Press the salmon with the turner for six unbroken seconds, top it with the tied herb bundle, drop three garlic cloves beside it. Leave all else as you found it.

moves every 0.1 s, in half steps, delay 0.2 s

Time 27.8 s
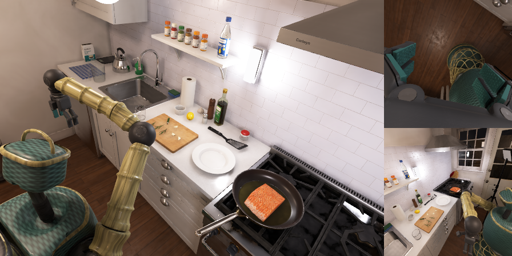C536 R355679487501600501582500442112e461655440

hold
R500496500
R500490500e500490500
R500480500e500480500
R499472498e500470500
R499464498e500464500
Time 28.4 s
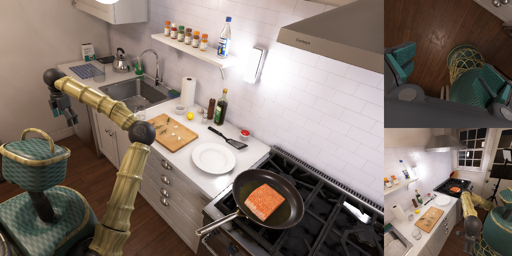C536 R355677487501600501582500442112e461652440

R500456500e500458500
R500448500e497454499
R500450500e497456499
R500456500e500458500
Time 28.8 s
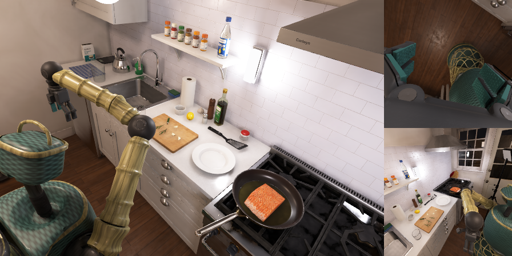C536 R355667487501600501582500442112e460643440

R500458500e500458500
R500458500e500458500
R499460498e500460500
R499460498e500460500
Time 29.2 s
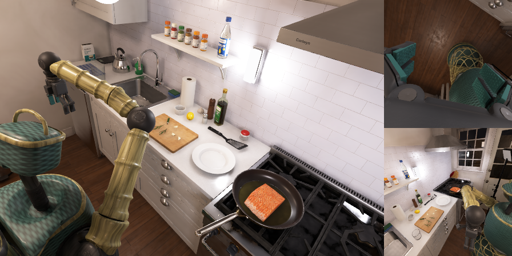C536 R355657487501600501582500442112e460634440

R500460500e500460500
R500458500e500458500
R500458500e500458500
R500460500e500458500
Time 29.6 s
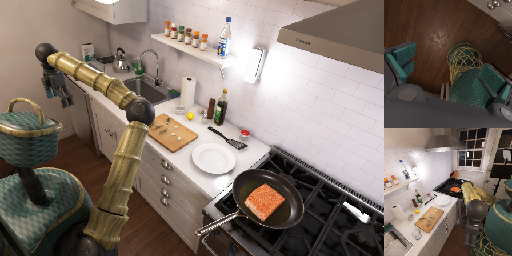C536 R355648487501600501582500442112e460625440

R500460500e500458500
R500458500e500458500
R500458500e500458500
R500458500e500460500
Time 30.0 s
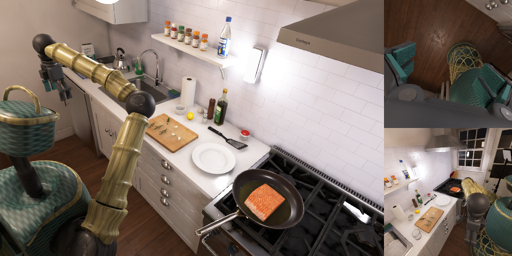C536 R355639487501600501582500442112e460616440

R500460500e500460500
R499460498e500460500
R499460498e500460500
R500462500e500460500
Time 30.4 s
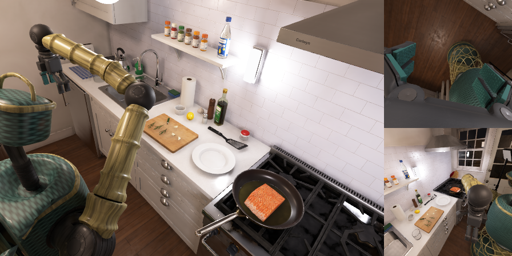C536 R355630487501600501582500442112e460607440

R500462500e500460500
R500460500e500460500
R500464500e503462501
R500474500e503468503
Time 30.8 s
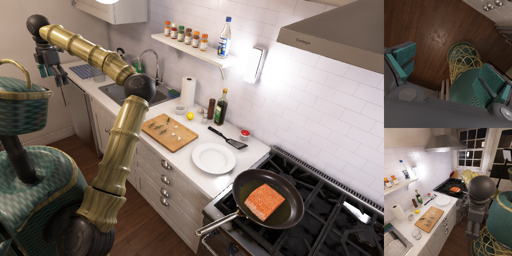C536 R355622487501600501582500442112e460598440

R500484500e503480503
hold
hold
hold
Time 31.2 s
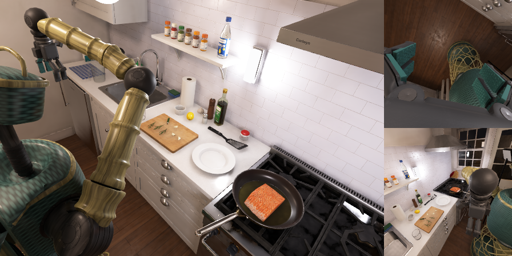C536 R355618487501600501582500442112e461593441

hold
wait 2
R500500500
R499502503503502501500
R497506510504506500500
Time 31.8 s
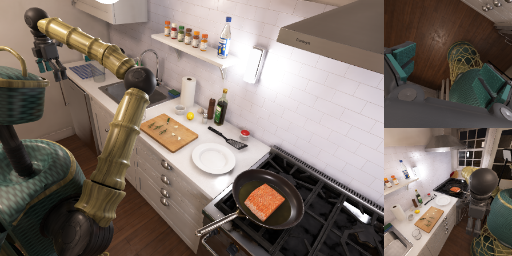C536 R355618487501600501582500442112e461593440

R497508514507510501500
R497510519512512502500e504486490
R498512522514514503500e507482484
R499514524515516505500e507484484
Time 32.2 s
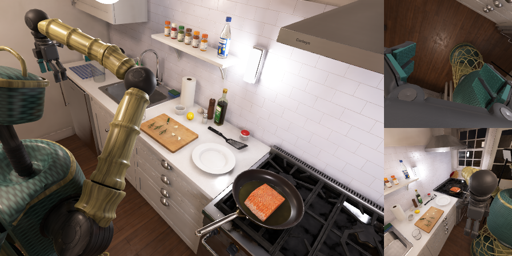C536 R354620490500600506578504437112e461592439

R500516532517520504500e507484484
R499518539519522505500e507482484
R499518541522522506500e510480481
R503516544525522509500e512476476
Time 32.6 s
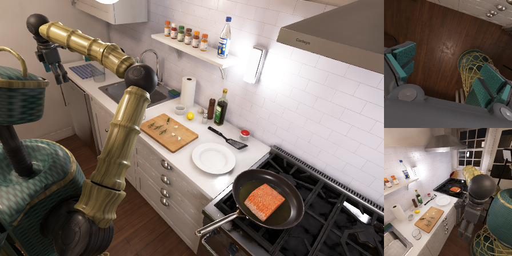C536 R354624498498598521566517427112e462588436

R509514548528522510500e513474473
R512514551529522512500e513474473
R513514553529522514500e512474471
R515510554530520516500e513472467
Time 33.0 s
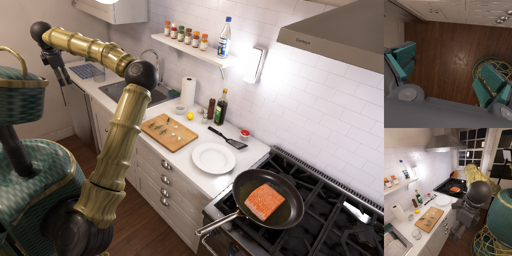C536 R356627508496592538553534422112e465583431

R519506553531518518500e512470465
R523504551532518520500e513468462
R526502548530514520500e515468462
R527500545529510523500e514468460
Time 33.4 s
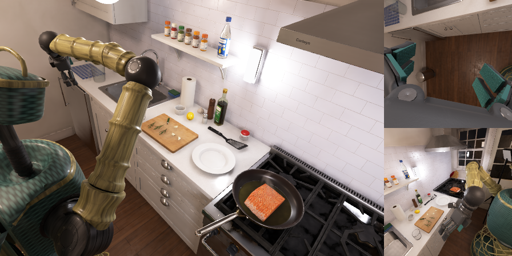C536 R359629520491581558535557426112e467577424

R529498540527508524500e514468455
R532498530525504524500e512468454
R534500521523502525500e515468451
R542510513519500525500e512468450
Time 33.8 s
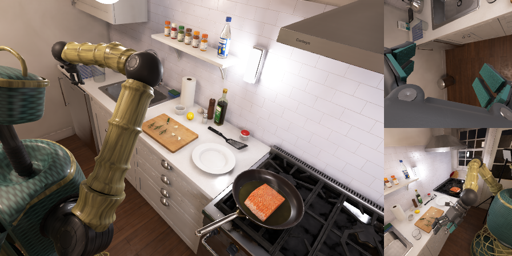C536 R365630529482565574519576437112e470570415

R556532505511500522500e511468448
R579568494502502516500e509472453
R603606482494506511500e507476458
R621628469486512508500e503480464
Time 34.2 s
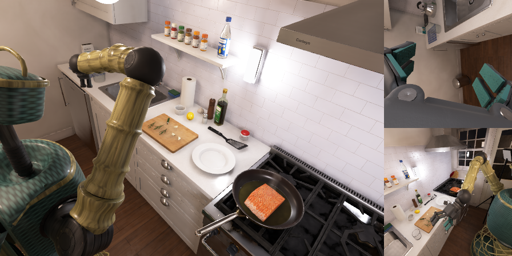C536 R378638530473555579505583444112e472563404

R630634452480514504500e497480467
R634638436478514498500e488478466
R631634424479512491500e468474470
R623620420480506482500e449470475
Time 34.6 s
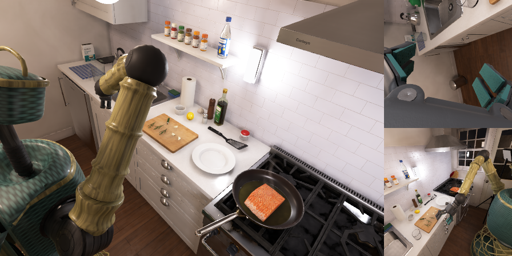C536 R406667520478564574497575434112e475560397

R614592429481502480500e439470477
R608564446483498483500e440472479
R607538461481494490500e449476480
R603520467477494496500e459480480
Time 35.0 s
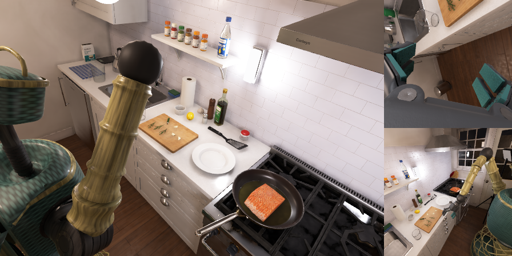C536 R432688505486575565504566425112e469556392

R602510465475496497500e468484480
R599504462475498497500e474486483
R601500455474500495500e476486484
R599500447473502496500e479488485
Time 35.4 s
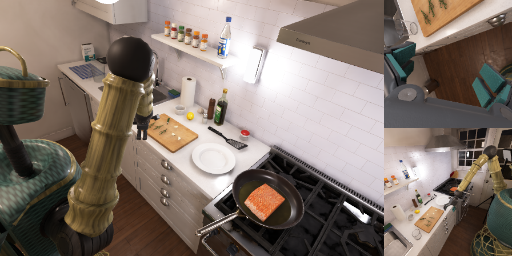C536 R455691496485585551508552415112e465553387

R597496442472504494500e481490486
R595494440474506493500e482490488
R589490438474506493500e483492490
R584488436474506493500e483494490
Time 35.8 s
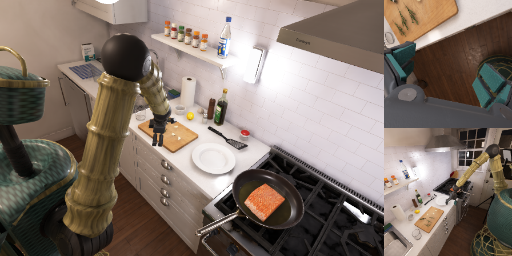C536 R476691483489594533507534406112e464551383

R579486438475508493500e484494491
R570484444477508492500e484494493
R561482448480508493500e487494494
R552484453483506494500e488496496
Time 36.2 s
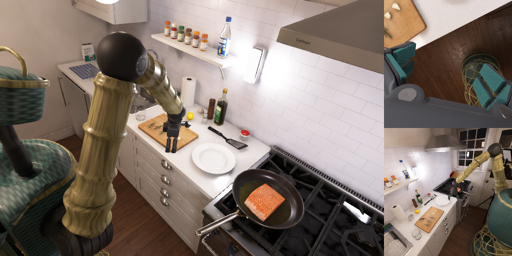C536 R496688467495599514501514401112e463549380

R544484459484506493500e488496498
R536486466487506494500e491498499
R527488476490504496500e494500500
R519492484492502497500
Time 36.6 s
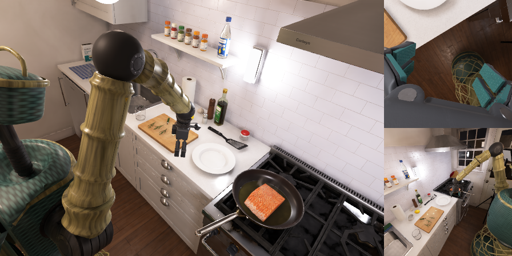C536 R505686458499600504497504400112e461548378

R512494491
hold
hold
hold
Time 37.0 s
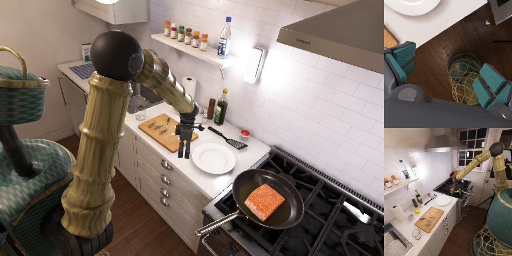C536 R508684455500600500496500400112e461548378

hold
hold
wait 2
E494503
E473515
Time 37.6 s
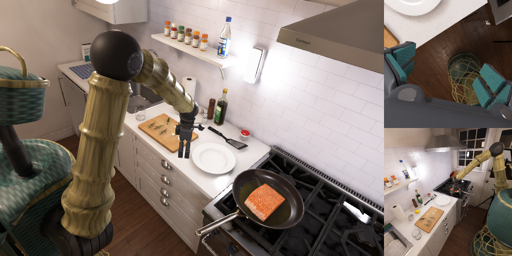C536 R507684456500600500496500400112e461548378

E442533
E415549
E403555
E413549
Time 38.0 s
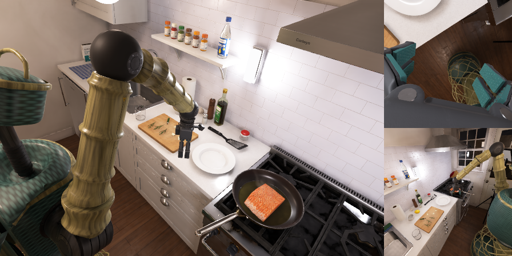C536 R507684456500600500496500400112e461548378

E442533
hold
hold
hold
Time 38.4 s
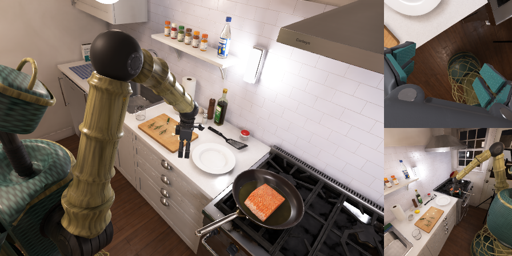C536 R507684456500600500496500400112e461548378

hold
hold
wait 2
B507500501
B519500503
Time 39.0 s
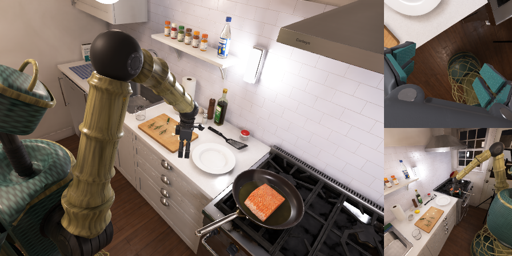C536 R507684456500600500496500400112e461548378

B532500505
B544500508
B552500509
B557501510
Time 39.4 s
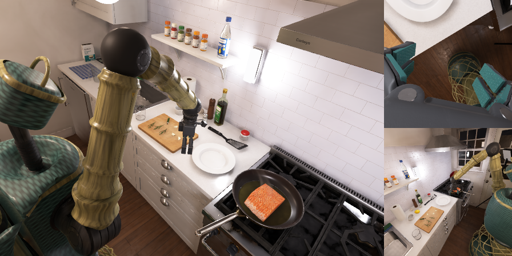C536 R513684468500600501498501400112e468548390

B559501511
B556500508
B549500507
R498496496500502500500 B540500508
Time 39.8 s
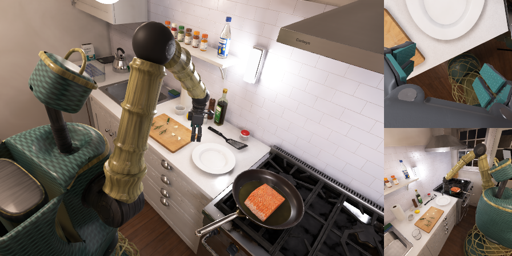C536 R526685496500600500501500400112e481548413

B527500505
B513500502
hold
hold
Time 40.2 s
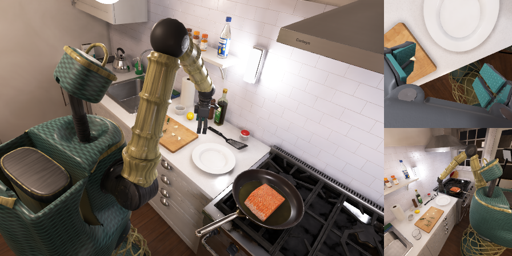C536 R530685505500600500501500400112e487548425

hold
hold
hold
hold
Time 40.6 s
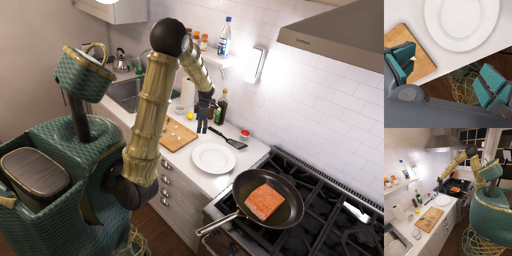C536 R529684505500600500501500400112e487548425

E499500
E488503
E468508
E451513
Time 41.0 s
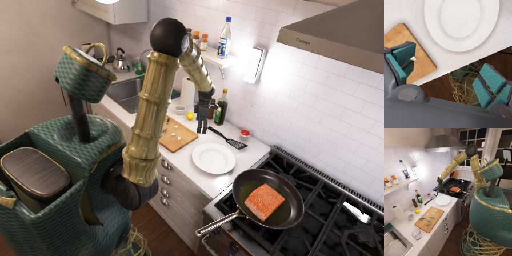C536 R529684505500600500501500400112e487548425

E451513
hold
hold
hold
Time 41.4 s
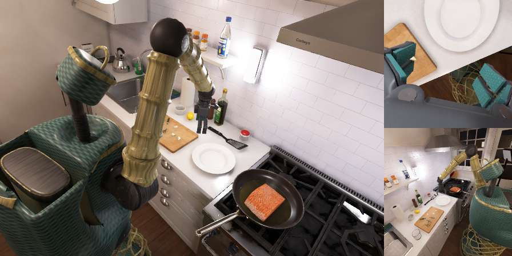C536 R529684505500600500501500400112e487548425

hold
hold
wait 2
R510506515500506500497
R521514532500512500490
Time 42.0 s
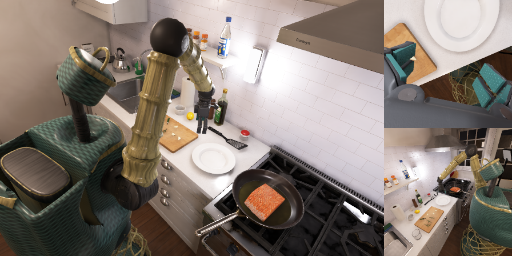C536 R529684505500600500501500400112e487548425

R534524554500520500500
R546530570500528500483
R550532577500530500500
R549532579501530498485
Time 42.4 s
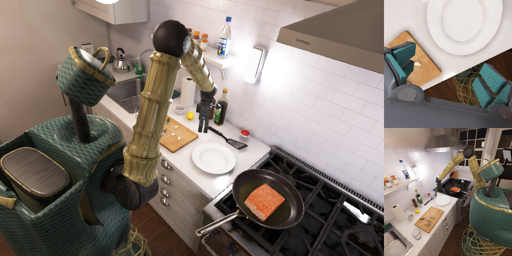C536 R536689515500600500486500401102e490554437

R550532577501530498500
R550532579503532499492
R551532580503532499500e527556570
R552534578501530498493
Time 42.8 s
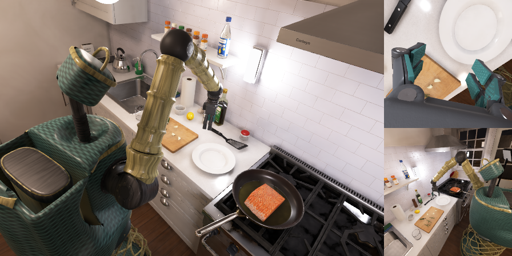C536 R546695531500600500466500406085e493565455

R552536578501530498500
R549538576503532499494
R545546571503530499500
R541558565501526498500
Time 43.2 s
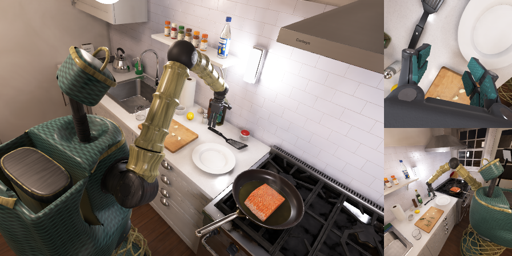C536 R557703548500600500445500416069e499579471

R538570554501516498500
R528574544
R518564529
R512546516
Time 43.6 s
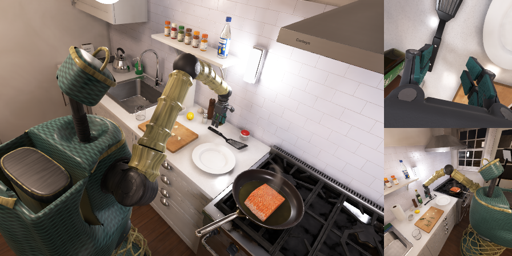C536 R566716561500600500433499426066e505596483

R503524506
hold
hold
R500498500
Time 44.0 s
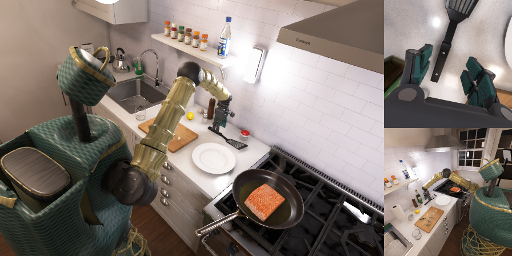C536 R568725565500600500433500426066e507601485

hold
hold
R502512504500502500490
R506524506500504500481
R507534508500506500500
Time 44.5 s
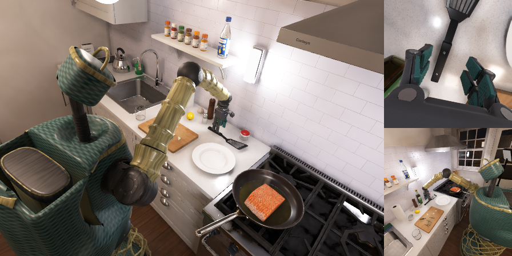C536 R568725565500600500433501426066e507602486

R505534507
R501532503500502500500
R501528503
R502528501
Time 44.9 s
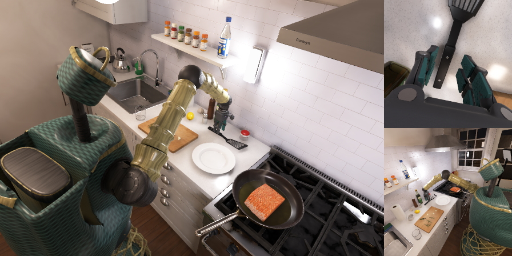C536 R570732566500600500430500428047e509607488

R500528500
hold
R498502499
R498498499
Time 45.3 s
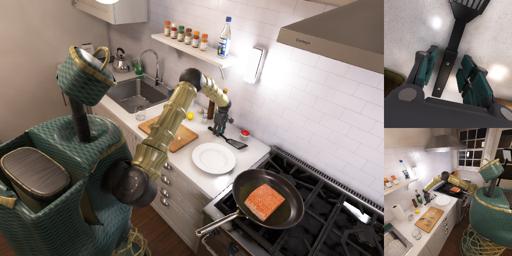C536 R570738566500600500430500429047e510610490

hold
R500500500500500500460
R500500500500500500460
R500498500500500500460
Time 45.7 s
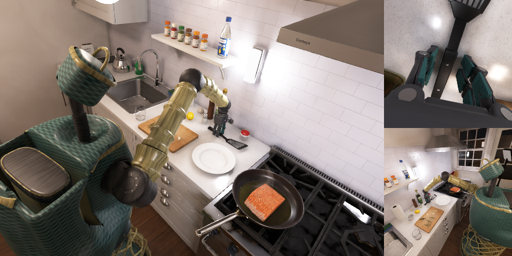C536 R570738566500600500430500428047e510610490

R500498500500500500469
hold
hold
R498496499
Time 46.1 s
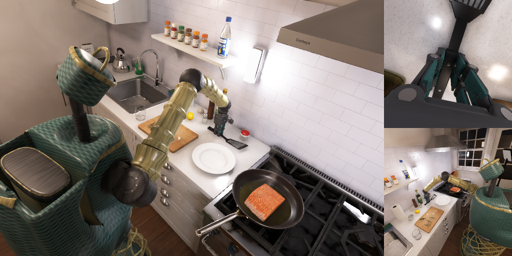C536 R570738566500600500430500428022e510610490

R498486499
R499474502
R499458502
R498448499
R498454499
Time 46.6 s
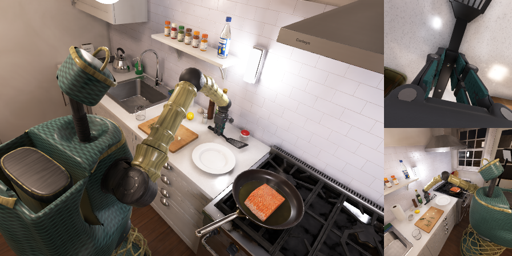C536 R570733567500600500430500428022e509607488

R500466500
R500484500
hold
hold
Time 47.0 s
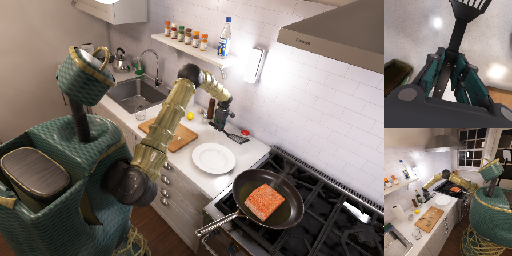C536 R570725566500600500430500428022e507603487

R500476496
R499450490
R498420483
R496406475e488440461
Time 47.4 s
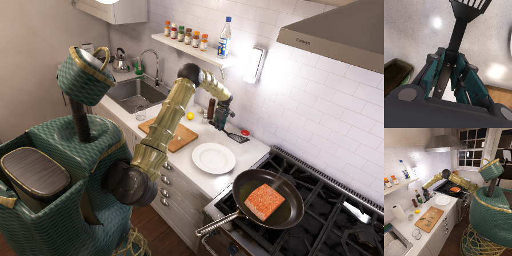C536 R570722566500600500430500428022e506600485

R494404458500496500500
R493414436499492502500
R490436416500482504500
R489460402499472506500
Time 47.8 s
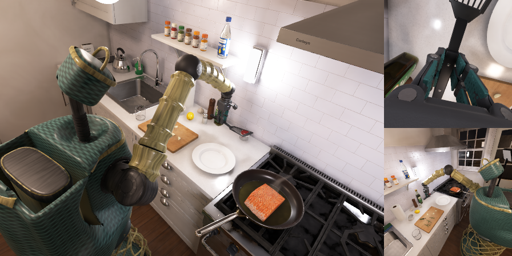C536 R569703558500600501432501427022e503585474

R490482393498468508500
R489496390498468508500
R487500389499470506500
R487500389499472506500
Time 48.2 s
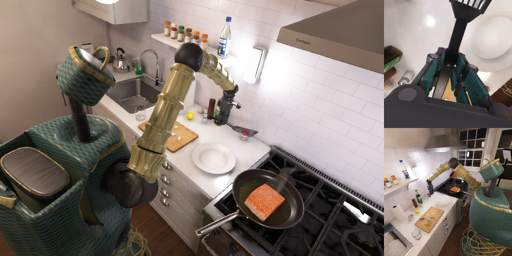C536 R567695537496600501448499415022e506570457

R487500389499472506500
R490502388499470506500e529466413
R488502387499470506500e528468410
R488500387499470506500e524472413
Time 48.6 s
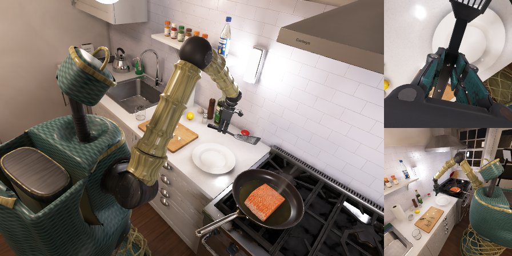C536 R564696513492600500468497405022e511561438

R490500388497470505500e523476414
R492500389497470505500
R499500389499470506500
R504502387499470506500
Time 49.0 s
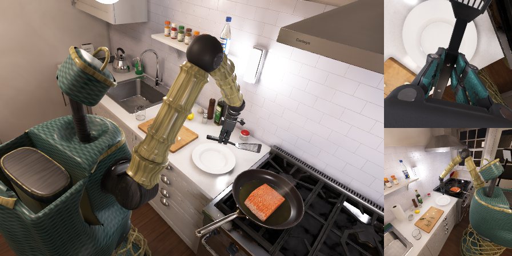C536 R561696489488599497490496401022e516555418

R513502388499470506500
R521500390497470505500
R527500391497472505500e528504410
R535500394497472505500
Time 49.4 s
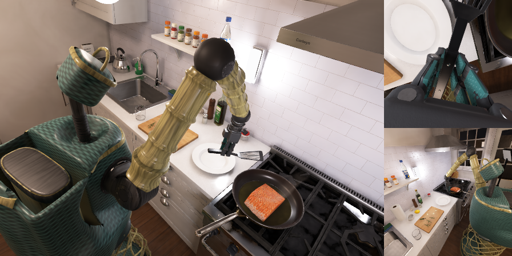C536 R563696464485599495513497401022e522553398

R543502396499472506500
R550500400500472504500e517508438
R554500402498472503500e497498477
R556500405496472502500e489494503
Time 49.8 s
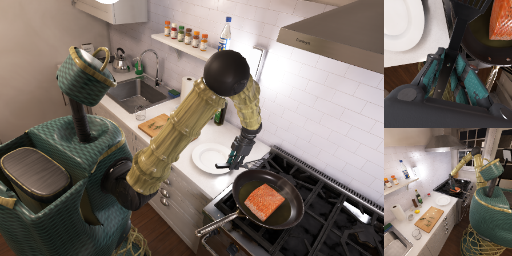C536 R571696442481598491534498406022e528555379

R556502405496472502500e493498508
R557504404497472505500e503500506
R555518407499474506500e511504525
R550532420498476503500e516508548
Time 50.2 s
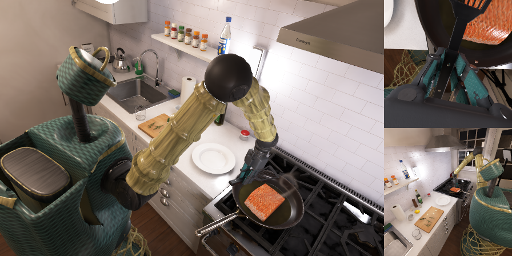C536 R583696421481597487553499415022e527555378

R533542450e518512561
R517542475498494499500e518512561
R506528490
hold
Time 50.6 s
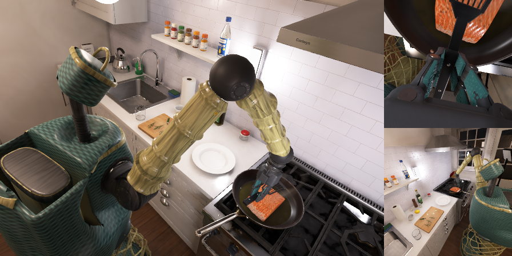C536 R592705406479597484564501423022e531558388

hold
R498498499
hold
R497510498e501502514
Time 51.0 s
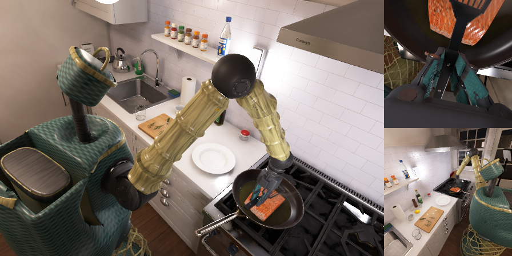C536 R593706406480597484564501424022e532558389

R493520496e504504525
R491524495e507506527
R491524495e507506525
R493518496
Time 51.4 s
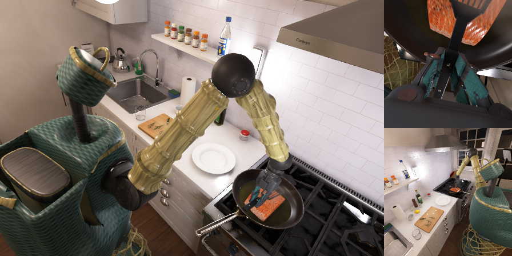C536 R592709405480597484564501424022e533559394

R497512498
R498510499
R498510499
R498510499
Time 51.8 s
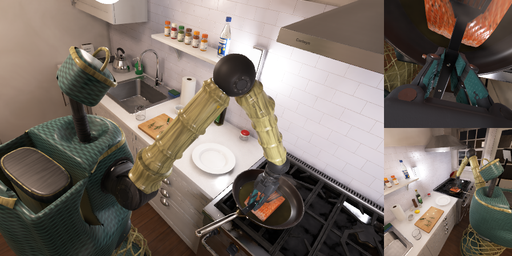C536 R591713405480597484564501424022e534560395

R500512500
R499514502
R499512502
R500508500
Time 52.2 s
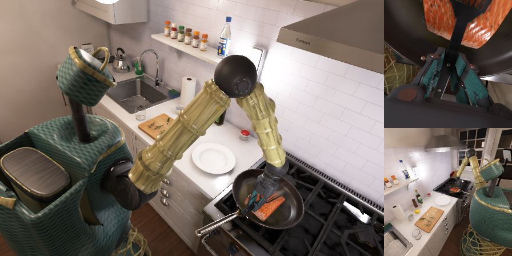C536 R591715404481597485564501424022e535561395

hold
hold
hold
hold
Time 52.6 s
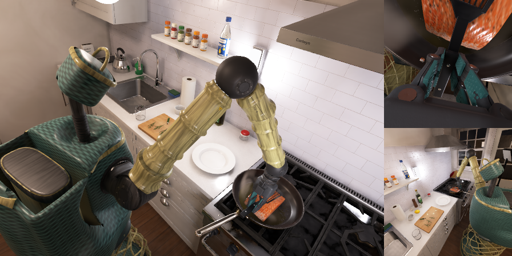C536 R591716404481597485564501424022e536561395

hold
hold
hold
hold
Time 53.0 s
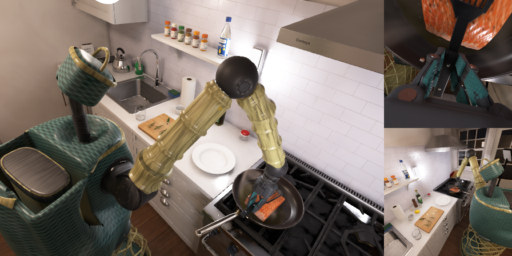C536 R591716404481597485564501424022e536561396

hold
hold
hold
hold
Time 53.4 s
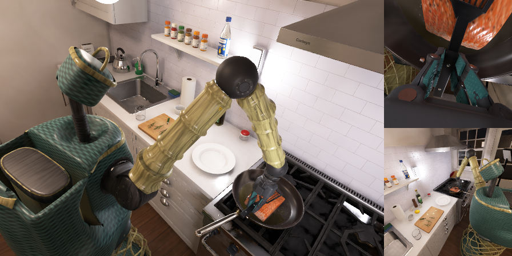C536 R591716404481597485564501424022e536561396

hold
hold
hold
hold
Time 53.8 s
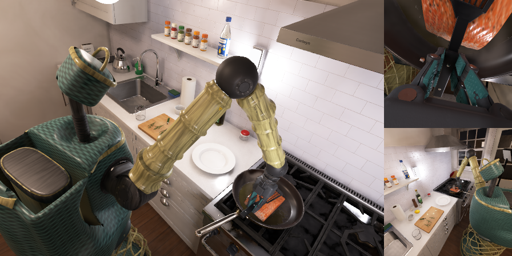C536 R591716404481597485564501424022e536561396

hold
hold
hold
hold
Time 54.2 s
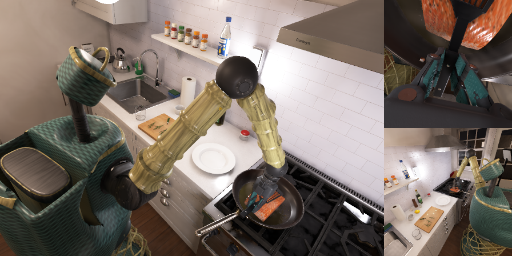C536 R591716404481597485564501424022e536561396

hold
hold
hold
hold
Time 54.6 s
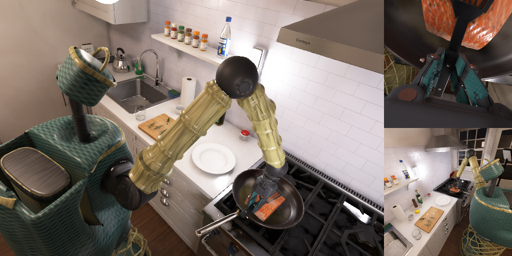C536 R591716404481597485564501424022e536561396

hold
hold
hold
hold
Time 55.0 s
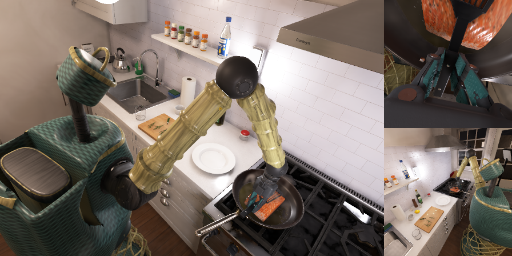C536 R591716404481597485564501424022e536561396

hold
hold
hold
hold
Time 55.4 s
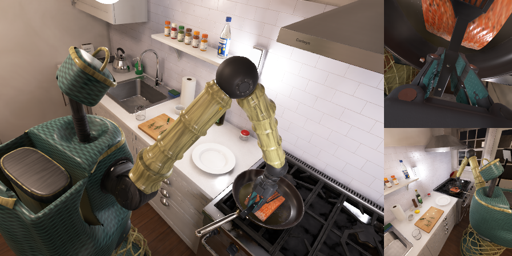C536 R591716404481597485564501424022e536561396

hold
hold
hold
hold
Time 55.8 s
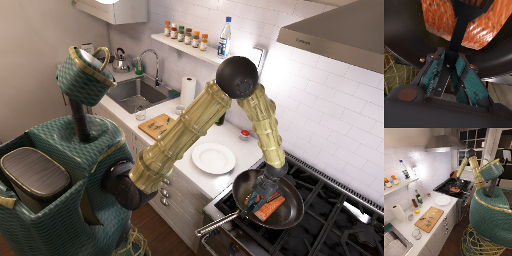C536 R591716404481597485564501424022e536561396

hold
hold
hold
hold
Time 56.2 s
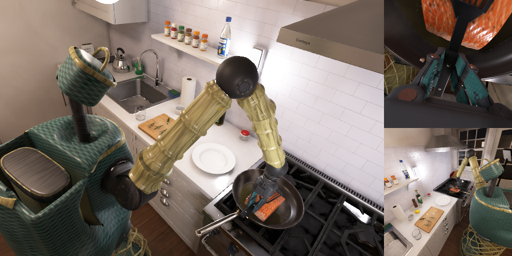C536 R591716404481597485564501424022e536561396

hold
hold
hold
hold
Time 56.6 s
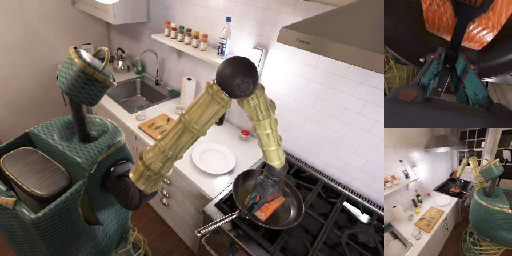C536 R591716404481597485564501424022e536561396

hold
hold
hold
hold
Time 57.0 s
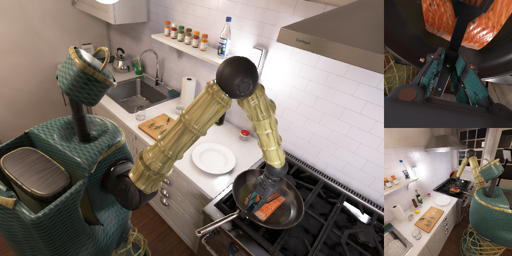C536 R591716404481597485564501424022e536561396

hold
hold
hold
hold
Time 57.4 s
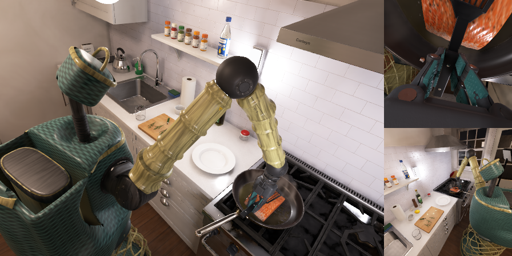C536 R591716404481597485564501423022e536561396

hold
hold
hold
hold
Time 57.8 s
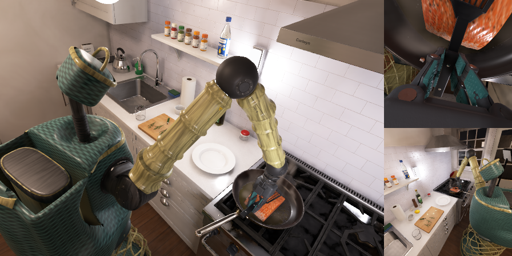C536 R591716404481597485564501424022e536561396

hold
hold
hold
hold
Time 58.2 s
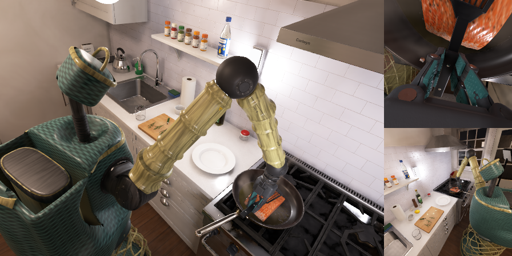C536 R591716404481597485564501423022e536561396

hold
hold
hold
hold
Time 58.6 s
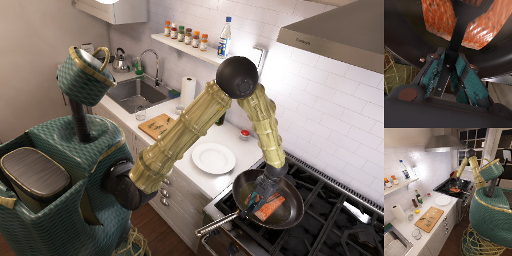C536 R591716404481597485564501423022e536561396

hold
hold
hold
hold
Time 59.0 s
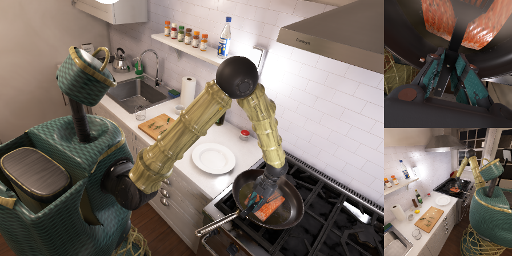C536 R591716404481597485564501424022e536561396

hold
hold
hold
hold
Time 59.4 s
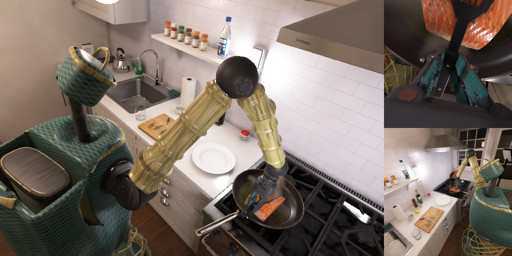C536 R591716404481597485564501423022e536561396

hold
hold
hold
hold
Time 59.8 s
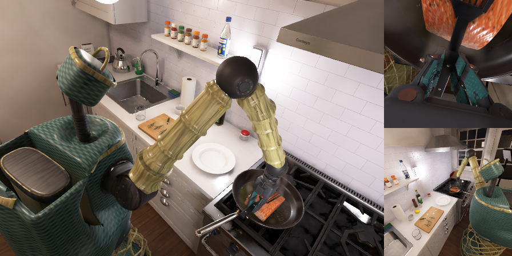C536 R591716404481597485564501423022e536561396

hold
hold
hold
hold
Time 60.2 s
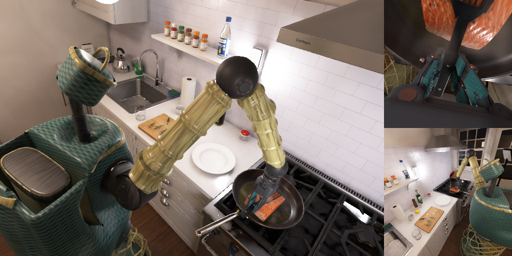C536 R591716404481597485564501423022e536561396

hold
hold
hold
R498480508
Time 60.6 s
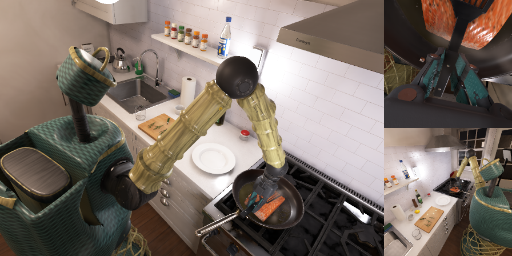C536 R591716404481597485564501423022e536561396

R490456517
R478436538498502499500
R465426558498506499500
R455440575499518497500
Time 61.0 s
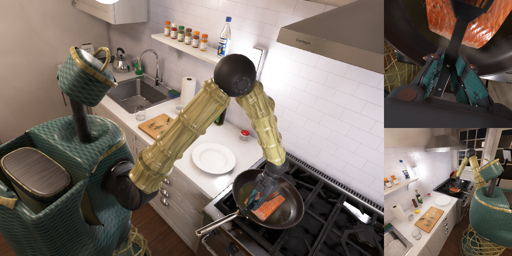C536 R590710407480597484564501423022e529557397

R451462587501530498500
R448482592501534498500
R446494596501532498500
R444498599502530497500
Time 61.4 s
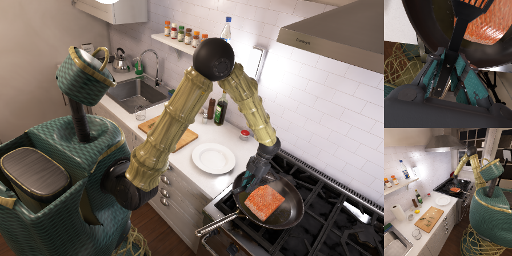C536 R580699424480597486551498414022e515552408

R445500600502530497500
R452500601502532497500
R459500605502532497500
R466500607502532497500
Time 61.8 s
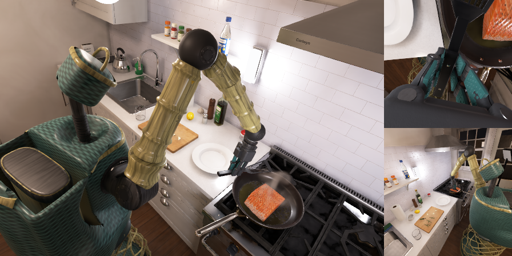C536 R568699445481598491530497405022e505552422

R474500610502532497500
R482500612504530498500
R490500611502528497500
R498500612502528497500
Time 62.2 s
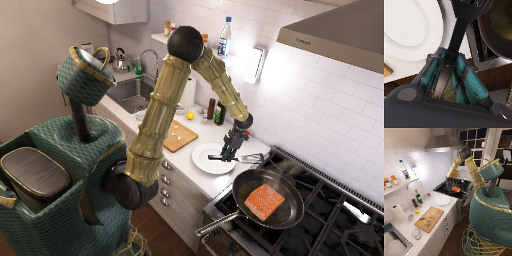C536 R561698468482598495506496400022e497555437

R505500613502528497500
R507500612502528497500
R513500611502528497500
R515500612502528497500
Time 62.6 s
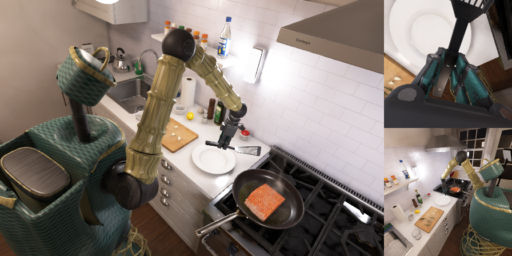C536 R561698493484599499486496401022e492562452

R515500612502528497500
R513500611502526497500
R513500611502526497500e510538543
R515498612502528497500e514540540
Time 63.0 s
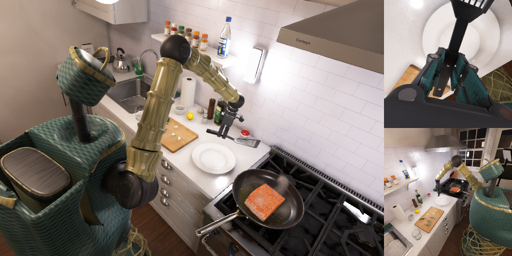C536 R564698520487599502463497407022e490572465

R516498610502528497500e520540537
R516502610503528495500e523542536
R516506610503530495500e515552546
R515524603502530497500e522560547
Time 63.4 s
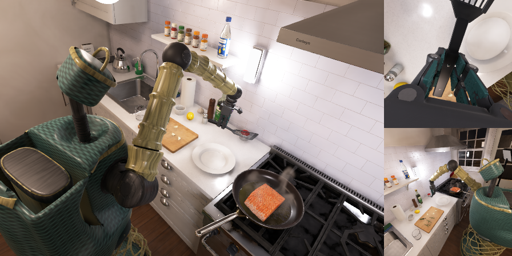C536 R567698541489599504447498415022e493581474

R514546593502526497500e531562543
R512574569502516497500e531564538
R509594542
R504606518
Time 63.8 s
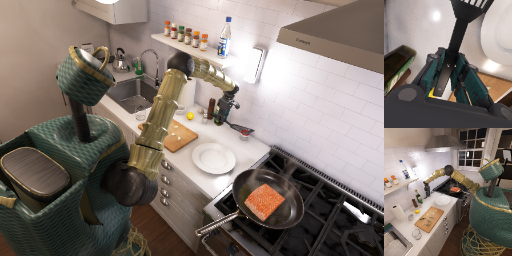C536 R569705563493600506431499427022e499595484

R502606504
R503590499
R503568499
R501546498
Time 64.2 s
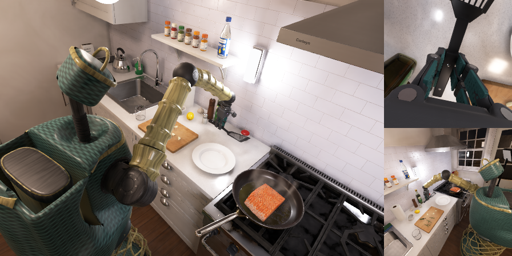C536 R570728566493600506431500428022e504607490

R499532497
R501516498500502500500
hold
hold
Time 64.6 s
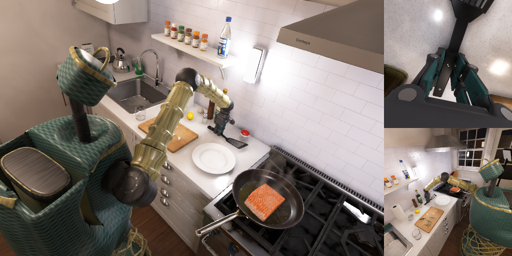C536 R570738566494600507430500428022e506611492

R498498499
hold
hold
hold
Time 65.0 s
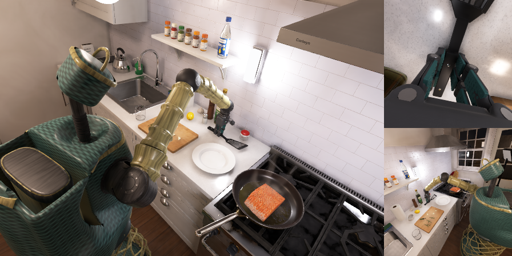C536 R570738566494600507430500429022e506611492

hold
hold
hold
hold
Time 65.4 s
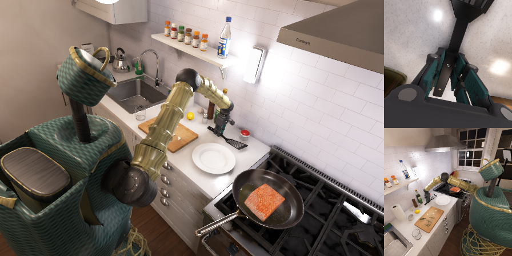C536 R570738566494600507430500429022e506611492

hold
hold
hold
hold
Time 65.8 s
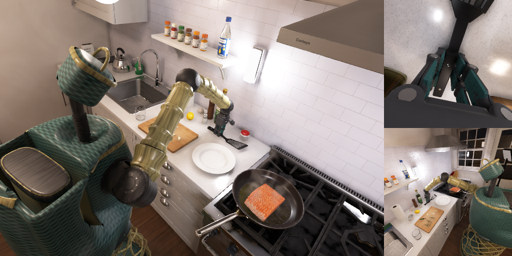C536 R570738566494600507430500429022e506611492

hold
hold
hold
hold
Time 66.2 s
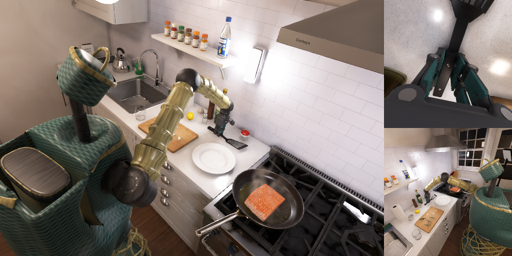C536 R570738566494600507430500429022e506611492

hold
R500500500500500500521
hold
hold
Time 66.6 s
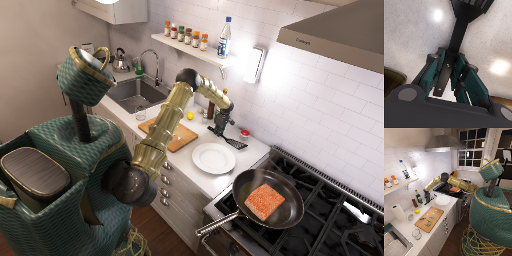C536 R570738566494600507430500429027e506611492

hold
R498496499
R498478496
R493456492
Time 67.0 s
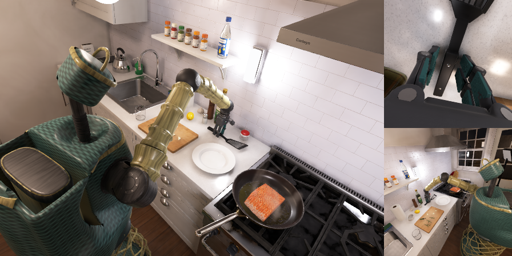C536 R570738566494600507430500429043e506611492

R485428478
R478412462500498500500
R467416444500492500500
R456434427500484500500
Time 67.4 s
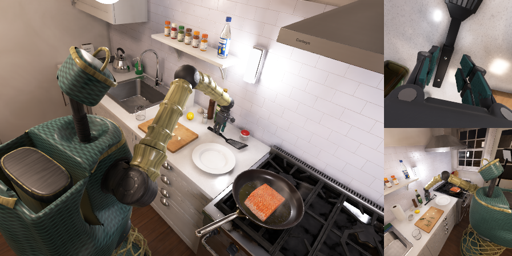C536 R568727563494600507430501429043e501600487

R450460414498478499500
R444480408498474499500
R436494411500474500500
R430498417500472500500
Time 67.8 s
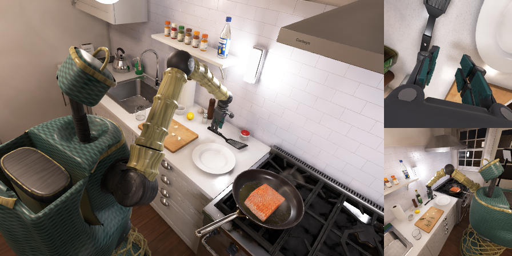C536 R558714546494600506440502420043e493582475

R420500438498468499500
R414500465498464499500
R414502493498462499500
R416502514498462499500
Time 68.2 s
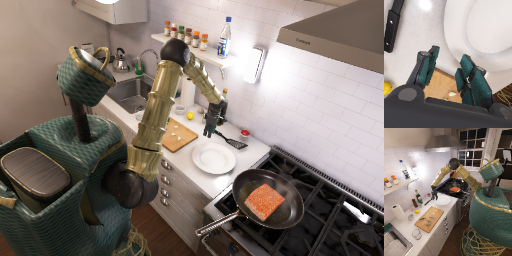C536 R542714531494600506459503409043e487571465

R416500535498462499500e483494497
R416500551501462498500e489500503
R418500559501462498500e495506509
R419500562500462500500e505510512
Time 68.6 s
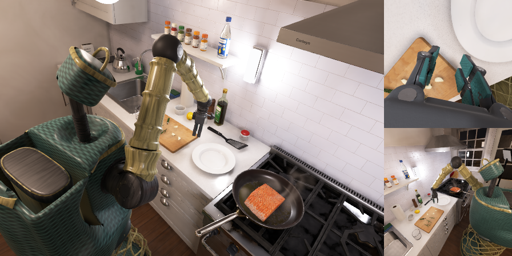C536 R524714535494600504487503401043e482569464

R430498559500464500500e504512514
R445500549501464498500e498512515
R457500540503462499500e499512513
R465500533503462499500e506510510
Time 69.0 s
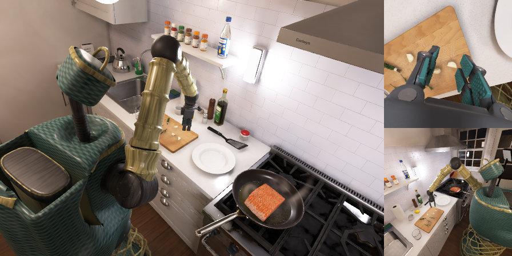C536 R508714548495600502516503401043e481572468

R470500529501462498500e508510509
R472498533501462498500e509512512
R472500533500462500500e506514513
R471500532500464500500e506514513
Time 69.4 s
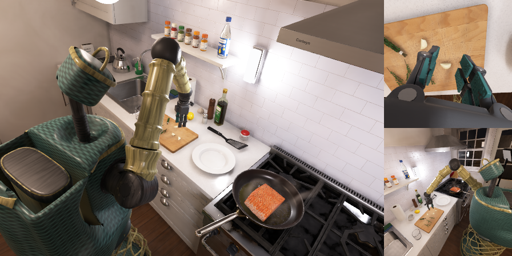C536 R500714555496600501544503410043e482575470

R472500533501464498500
R474498534501462498500
R474500534501462498500
R472500533503462499500
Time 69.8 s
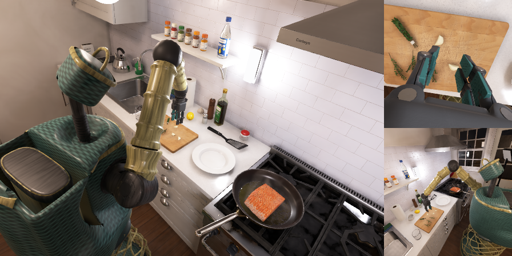C536 R494714563496600500568502426043e483578474

R475500532501462498500
R476500530501462498500
R476502530501464498500
R479502529501464498500
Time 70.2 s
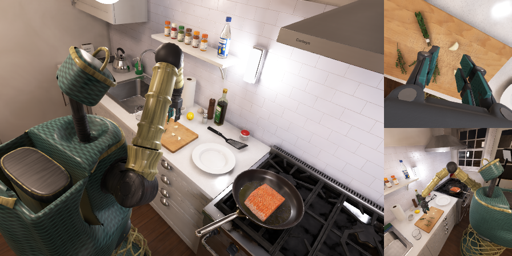C536 R488714570498600500586502449043e484582477

R482502524501462498500
R483504522503462499500
R482506524503466499500
R480510528501470498500
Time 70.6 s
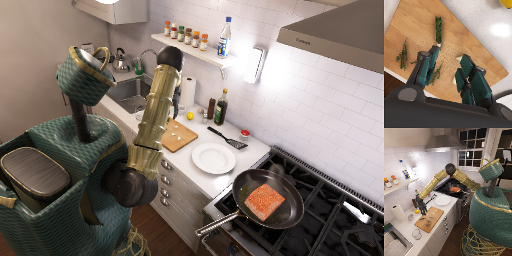C536 R484715576499600500597501476043e486586480

R478522527501480498500
R480530523
R488524514
hold
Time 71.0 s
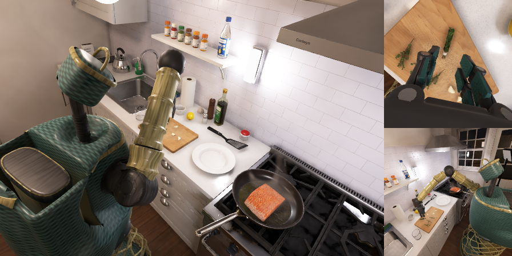C536 R479718582500600500600500495043e486591485

hold
hold
hold
hold
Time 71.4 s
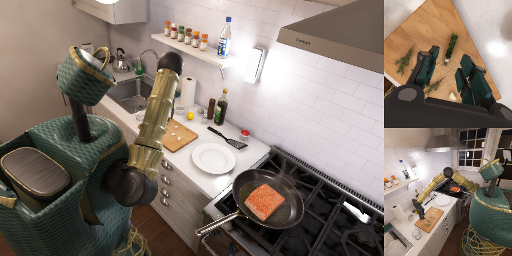C536 R479720583500600501600500494043e485592486

R502516513
R502534524e518538524
R501544523e532546525
R501542519e523538520
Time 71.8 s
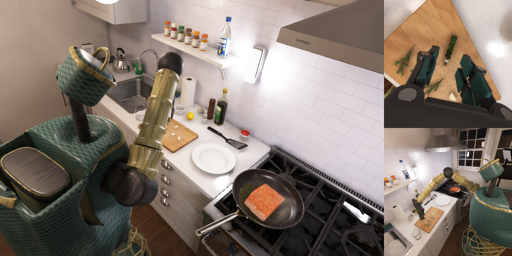C536 R479722584500600501600500494043e487596488

R500536509
R498528503
R498518499
hold
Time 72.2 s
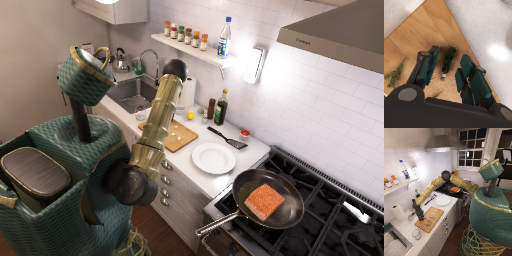C536 R479731588500600501600500494043e490603492

hold
hold
hold
hold
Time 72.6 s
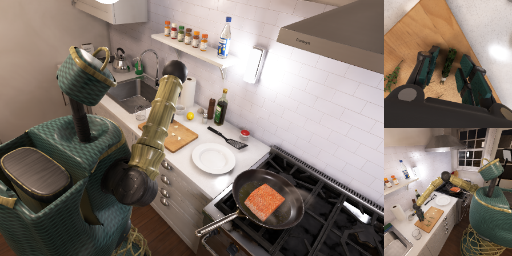C536 R479733588500600501600500494043e490603492

R500500500500500500468
hold
hold
hold
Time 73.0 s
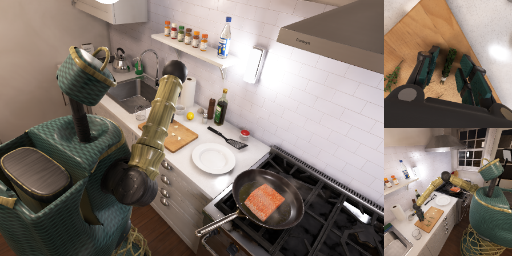C536 R479733588500600501600500494029e490603492

R500498500
R500486500
R500474500
R500458500
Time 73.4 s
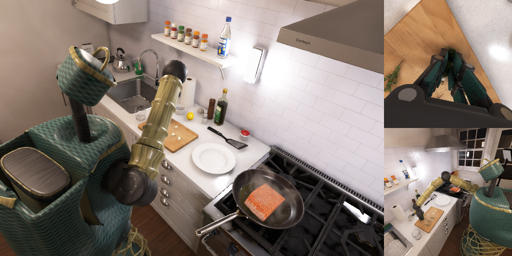C536 R479732588500600501600500494012e490603492

R500450500
R500454500
R498468499
R500484500
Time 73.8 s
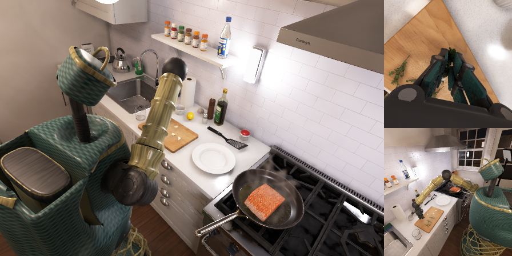C536 R479723588500600501600500494012e490598489

hold
hold
hold
hold
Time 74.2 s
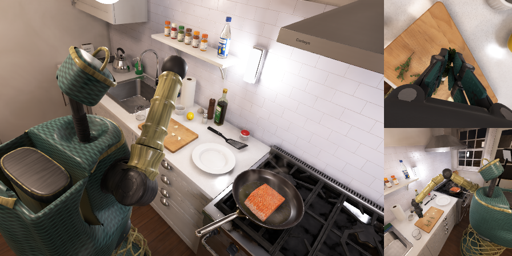C536 R479720588500600501600500494012e489597488

R505480491
R514460480
R532446460500502500500
R546448439500504500500
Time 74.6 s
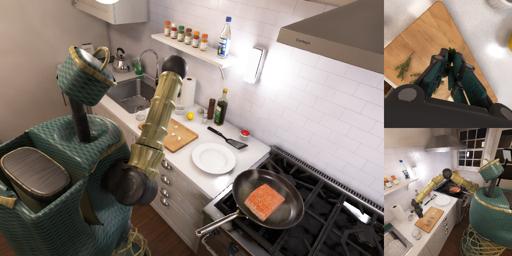C536 R480716586500600501600500494012e490593485

R558462427500508500500
R563478418497512501500
R564490417497514501500e540458442
R564498417498512499500e539462444
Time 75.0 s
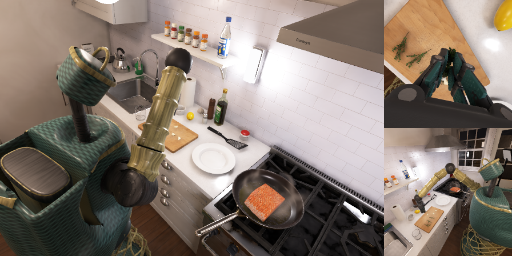C536 R490708573500600501599500490012e497581473

R566500416500512500500
R565500415500512500500
R565500415498512499500
R564500417498512499500
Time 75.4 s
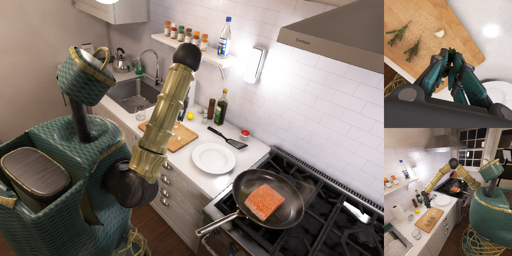C536 R505707555500600501598501480012e505573460

R565500418498512499500
R565498418498512499500
R565498418498512499500
R565500415498512499500
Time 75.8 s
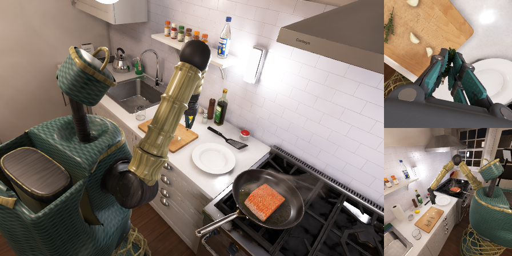C536 R519708536500600501596500471012e511566448

R564500417498512499500e535484442
R564500417500512500500e536486440
R566500416500512500500
R565500415497512501500
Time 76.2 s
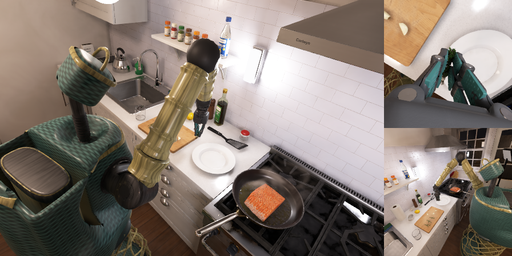C536 R533708518500600501593500463012e519562434

R564498417498512499500
R565500418498512499500
R565500418498512499500
R565500418498512499500
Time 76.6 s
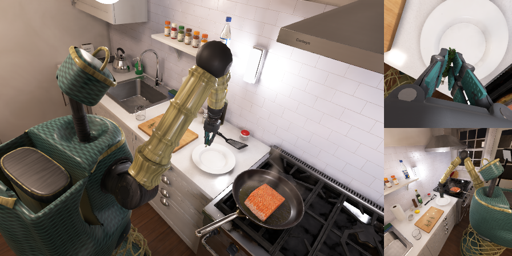C536 R548708499500600501589501454012e525560421

R564498417498512499500e521496438
R565498415498512499500
R566500416498512499500
R565500415498512499500
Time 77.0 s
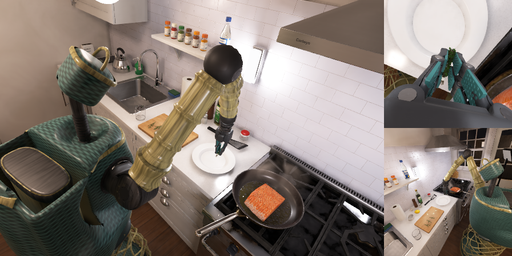C536 R562708481500600501584501446012e530559407

R564498417498512499500
R564498417498512499500
R566500416498512499500e518506444
R566500416498512499500e517508443
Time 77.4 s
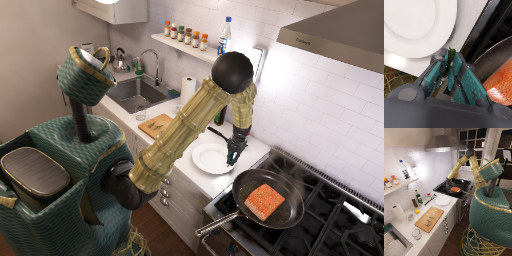C536 R576708462499600501579501439012e534560394

R566498416498512499500e514506448
R565498418499512497500e513506450
R565498418499514497500e512510451
R564500417498514499500e509510459
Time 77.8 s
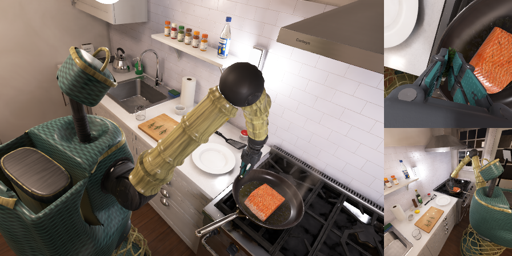C536 R591708444499600501573501432012e539562380

R565506415498512499500e505504491
R562512423498512499500e503500523
R543528449e515508527
R521544475e527518522
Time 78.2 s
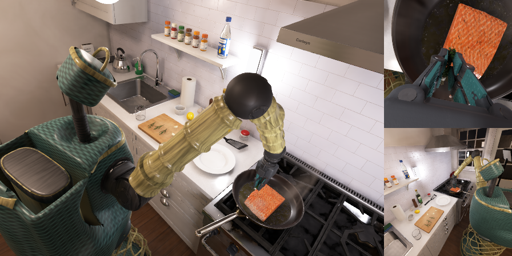C536 R605710425499600502566502425012e541564376

R509546492e526518519
R504534498e519514515
R499516502e508506509
Re502500504
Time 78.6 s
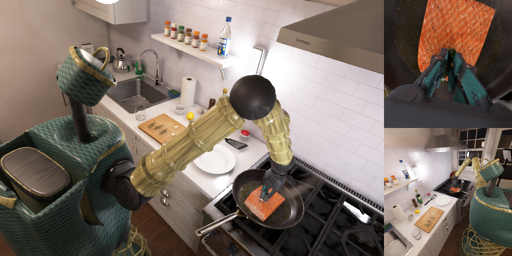C536 R610718420499600501565501424012e546568379

hold
hold
hold
hold
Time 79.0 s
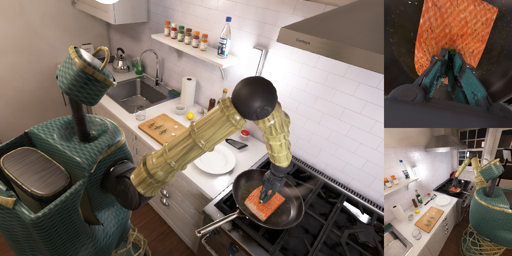C536 R610720420500600501565501424012e546568380

R497500501500502500512
hold
hold
hold
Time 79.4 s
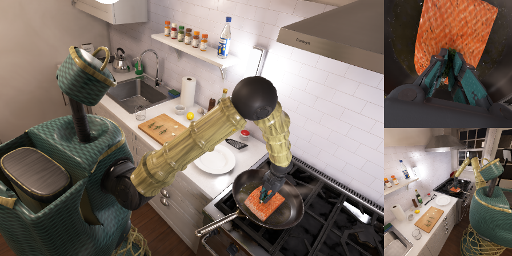C536 R610719420500600501564501423024e546568380

hold
R494488506
R488470514
R471456532500496500500
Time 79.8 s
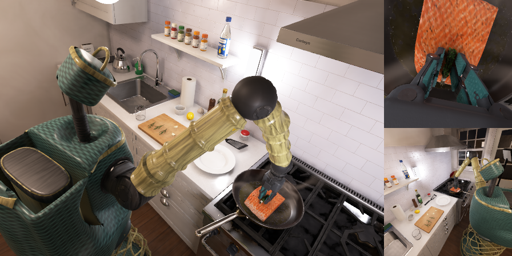C536 R609719420500600501564501423024e546567380

R451452550500490500519
R437460566498482499500
R431474573500474500500e468480521
R428488578500470500500e478488518
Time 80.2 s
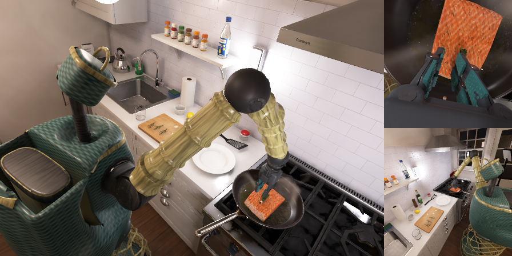C536 R602710428500600501568500426031e537561384

R428496579500470500500e483492525
R428500578502472501500e486492533
R427500580502472501500e486494536
R427500580502472501500
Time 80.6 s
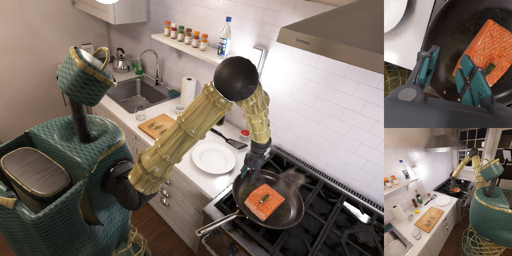C536 R586708445501600500582499443044e532558390

R426500578501472503500
R426498578501472503500
R427498580502472501500
R427500580502472501500
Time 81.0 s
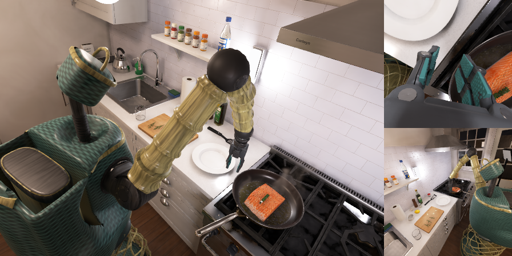C536 R570708462500600500592500462044e528557400

R425500579502472501500
R427500580502472501500
R427498580502472501500
R425498579502472501500e494508543
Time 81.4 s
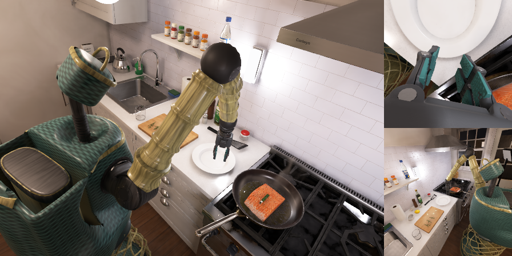C536 R552708481501600500599499485044e524557411

R426498578502472501500
R428500579502472501500
R428500581502472501500
R427500580501472503500
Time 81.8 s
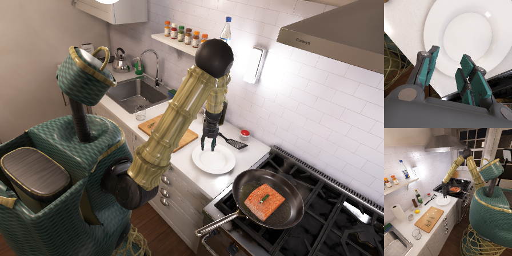C536 R536708498501600500600499506044e520558422

R428498579502472501500
R428498579502472501500
R427498580502472501500
R427500580502472501500
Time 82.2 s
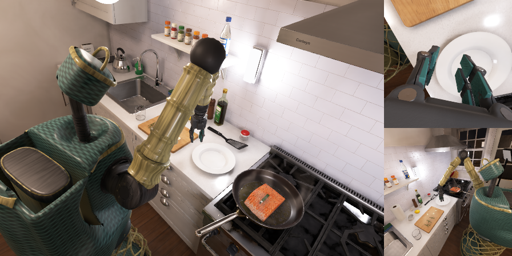C536 R520708515500600500596500528044e516561435

R428500579500472500500
R429502577500470500500
R429508577502470501500e493534556
R434522571502474501500
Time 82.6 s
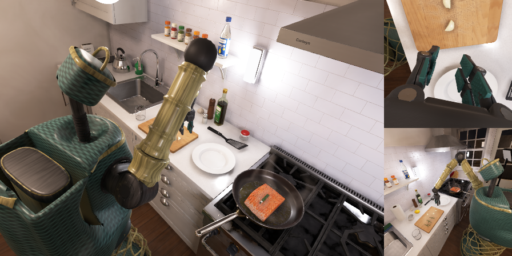C536 R504708532501600500588499548044e511566447

R445542561502478501500
R460552542502486501500
R479552520
R496536507
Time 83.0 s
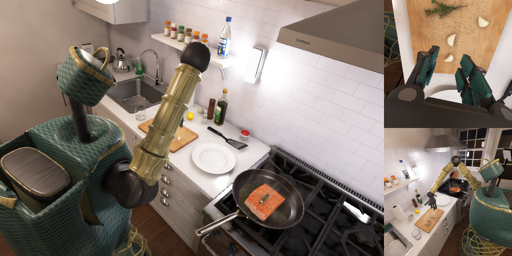C536 R492714545500600500579500561044e508575461

R502514501
hold
hold
hold
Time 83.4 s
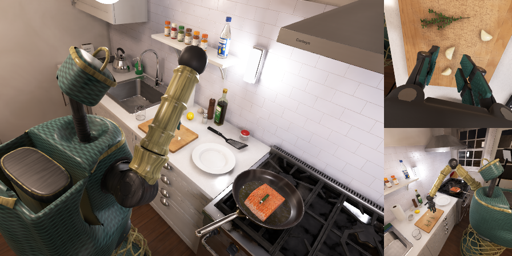C536 R491720546500600500578500562044e508577464

hold
hold
R498518503500498500500
R496538507500496500500
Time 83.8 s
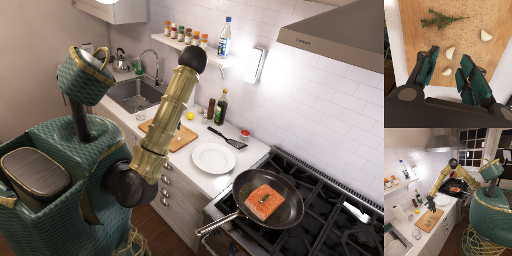C536 R491720546500600501579499562044e508577464

R497544510500496500500
R498540508
R497534501500498500500
R498528499
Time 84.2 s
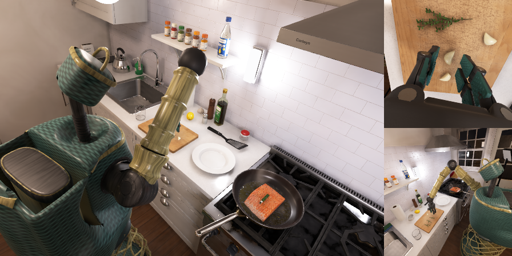C536 R490728548500600500577500564044e508582469

R500518500
R500506500
hold
hold
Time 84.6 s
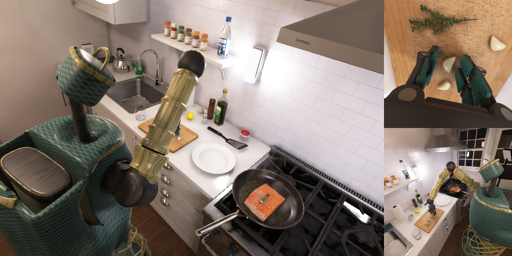C536 R490733548500600500577500564044e507584472

hold
hold
R500500500500500500472
hold
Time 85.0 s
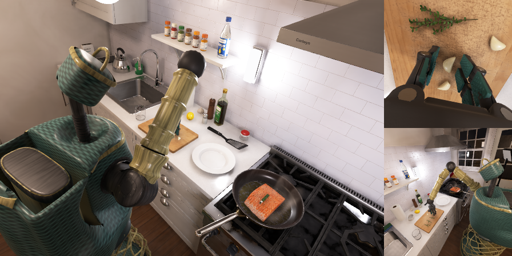C536 R490733548500600500577500564044e507584472

hold
hold
R498498499
R498486499
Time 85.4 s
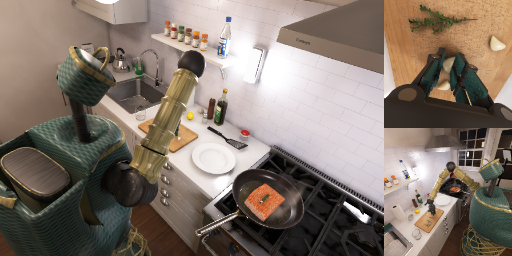C536 R490733548500600501577500564017e507584472

R500474500
R500460500
R498450499
R498454499
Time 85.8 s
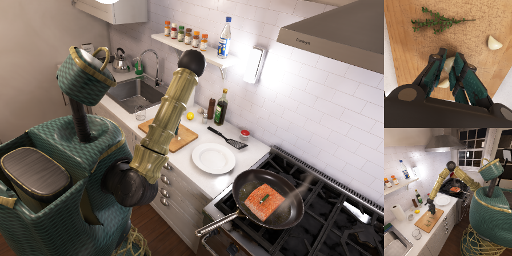C536 R490729548500600501577500564017e507581469

R498468499
R500484500
hold
R500500500
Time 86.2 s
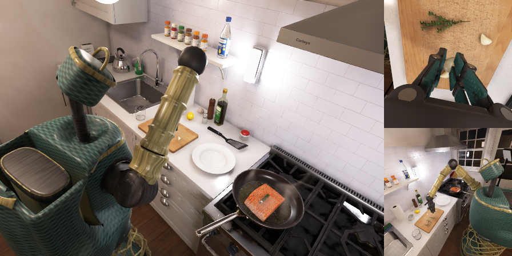C536 R490720548500600501577499564017e508578465

hold
hold
R508480493
R519460483
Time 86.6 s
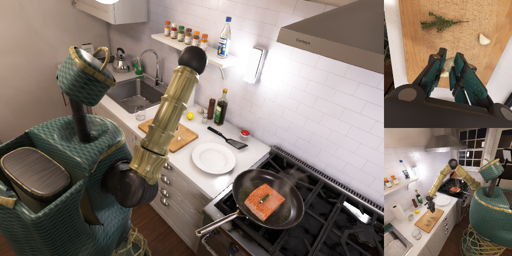C536 R490720548500600501577500564017e508578465

R538448466
R556448449
R572462438e551472426
R577478433e554480429
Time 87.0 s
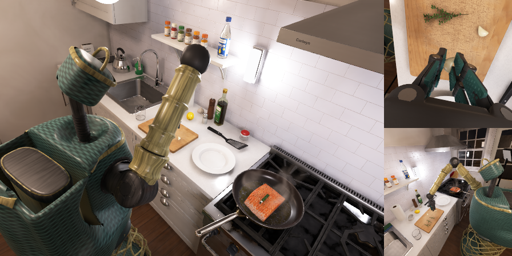C536 R496712543500600501577499564017e513571454

R581492431e551486435
R581498431e548490435
R579500430e546492436
R582500429e544494435
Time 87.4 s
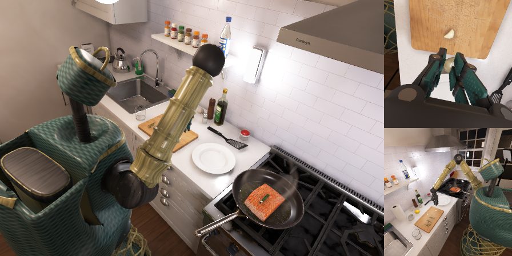C536 R515708526500600501577500564017e525568438

R582500429e542496434
R579500430e541498431
R579500430e540502430
R581498431e538502429
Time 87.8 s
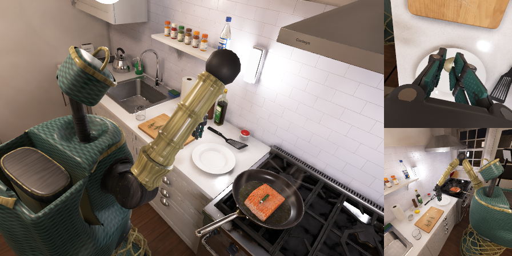C536 R531708512499600501577500564017e535567423

R580500428e535504430
R582500429e533506429
R581500431e531510430
R581498431e529510429
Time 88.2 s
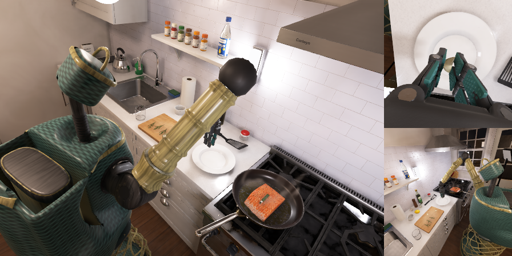C536 R549708497499600501577500564017e544569407

R579498430e527512428
R580498428e526514430
R582500429e523516430
R581500431e521518431
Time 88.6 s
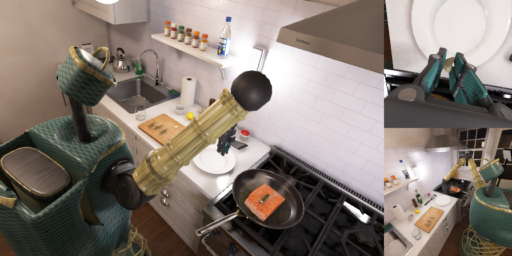C536 R566708481499600501576500564017e551572390

R581498431e520520433
R582498429e517520434
R582500429e515522437
R581504431e516524444
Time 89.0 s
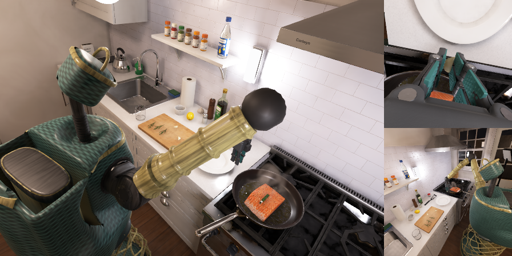C536 R584708466499600501576500565017e556577374

R577520433e520528454
R570538441e523532467
R544562463e529534498
R520578486e530530524
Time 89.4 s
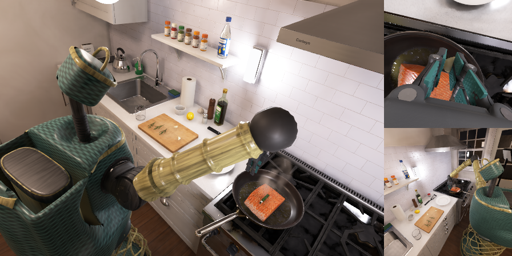C536 R601711451499600501576500565017e561584362

R505570499e524522530
R499548502e517516523
R497522501499500497500e508508514
hold
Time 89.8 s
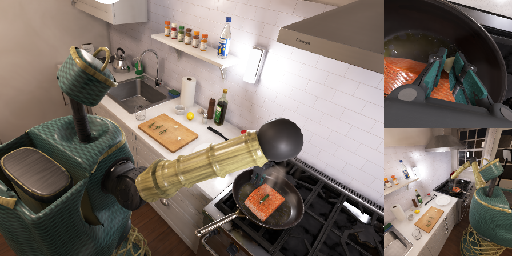C536 R606728448499600501576500564017e567590367

hold
hold
hold
hold
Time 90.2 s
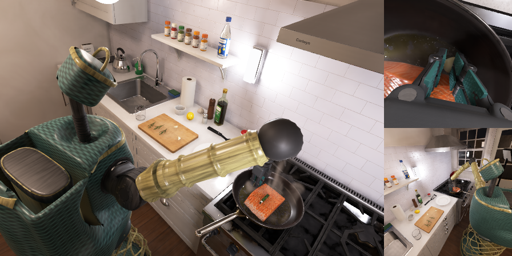C536 R606728448500600501576500564017e567590367

hold
R499498502
hold
hold
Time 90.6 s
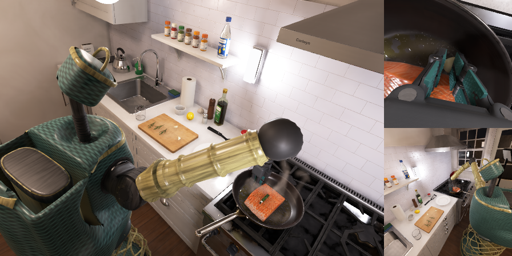C536 R606728448500600501576500564017e567590367

hold
R497498501500500500512
hold
hold
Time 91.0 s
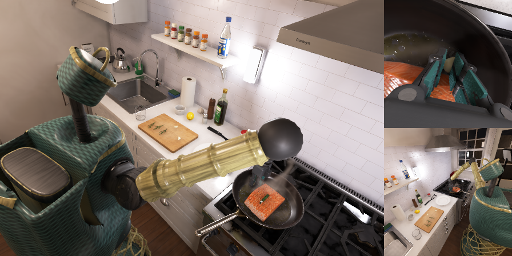C536 R606728448500600501576500564018e567590367

hold
hold
R496484502
R491462508500500500514
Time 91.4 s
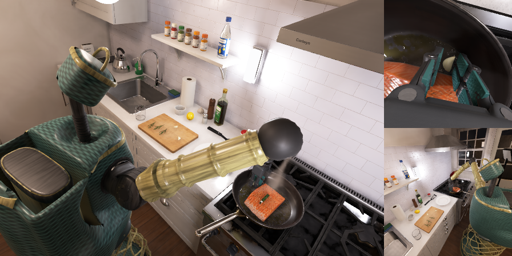C536 R606728448500600501576500564030e567590367

R476438518
R461420533e465460496
R445424549500506500500e464458514
R431444560500512500500e465456538
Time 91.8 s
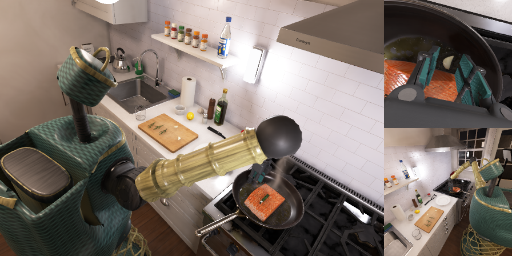C536 R602718451500600501576499564044e561584366

R422470568499514502500e469460558
R419486574499514502500e471466571
R418496575500514500500e473470576
R416498574502514501500
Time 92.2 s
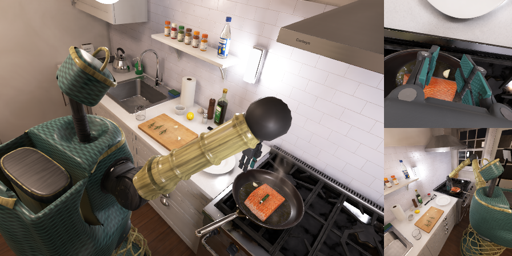C536 R587708464500600500582500558044e554574378

R416500574502514501500
R415500573502514501500
R416500574502514501500
R416500574502514501500e464486576
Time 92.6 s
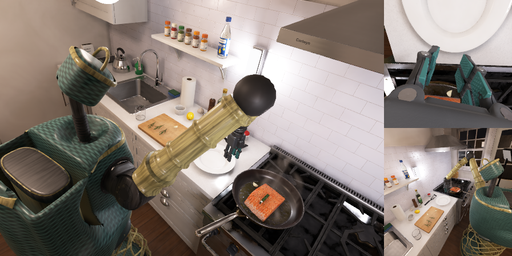C536 R569708480501600500587499548044e546568397

R416500574502514501500
R417500573501514503500
R416500574501514503500
R416500574502514501500
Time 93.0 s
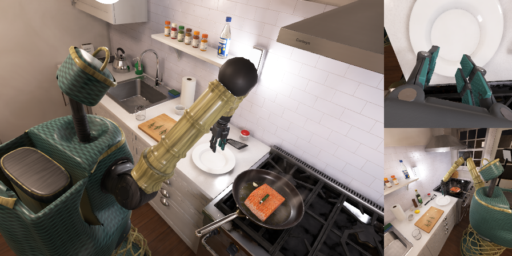C536 R551708496501600500592499539044e536565414

R416498574502514501500
R416498574502514501500
R416500574502514501500e451504566
R416500574502514501500
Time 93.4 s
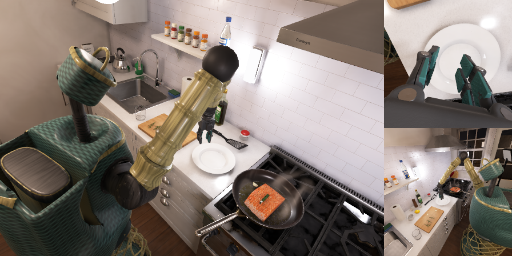C536 R532707512500600500596500529044e523563431

R417502573502514501500
R419504574502514501500
R422522568502514501500
R430544562502512501500
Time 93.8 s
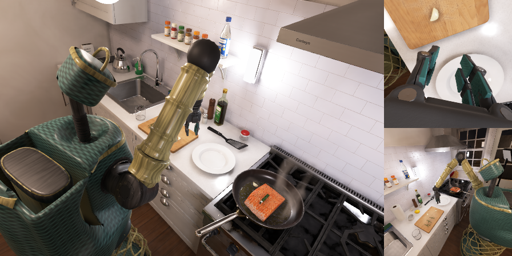C536 R514708527501600500598499518044e510565445

R452554544
R479554520
R495534504
R501512498
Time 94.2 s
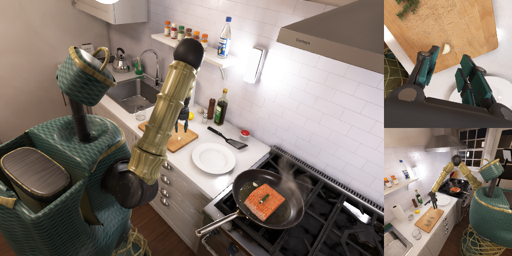C536 R501717539501600500599499511044e503571459

R500502500
hold
R500500500
hold
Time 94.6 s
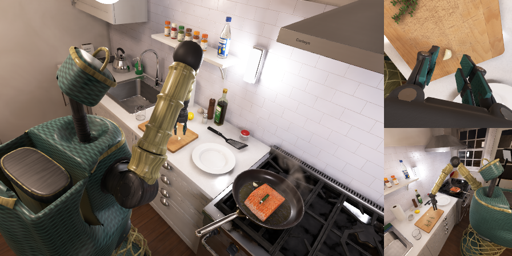C536 R501720539500600501599500511044e503572460

hold
R501500498
R501500498
hold
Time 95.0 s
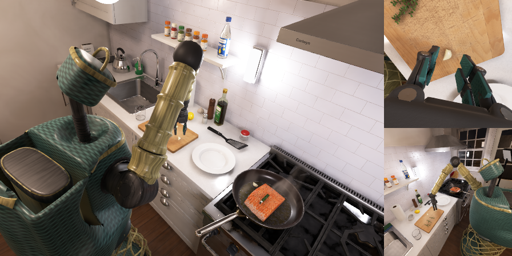C536 R501720539500600501599500512044e503572460

hold
hold
hold
R500502500
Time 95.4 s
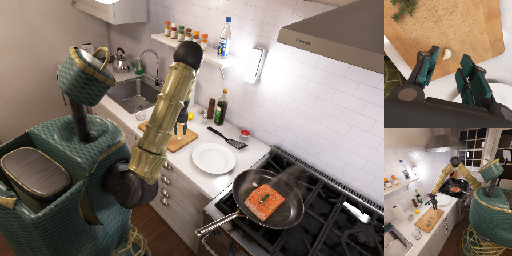C536 R501720539500600501599500512044e503572460

R500518500500502500500
R501536498
R501544498
R500540500
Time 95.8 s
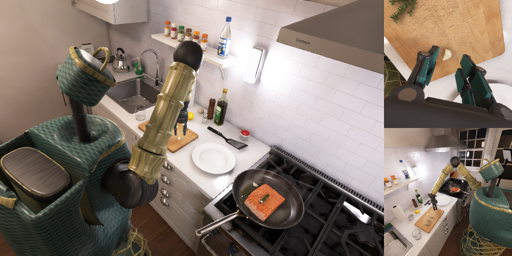C536 R501724539500600501599500511044e503574462

R498534499
R500528500
R500516500
hold
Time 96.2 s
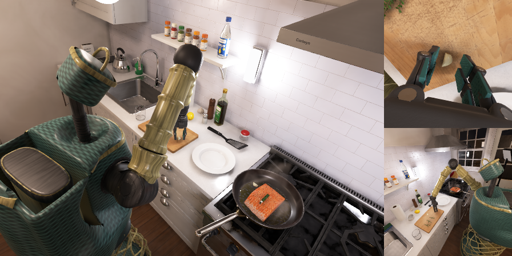C536 R501731539500600501599500511044e503578467

hold
hold
hold
hold
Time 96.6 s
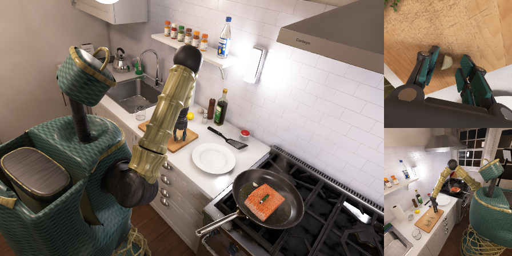C536 R501733538500600501599500511044e503578467

hold
R499500502
hold
hold
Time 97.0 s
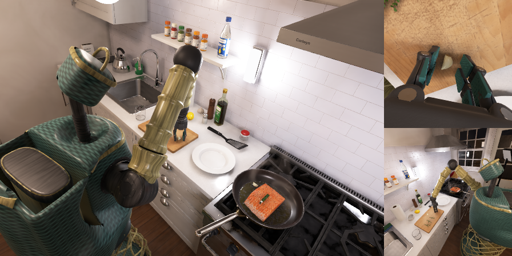C536 R501733539500600501599500511044e503578468

hold
hold
hold
R500500500500500500471
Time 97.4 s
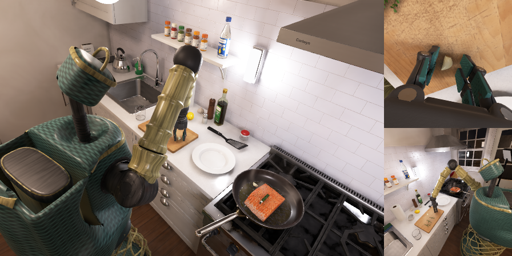C536 R501733539500600501599500511044e503578468

hold
hold
hold
R498496499
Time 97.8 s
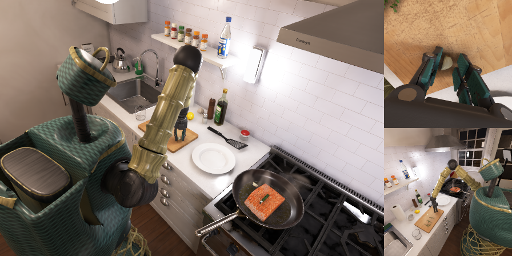C536 R501733539500600501599500511016e503578468

R498486499
R500472500
R500456500
R500448500
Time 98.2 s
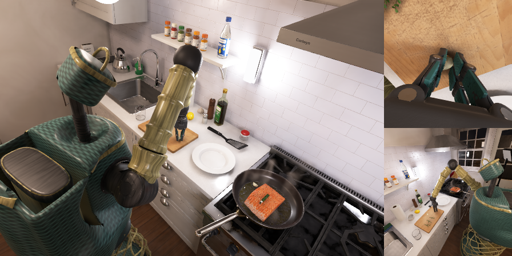C536 R501731539500600501599500511016e503577466

R498456499
R498472499
R499486502
hold
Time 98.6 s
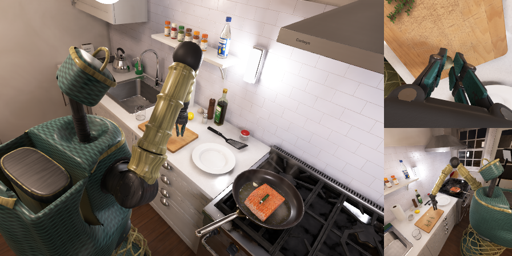C536 R501721539500600501599500511016e502572460

R500500500
hold
hold
hold
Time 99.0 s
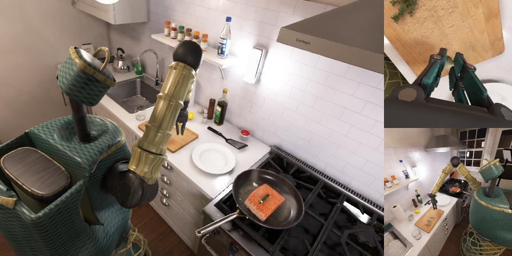C536 R501720539500600501599500511016e502572460

R506482494e513492485
R516462484e517480466
R534448464500504500500
R551446446500508500500
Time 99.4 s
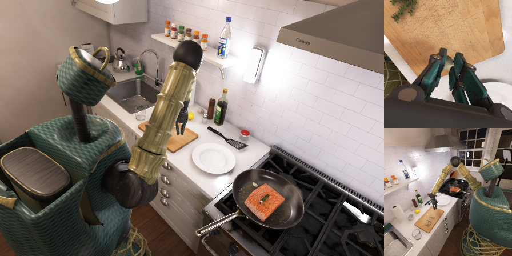C536 R502718538500600501599500511016e504570456

R563460434499516502500
R571478428497522501500
R574492427498524499500
R572498426498524499500
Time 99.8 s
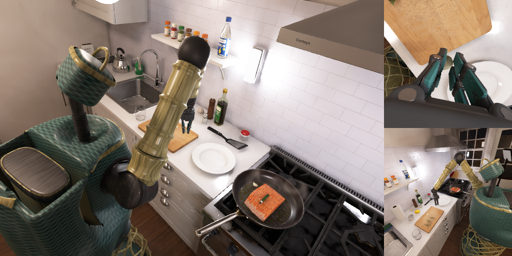C536 R514708526500600501600500502016e510562442

R572500426500524500500
R575500425500522500500
R575500425498522499500
R573500424498522499500
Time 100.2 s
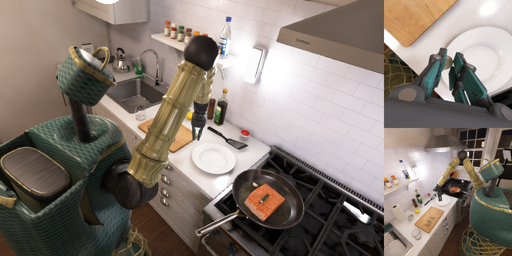C536 R530708509499600501599501484016e515559430

R570500425498522499500e523494451
R574498427498522499500e523496451
R575500425498522499500e520496456
R573500424498522499500e518496457
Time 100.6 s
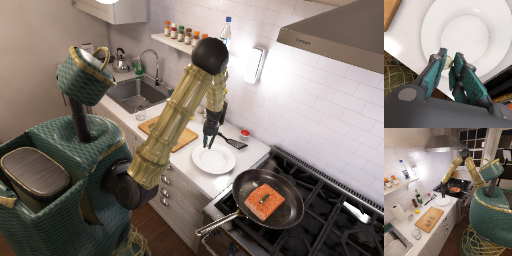C536 R546708493499600501595501467016e521558419

R572500426499522497500e518498457
R574500427499522497500
R575498425498524499500
R575498425498524499500
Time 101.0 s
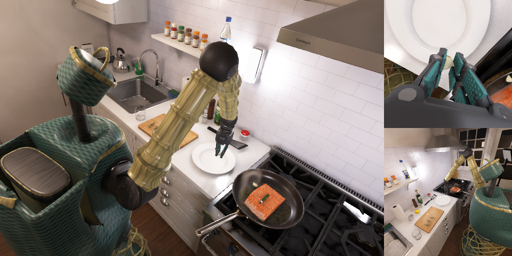C536 R563708477500600501588501452016e527558408

R575500425498522499500
R572500426498522499500
R572502426498524499500
R574506427498524499500
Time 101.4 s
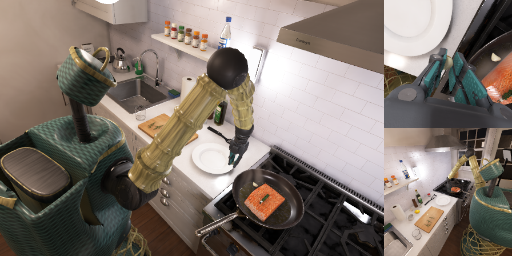C536 R581708458499600501577501436016e531559399

R569520431499522497500
R560540440499518497500e540524486
R539564464
R517580487498502499500
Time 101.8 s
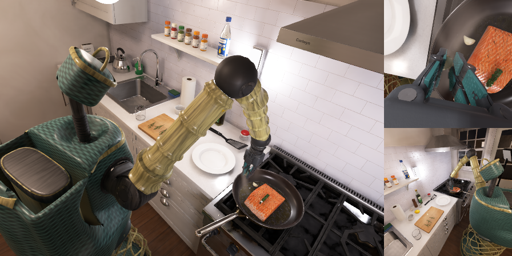C536 R594712445500600501566501425016e539563392

R503570499
R496546502
R496520500
hold
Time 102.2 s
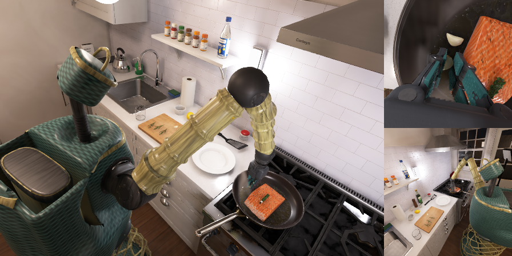C536 R598727442500600500564501423016e547570398

R499500502
hold
hold
hold
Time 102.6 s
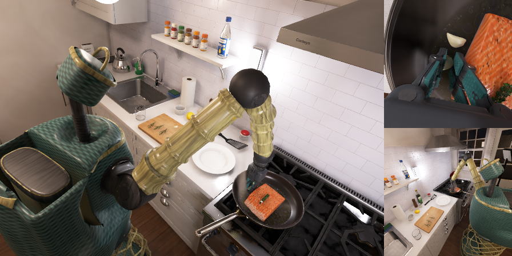C536 R598728441500600501564500423016e548570399

hold
R499496502
hold
hold
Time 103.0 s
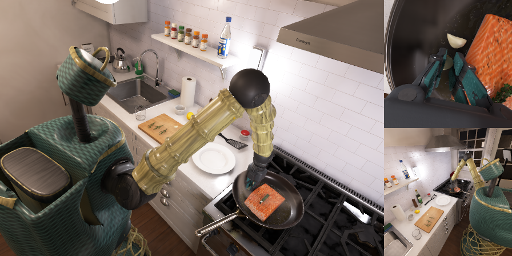C536 R598728441500600501564500423016e548570399

hold
R498500499500500500512
hold
hold
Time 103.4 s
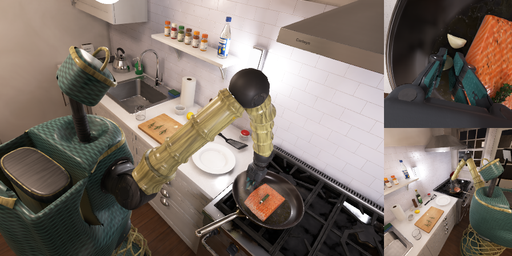C536 R598728442500600501564500423016e547570399

hold
R499498502
R497482505
R492462509500500500516
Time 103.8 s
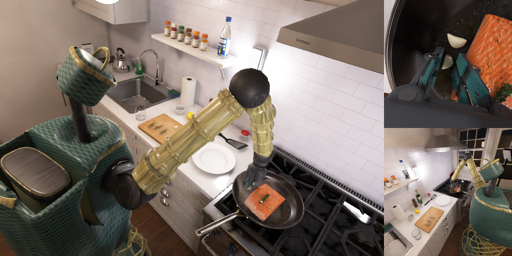C536 R598728441500600501564500423028e547570399

R478438522
R465420538
R452424556
R442444570500502500500
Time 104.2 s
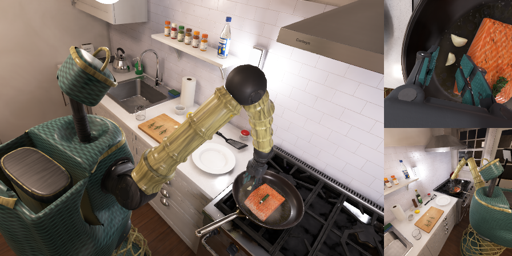C536 R594716446500600501564500423044e539563398

R436470581e456480541
R433488586499502502500e464490551
R430498587501504503500e466494559
R427500587502504501500e465496561
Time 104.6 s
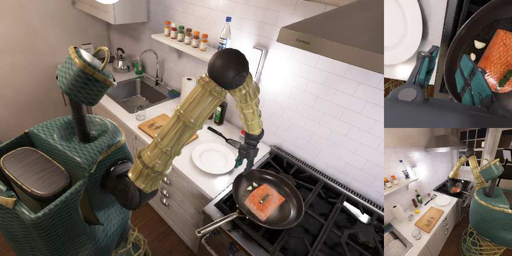C536 R582708461501600500563500423044e527558407

R427500587e466498559
R430500587502502501500
R430500587
R430500587502502501500
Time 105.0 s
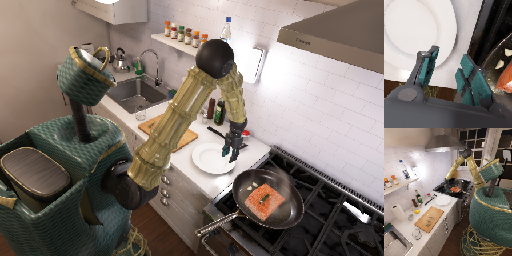C536 R565708482500600500561500421044e519557421

R430500587
R430498587502504501500
R430498587
R429500584
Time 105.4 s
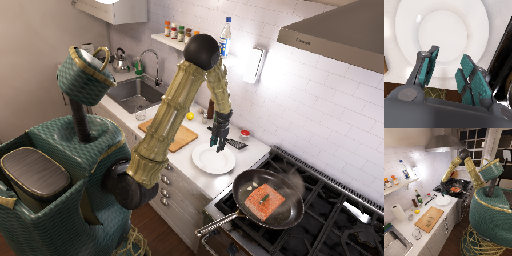C536 R551708498501600500560500420044e508558434

R430500587502502501500
R430500587
R431500585500502500500
R431498585500504500500
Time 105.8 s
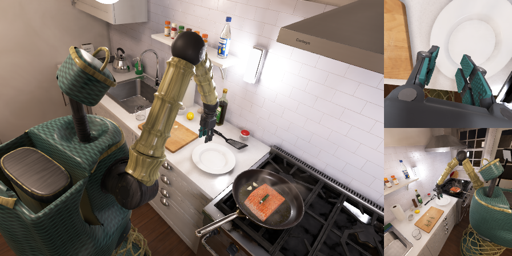C536 R536707517501600500558500419044e498561447

R428498586e464520546
R429500584502502501500e468522544
R431500585e460526546
R429500584502502501500e457528547
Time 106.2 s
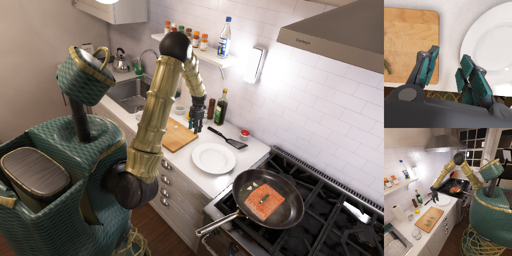C536 R520707536501600500557499418044e488565458

R428502586502502501500e467530546
R431506585502504501500e487534543
R437522579e512542544
R443542571502502501500e521550549
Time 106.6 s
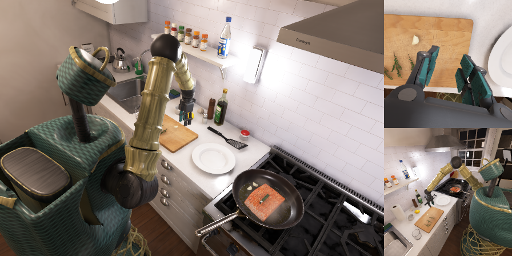C536 R503708557501600500555500416044e480572468

R461554549e528546544
R482554524e526536531
R497536505
R501514498
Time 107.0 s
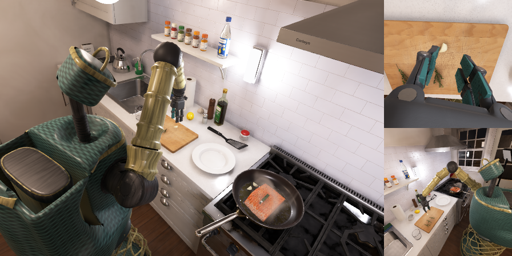C536 R494717568500600500554500416044e485582477

hold
hold
hold
hold
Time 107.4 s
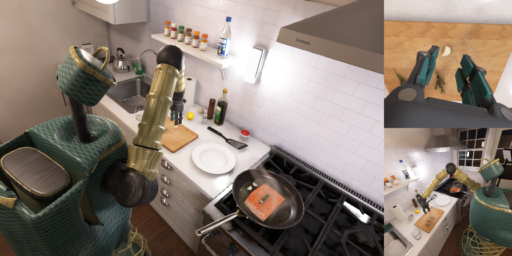C536 R493720568500600501554500416044e485583478

hold
R501500498
hold
hold
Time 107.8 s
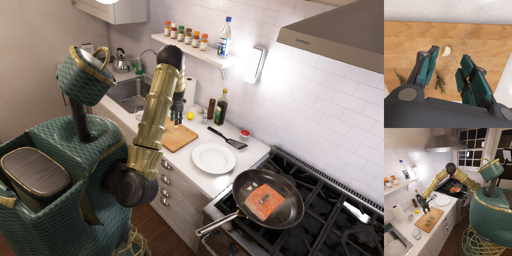C536 R494720568500600501554501416044e485583478

hold
R500500500
hold
R500506500500504500500
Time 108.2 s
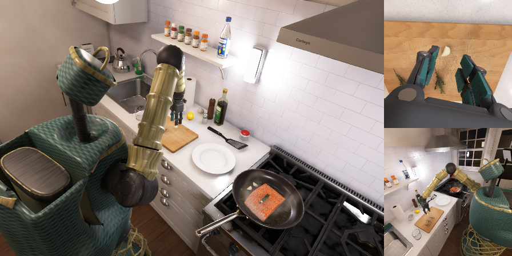C536 R494720568500600501554501416044e485583478

R501516503500508500500
R500526504500512500500
R499532506500516500500e502520517
R500534504500512500500e513522514
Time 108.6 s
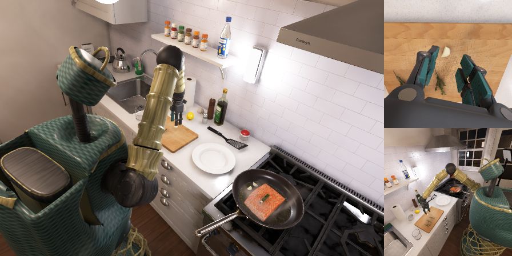C536 R494723568500600501550501414044e485585480

R501530503500506500500e518520513
R499526502e515516511
R499524502
R498520499
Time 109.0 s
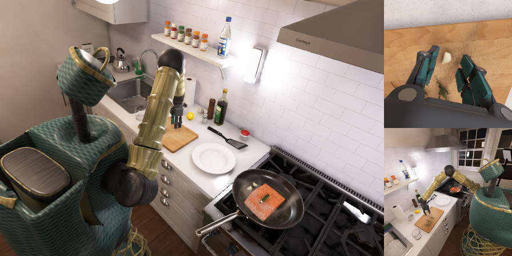C536 R494730569500600501544500410044e488589483

hold
hold
hold
hold
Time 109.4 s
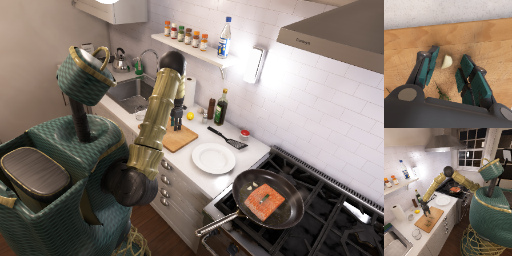C536 R494733569500600501544500410044e488591484

hold
hold
hold
hold
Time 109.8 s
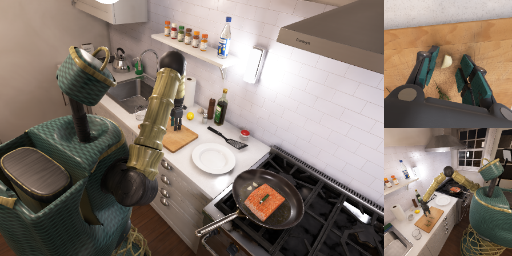C536 R494733569500600501544500410044e488591484

R499500502500500500470
hold
hold
hold
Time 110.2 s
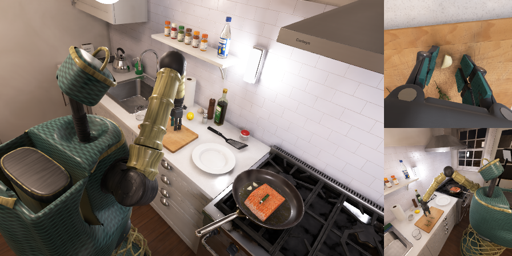C536 R494733569500600501544501410044e488591484

hold
hold
hold
hold
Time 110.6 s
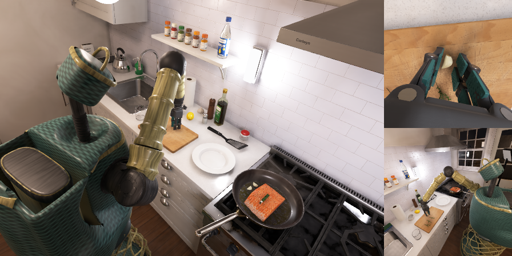C536 R494733569500600501544501410016e488591484

hold
R498490499
R498478499
R500462500
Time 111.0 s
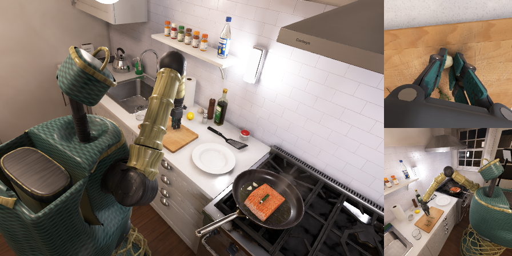C536 R494733569500600501544500410016e487590484

R501450498
R500452500
R500464500
R500480500
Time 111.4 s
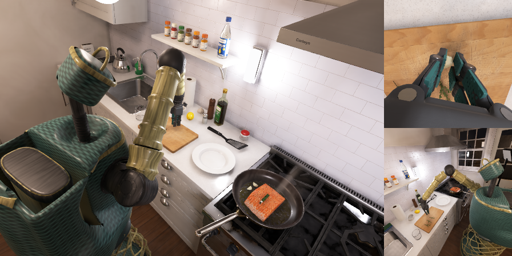C536 R494724569500600501544501410016e487585480

R500492500
hold
hold
hold
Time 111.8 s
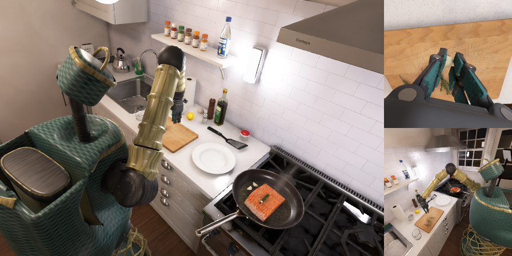C536 R494720569500600501544501410016e486584478

R505480491
R514460480
R528446459
R545448438500498500500
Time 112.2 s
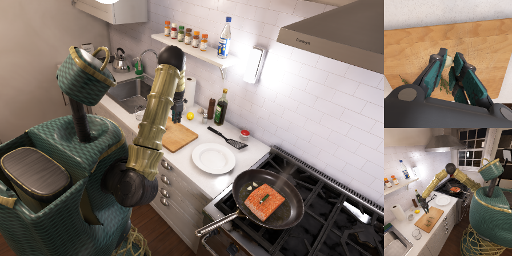C536 R495717568500600501544500410016e487581476

R557462424500496500500e542452434
R562478416e548460435
R562492411497496501500
R561498413498494499500
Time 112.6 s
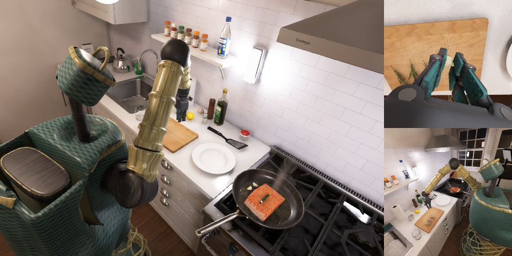C536 R505708554500600501546501411016e495570462

R561500413498494499500
R561498413500496500500
R564500412500496500500
R564500412498496499500e544482440
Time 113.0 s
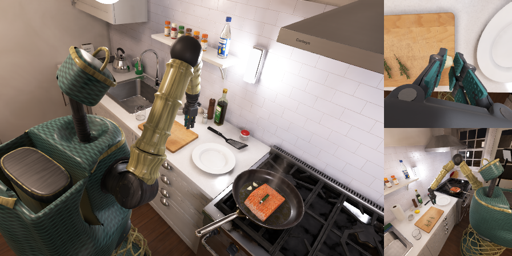C536 R518708534500600501549501413016e504564449

R561500413498496499500
R560500415498496499500
R561500413498494499500
R562500411498494499500
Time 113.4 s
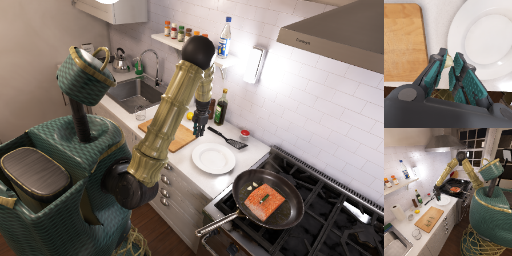C536 R532708515500600501552501414016e514561435

R564500412498496499500
R563498414498496499500e537494431
R561498413498496499500e538496429
R562500411498496499500e532498431
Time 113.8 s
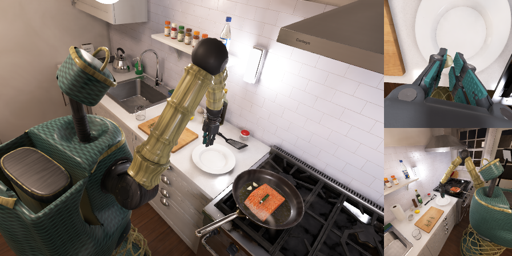C536 R546708496500600501555501417016e522559420

R564500412498496499500e528498431
R563500414498496499500e526500430
R563498414498496499500e524502429
R561498413498496499500e522504430
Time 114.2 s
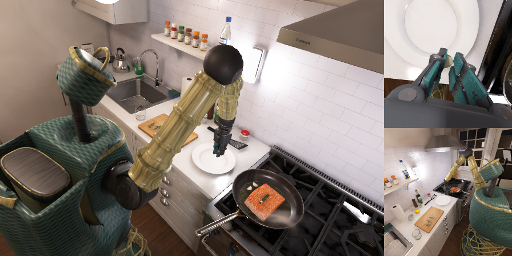C536 R560708477499600501558501419016e530559403

R564498412498494499500e520506429
R564498412e520508429
R564500412499496497500e519510430
R563506414499494497500e519512435
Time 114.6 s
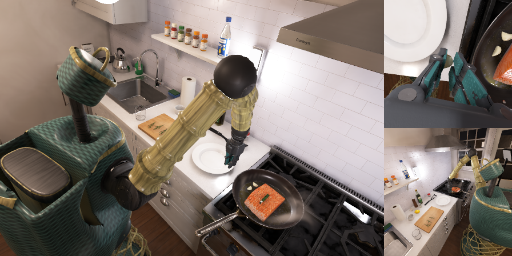C536 R573708457499600501561502421016e536560386

R561520417e524520445
R554536425497498498500e531526462
R536562454497498498500e538528501
R517580482
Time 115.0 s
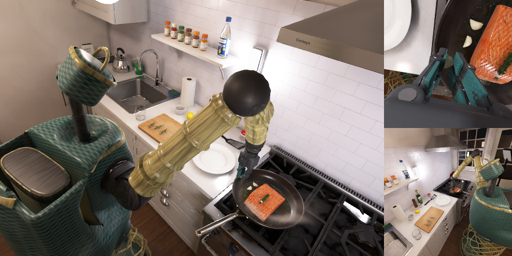C536 R586711439499600502564502423016e542565372

R505570499
R499548502
R498522499
hold
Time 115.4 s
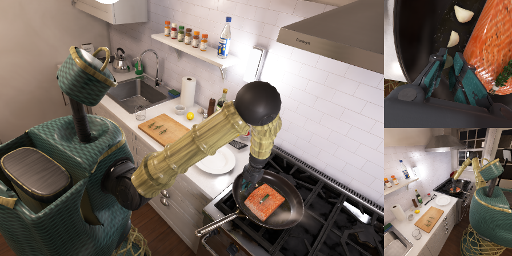C536 R590727435500600500564501423016e550571380

hold
hold
hold
hold
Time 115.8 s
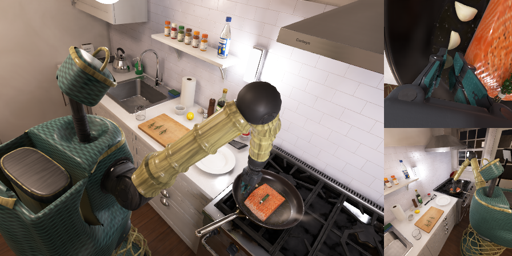C536 R590728435500600500564500423016e550571380

R497500501500500500512
hold
hold
R500498500
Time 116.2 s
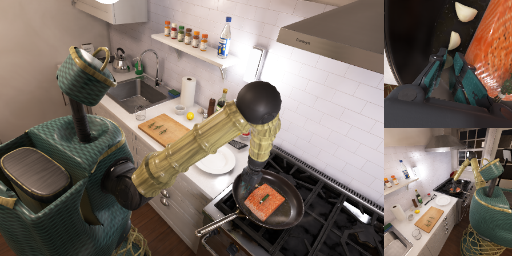C536 R590728435500600500564500423024e550571381

R500496500
R500480500
R498458499500500500516
R496428502
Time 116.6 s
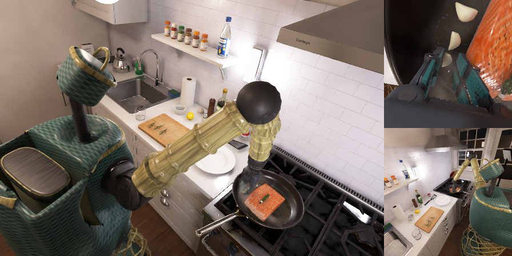C536 R590728435500600500564500423028e549570380

R491406508500500500540e453466450
R482402524500500500535e446464465
R470412540500500500539e435454514
R458428561e433454545
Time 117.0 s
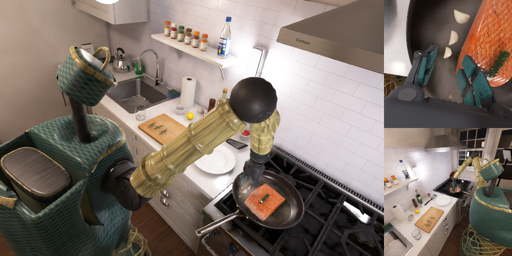C536 R589711436500600501564500423072e539563371

R449440574500500500523e446466545
R446448575
R448452572
R456462560
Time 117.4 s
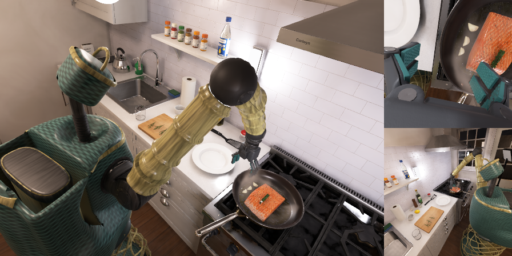C536 R578694451501600501564500423112e526554380

R467472546
R483486525
hold
hold
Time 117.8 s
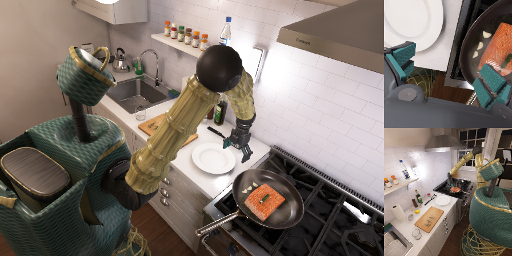C536 R571688461501600500564500423112e521552385

R500500500
hold
hold
hold
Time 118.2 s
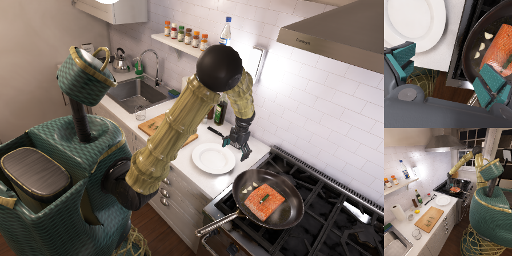C536 R571688461500600501564500423112e521552385

hold
hold
hold
hold
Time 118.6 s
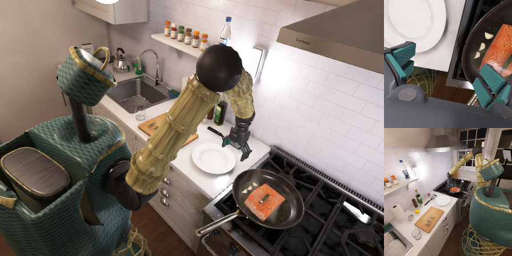C536 R571688461500600501564500423112e521552385

hold
hold
hold
hold
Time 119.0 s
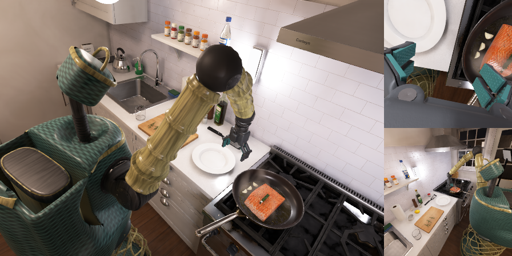C536 R571688461500600501564500423112e521552385

hold
hold
hold
hold
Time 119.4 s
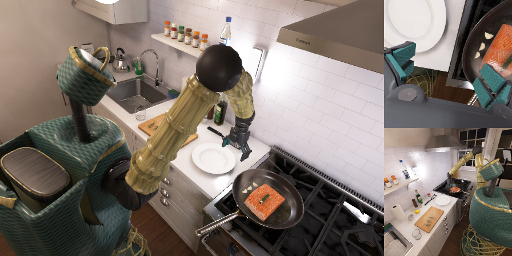C536 R571688461500600501564500423112e521552385

hold
hold
hold
hold
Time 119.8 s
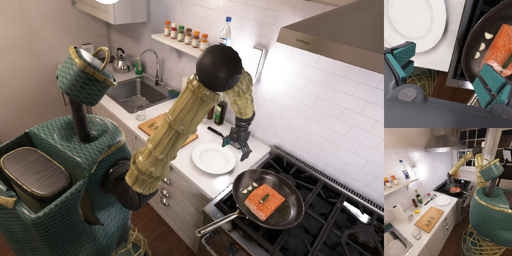C536 R571688461500600501564500423112e521552385

hold
hold
hold
hold
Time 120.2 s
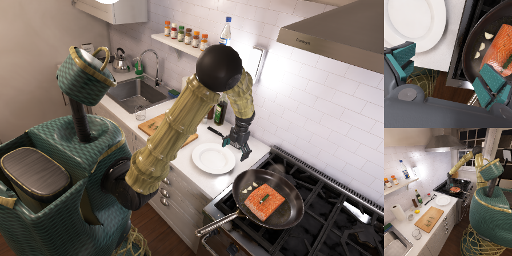C536 R571688461500600501564500423112e521552385

hold
hold
hold
hold
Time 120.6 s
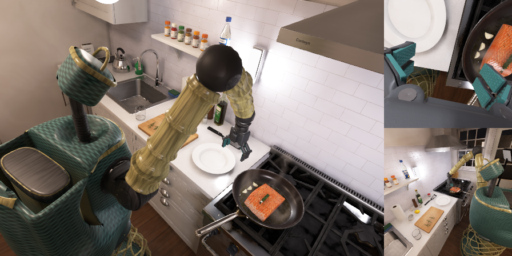C536 R571688461500600501564500423112e521552385

hold
hold
hold
hold
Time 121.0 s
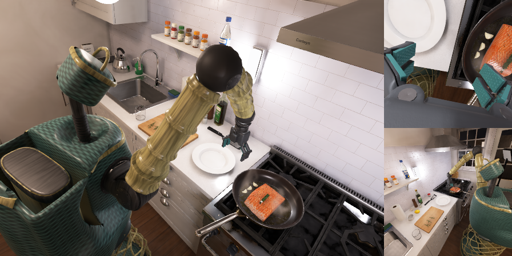C536 R571688461500600501564500423112e521552385

hold
hold
hold
hold
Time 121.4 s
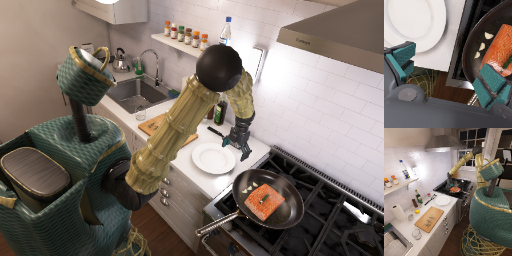C536 R571688461500600501564500423112e521552385

hold
hold
hold
hold
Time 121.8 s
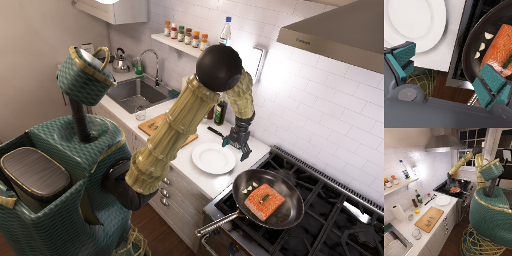C536 R571688461500600501564500423112e521552385

hold
hold
hold
hold
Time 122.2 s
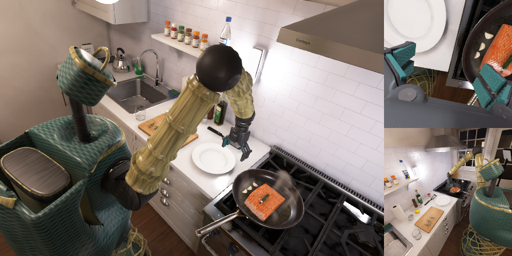C536 R571688461500600501564500423112e521552385

hold
hold
hold
hold
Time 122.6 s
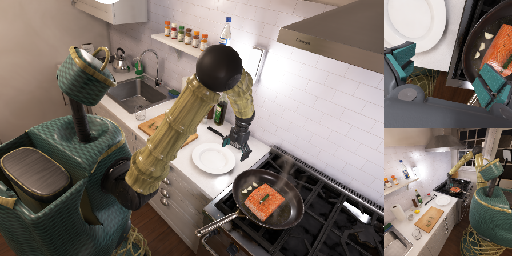C536 R571688461500600501564500423112e521552385

hold
hold
hold
hold
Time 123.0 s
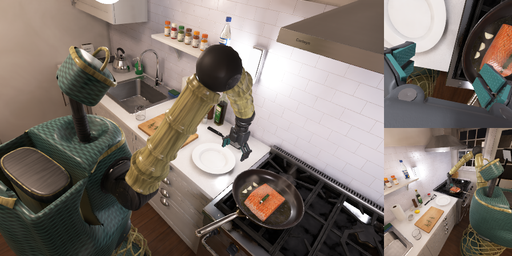C536 R571688461500600501564500423112e521552385

hold
hold
hold
hold
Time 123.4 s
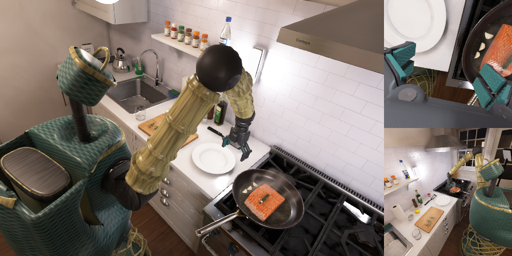C536 R571688461500600501564500423112e521552385

done
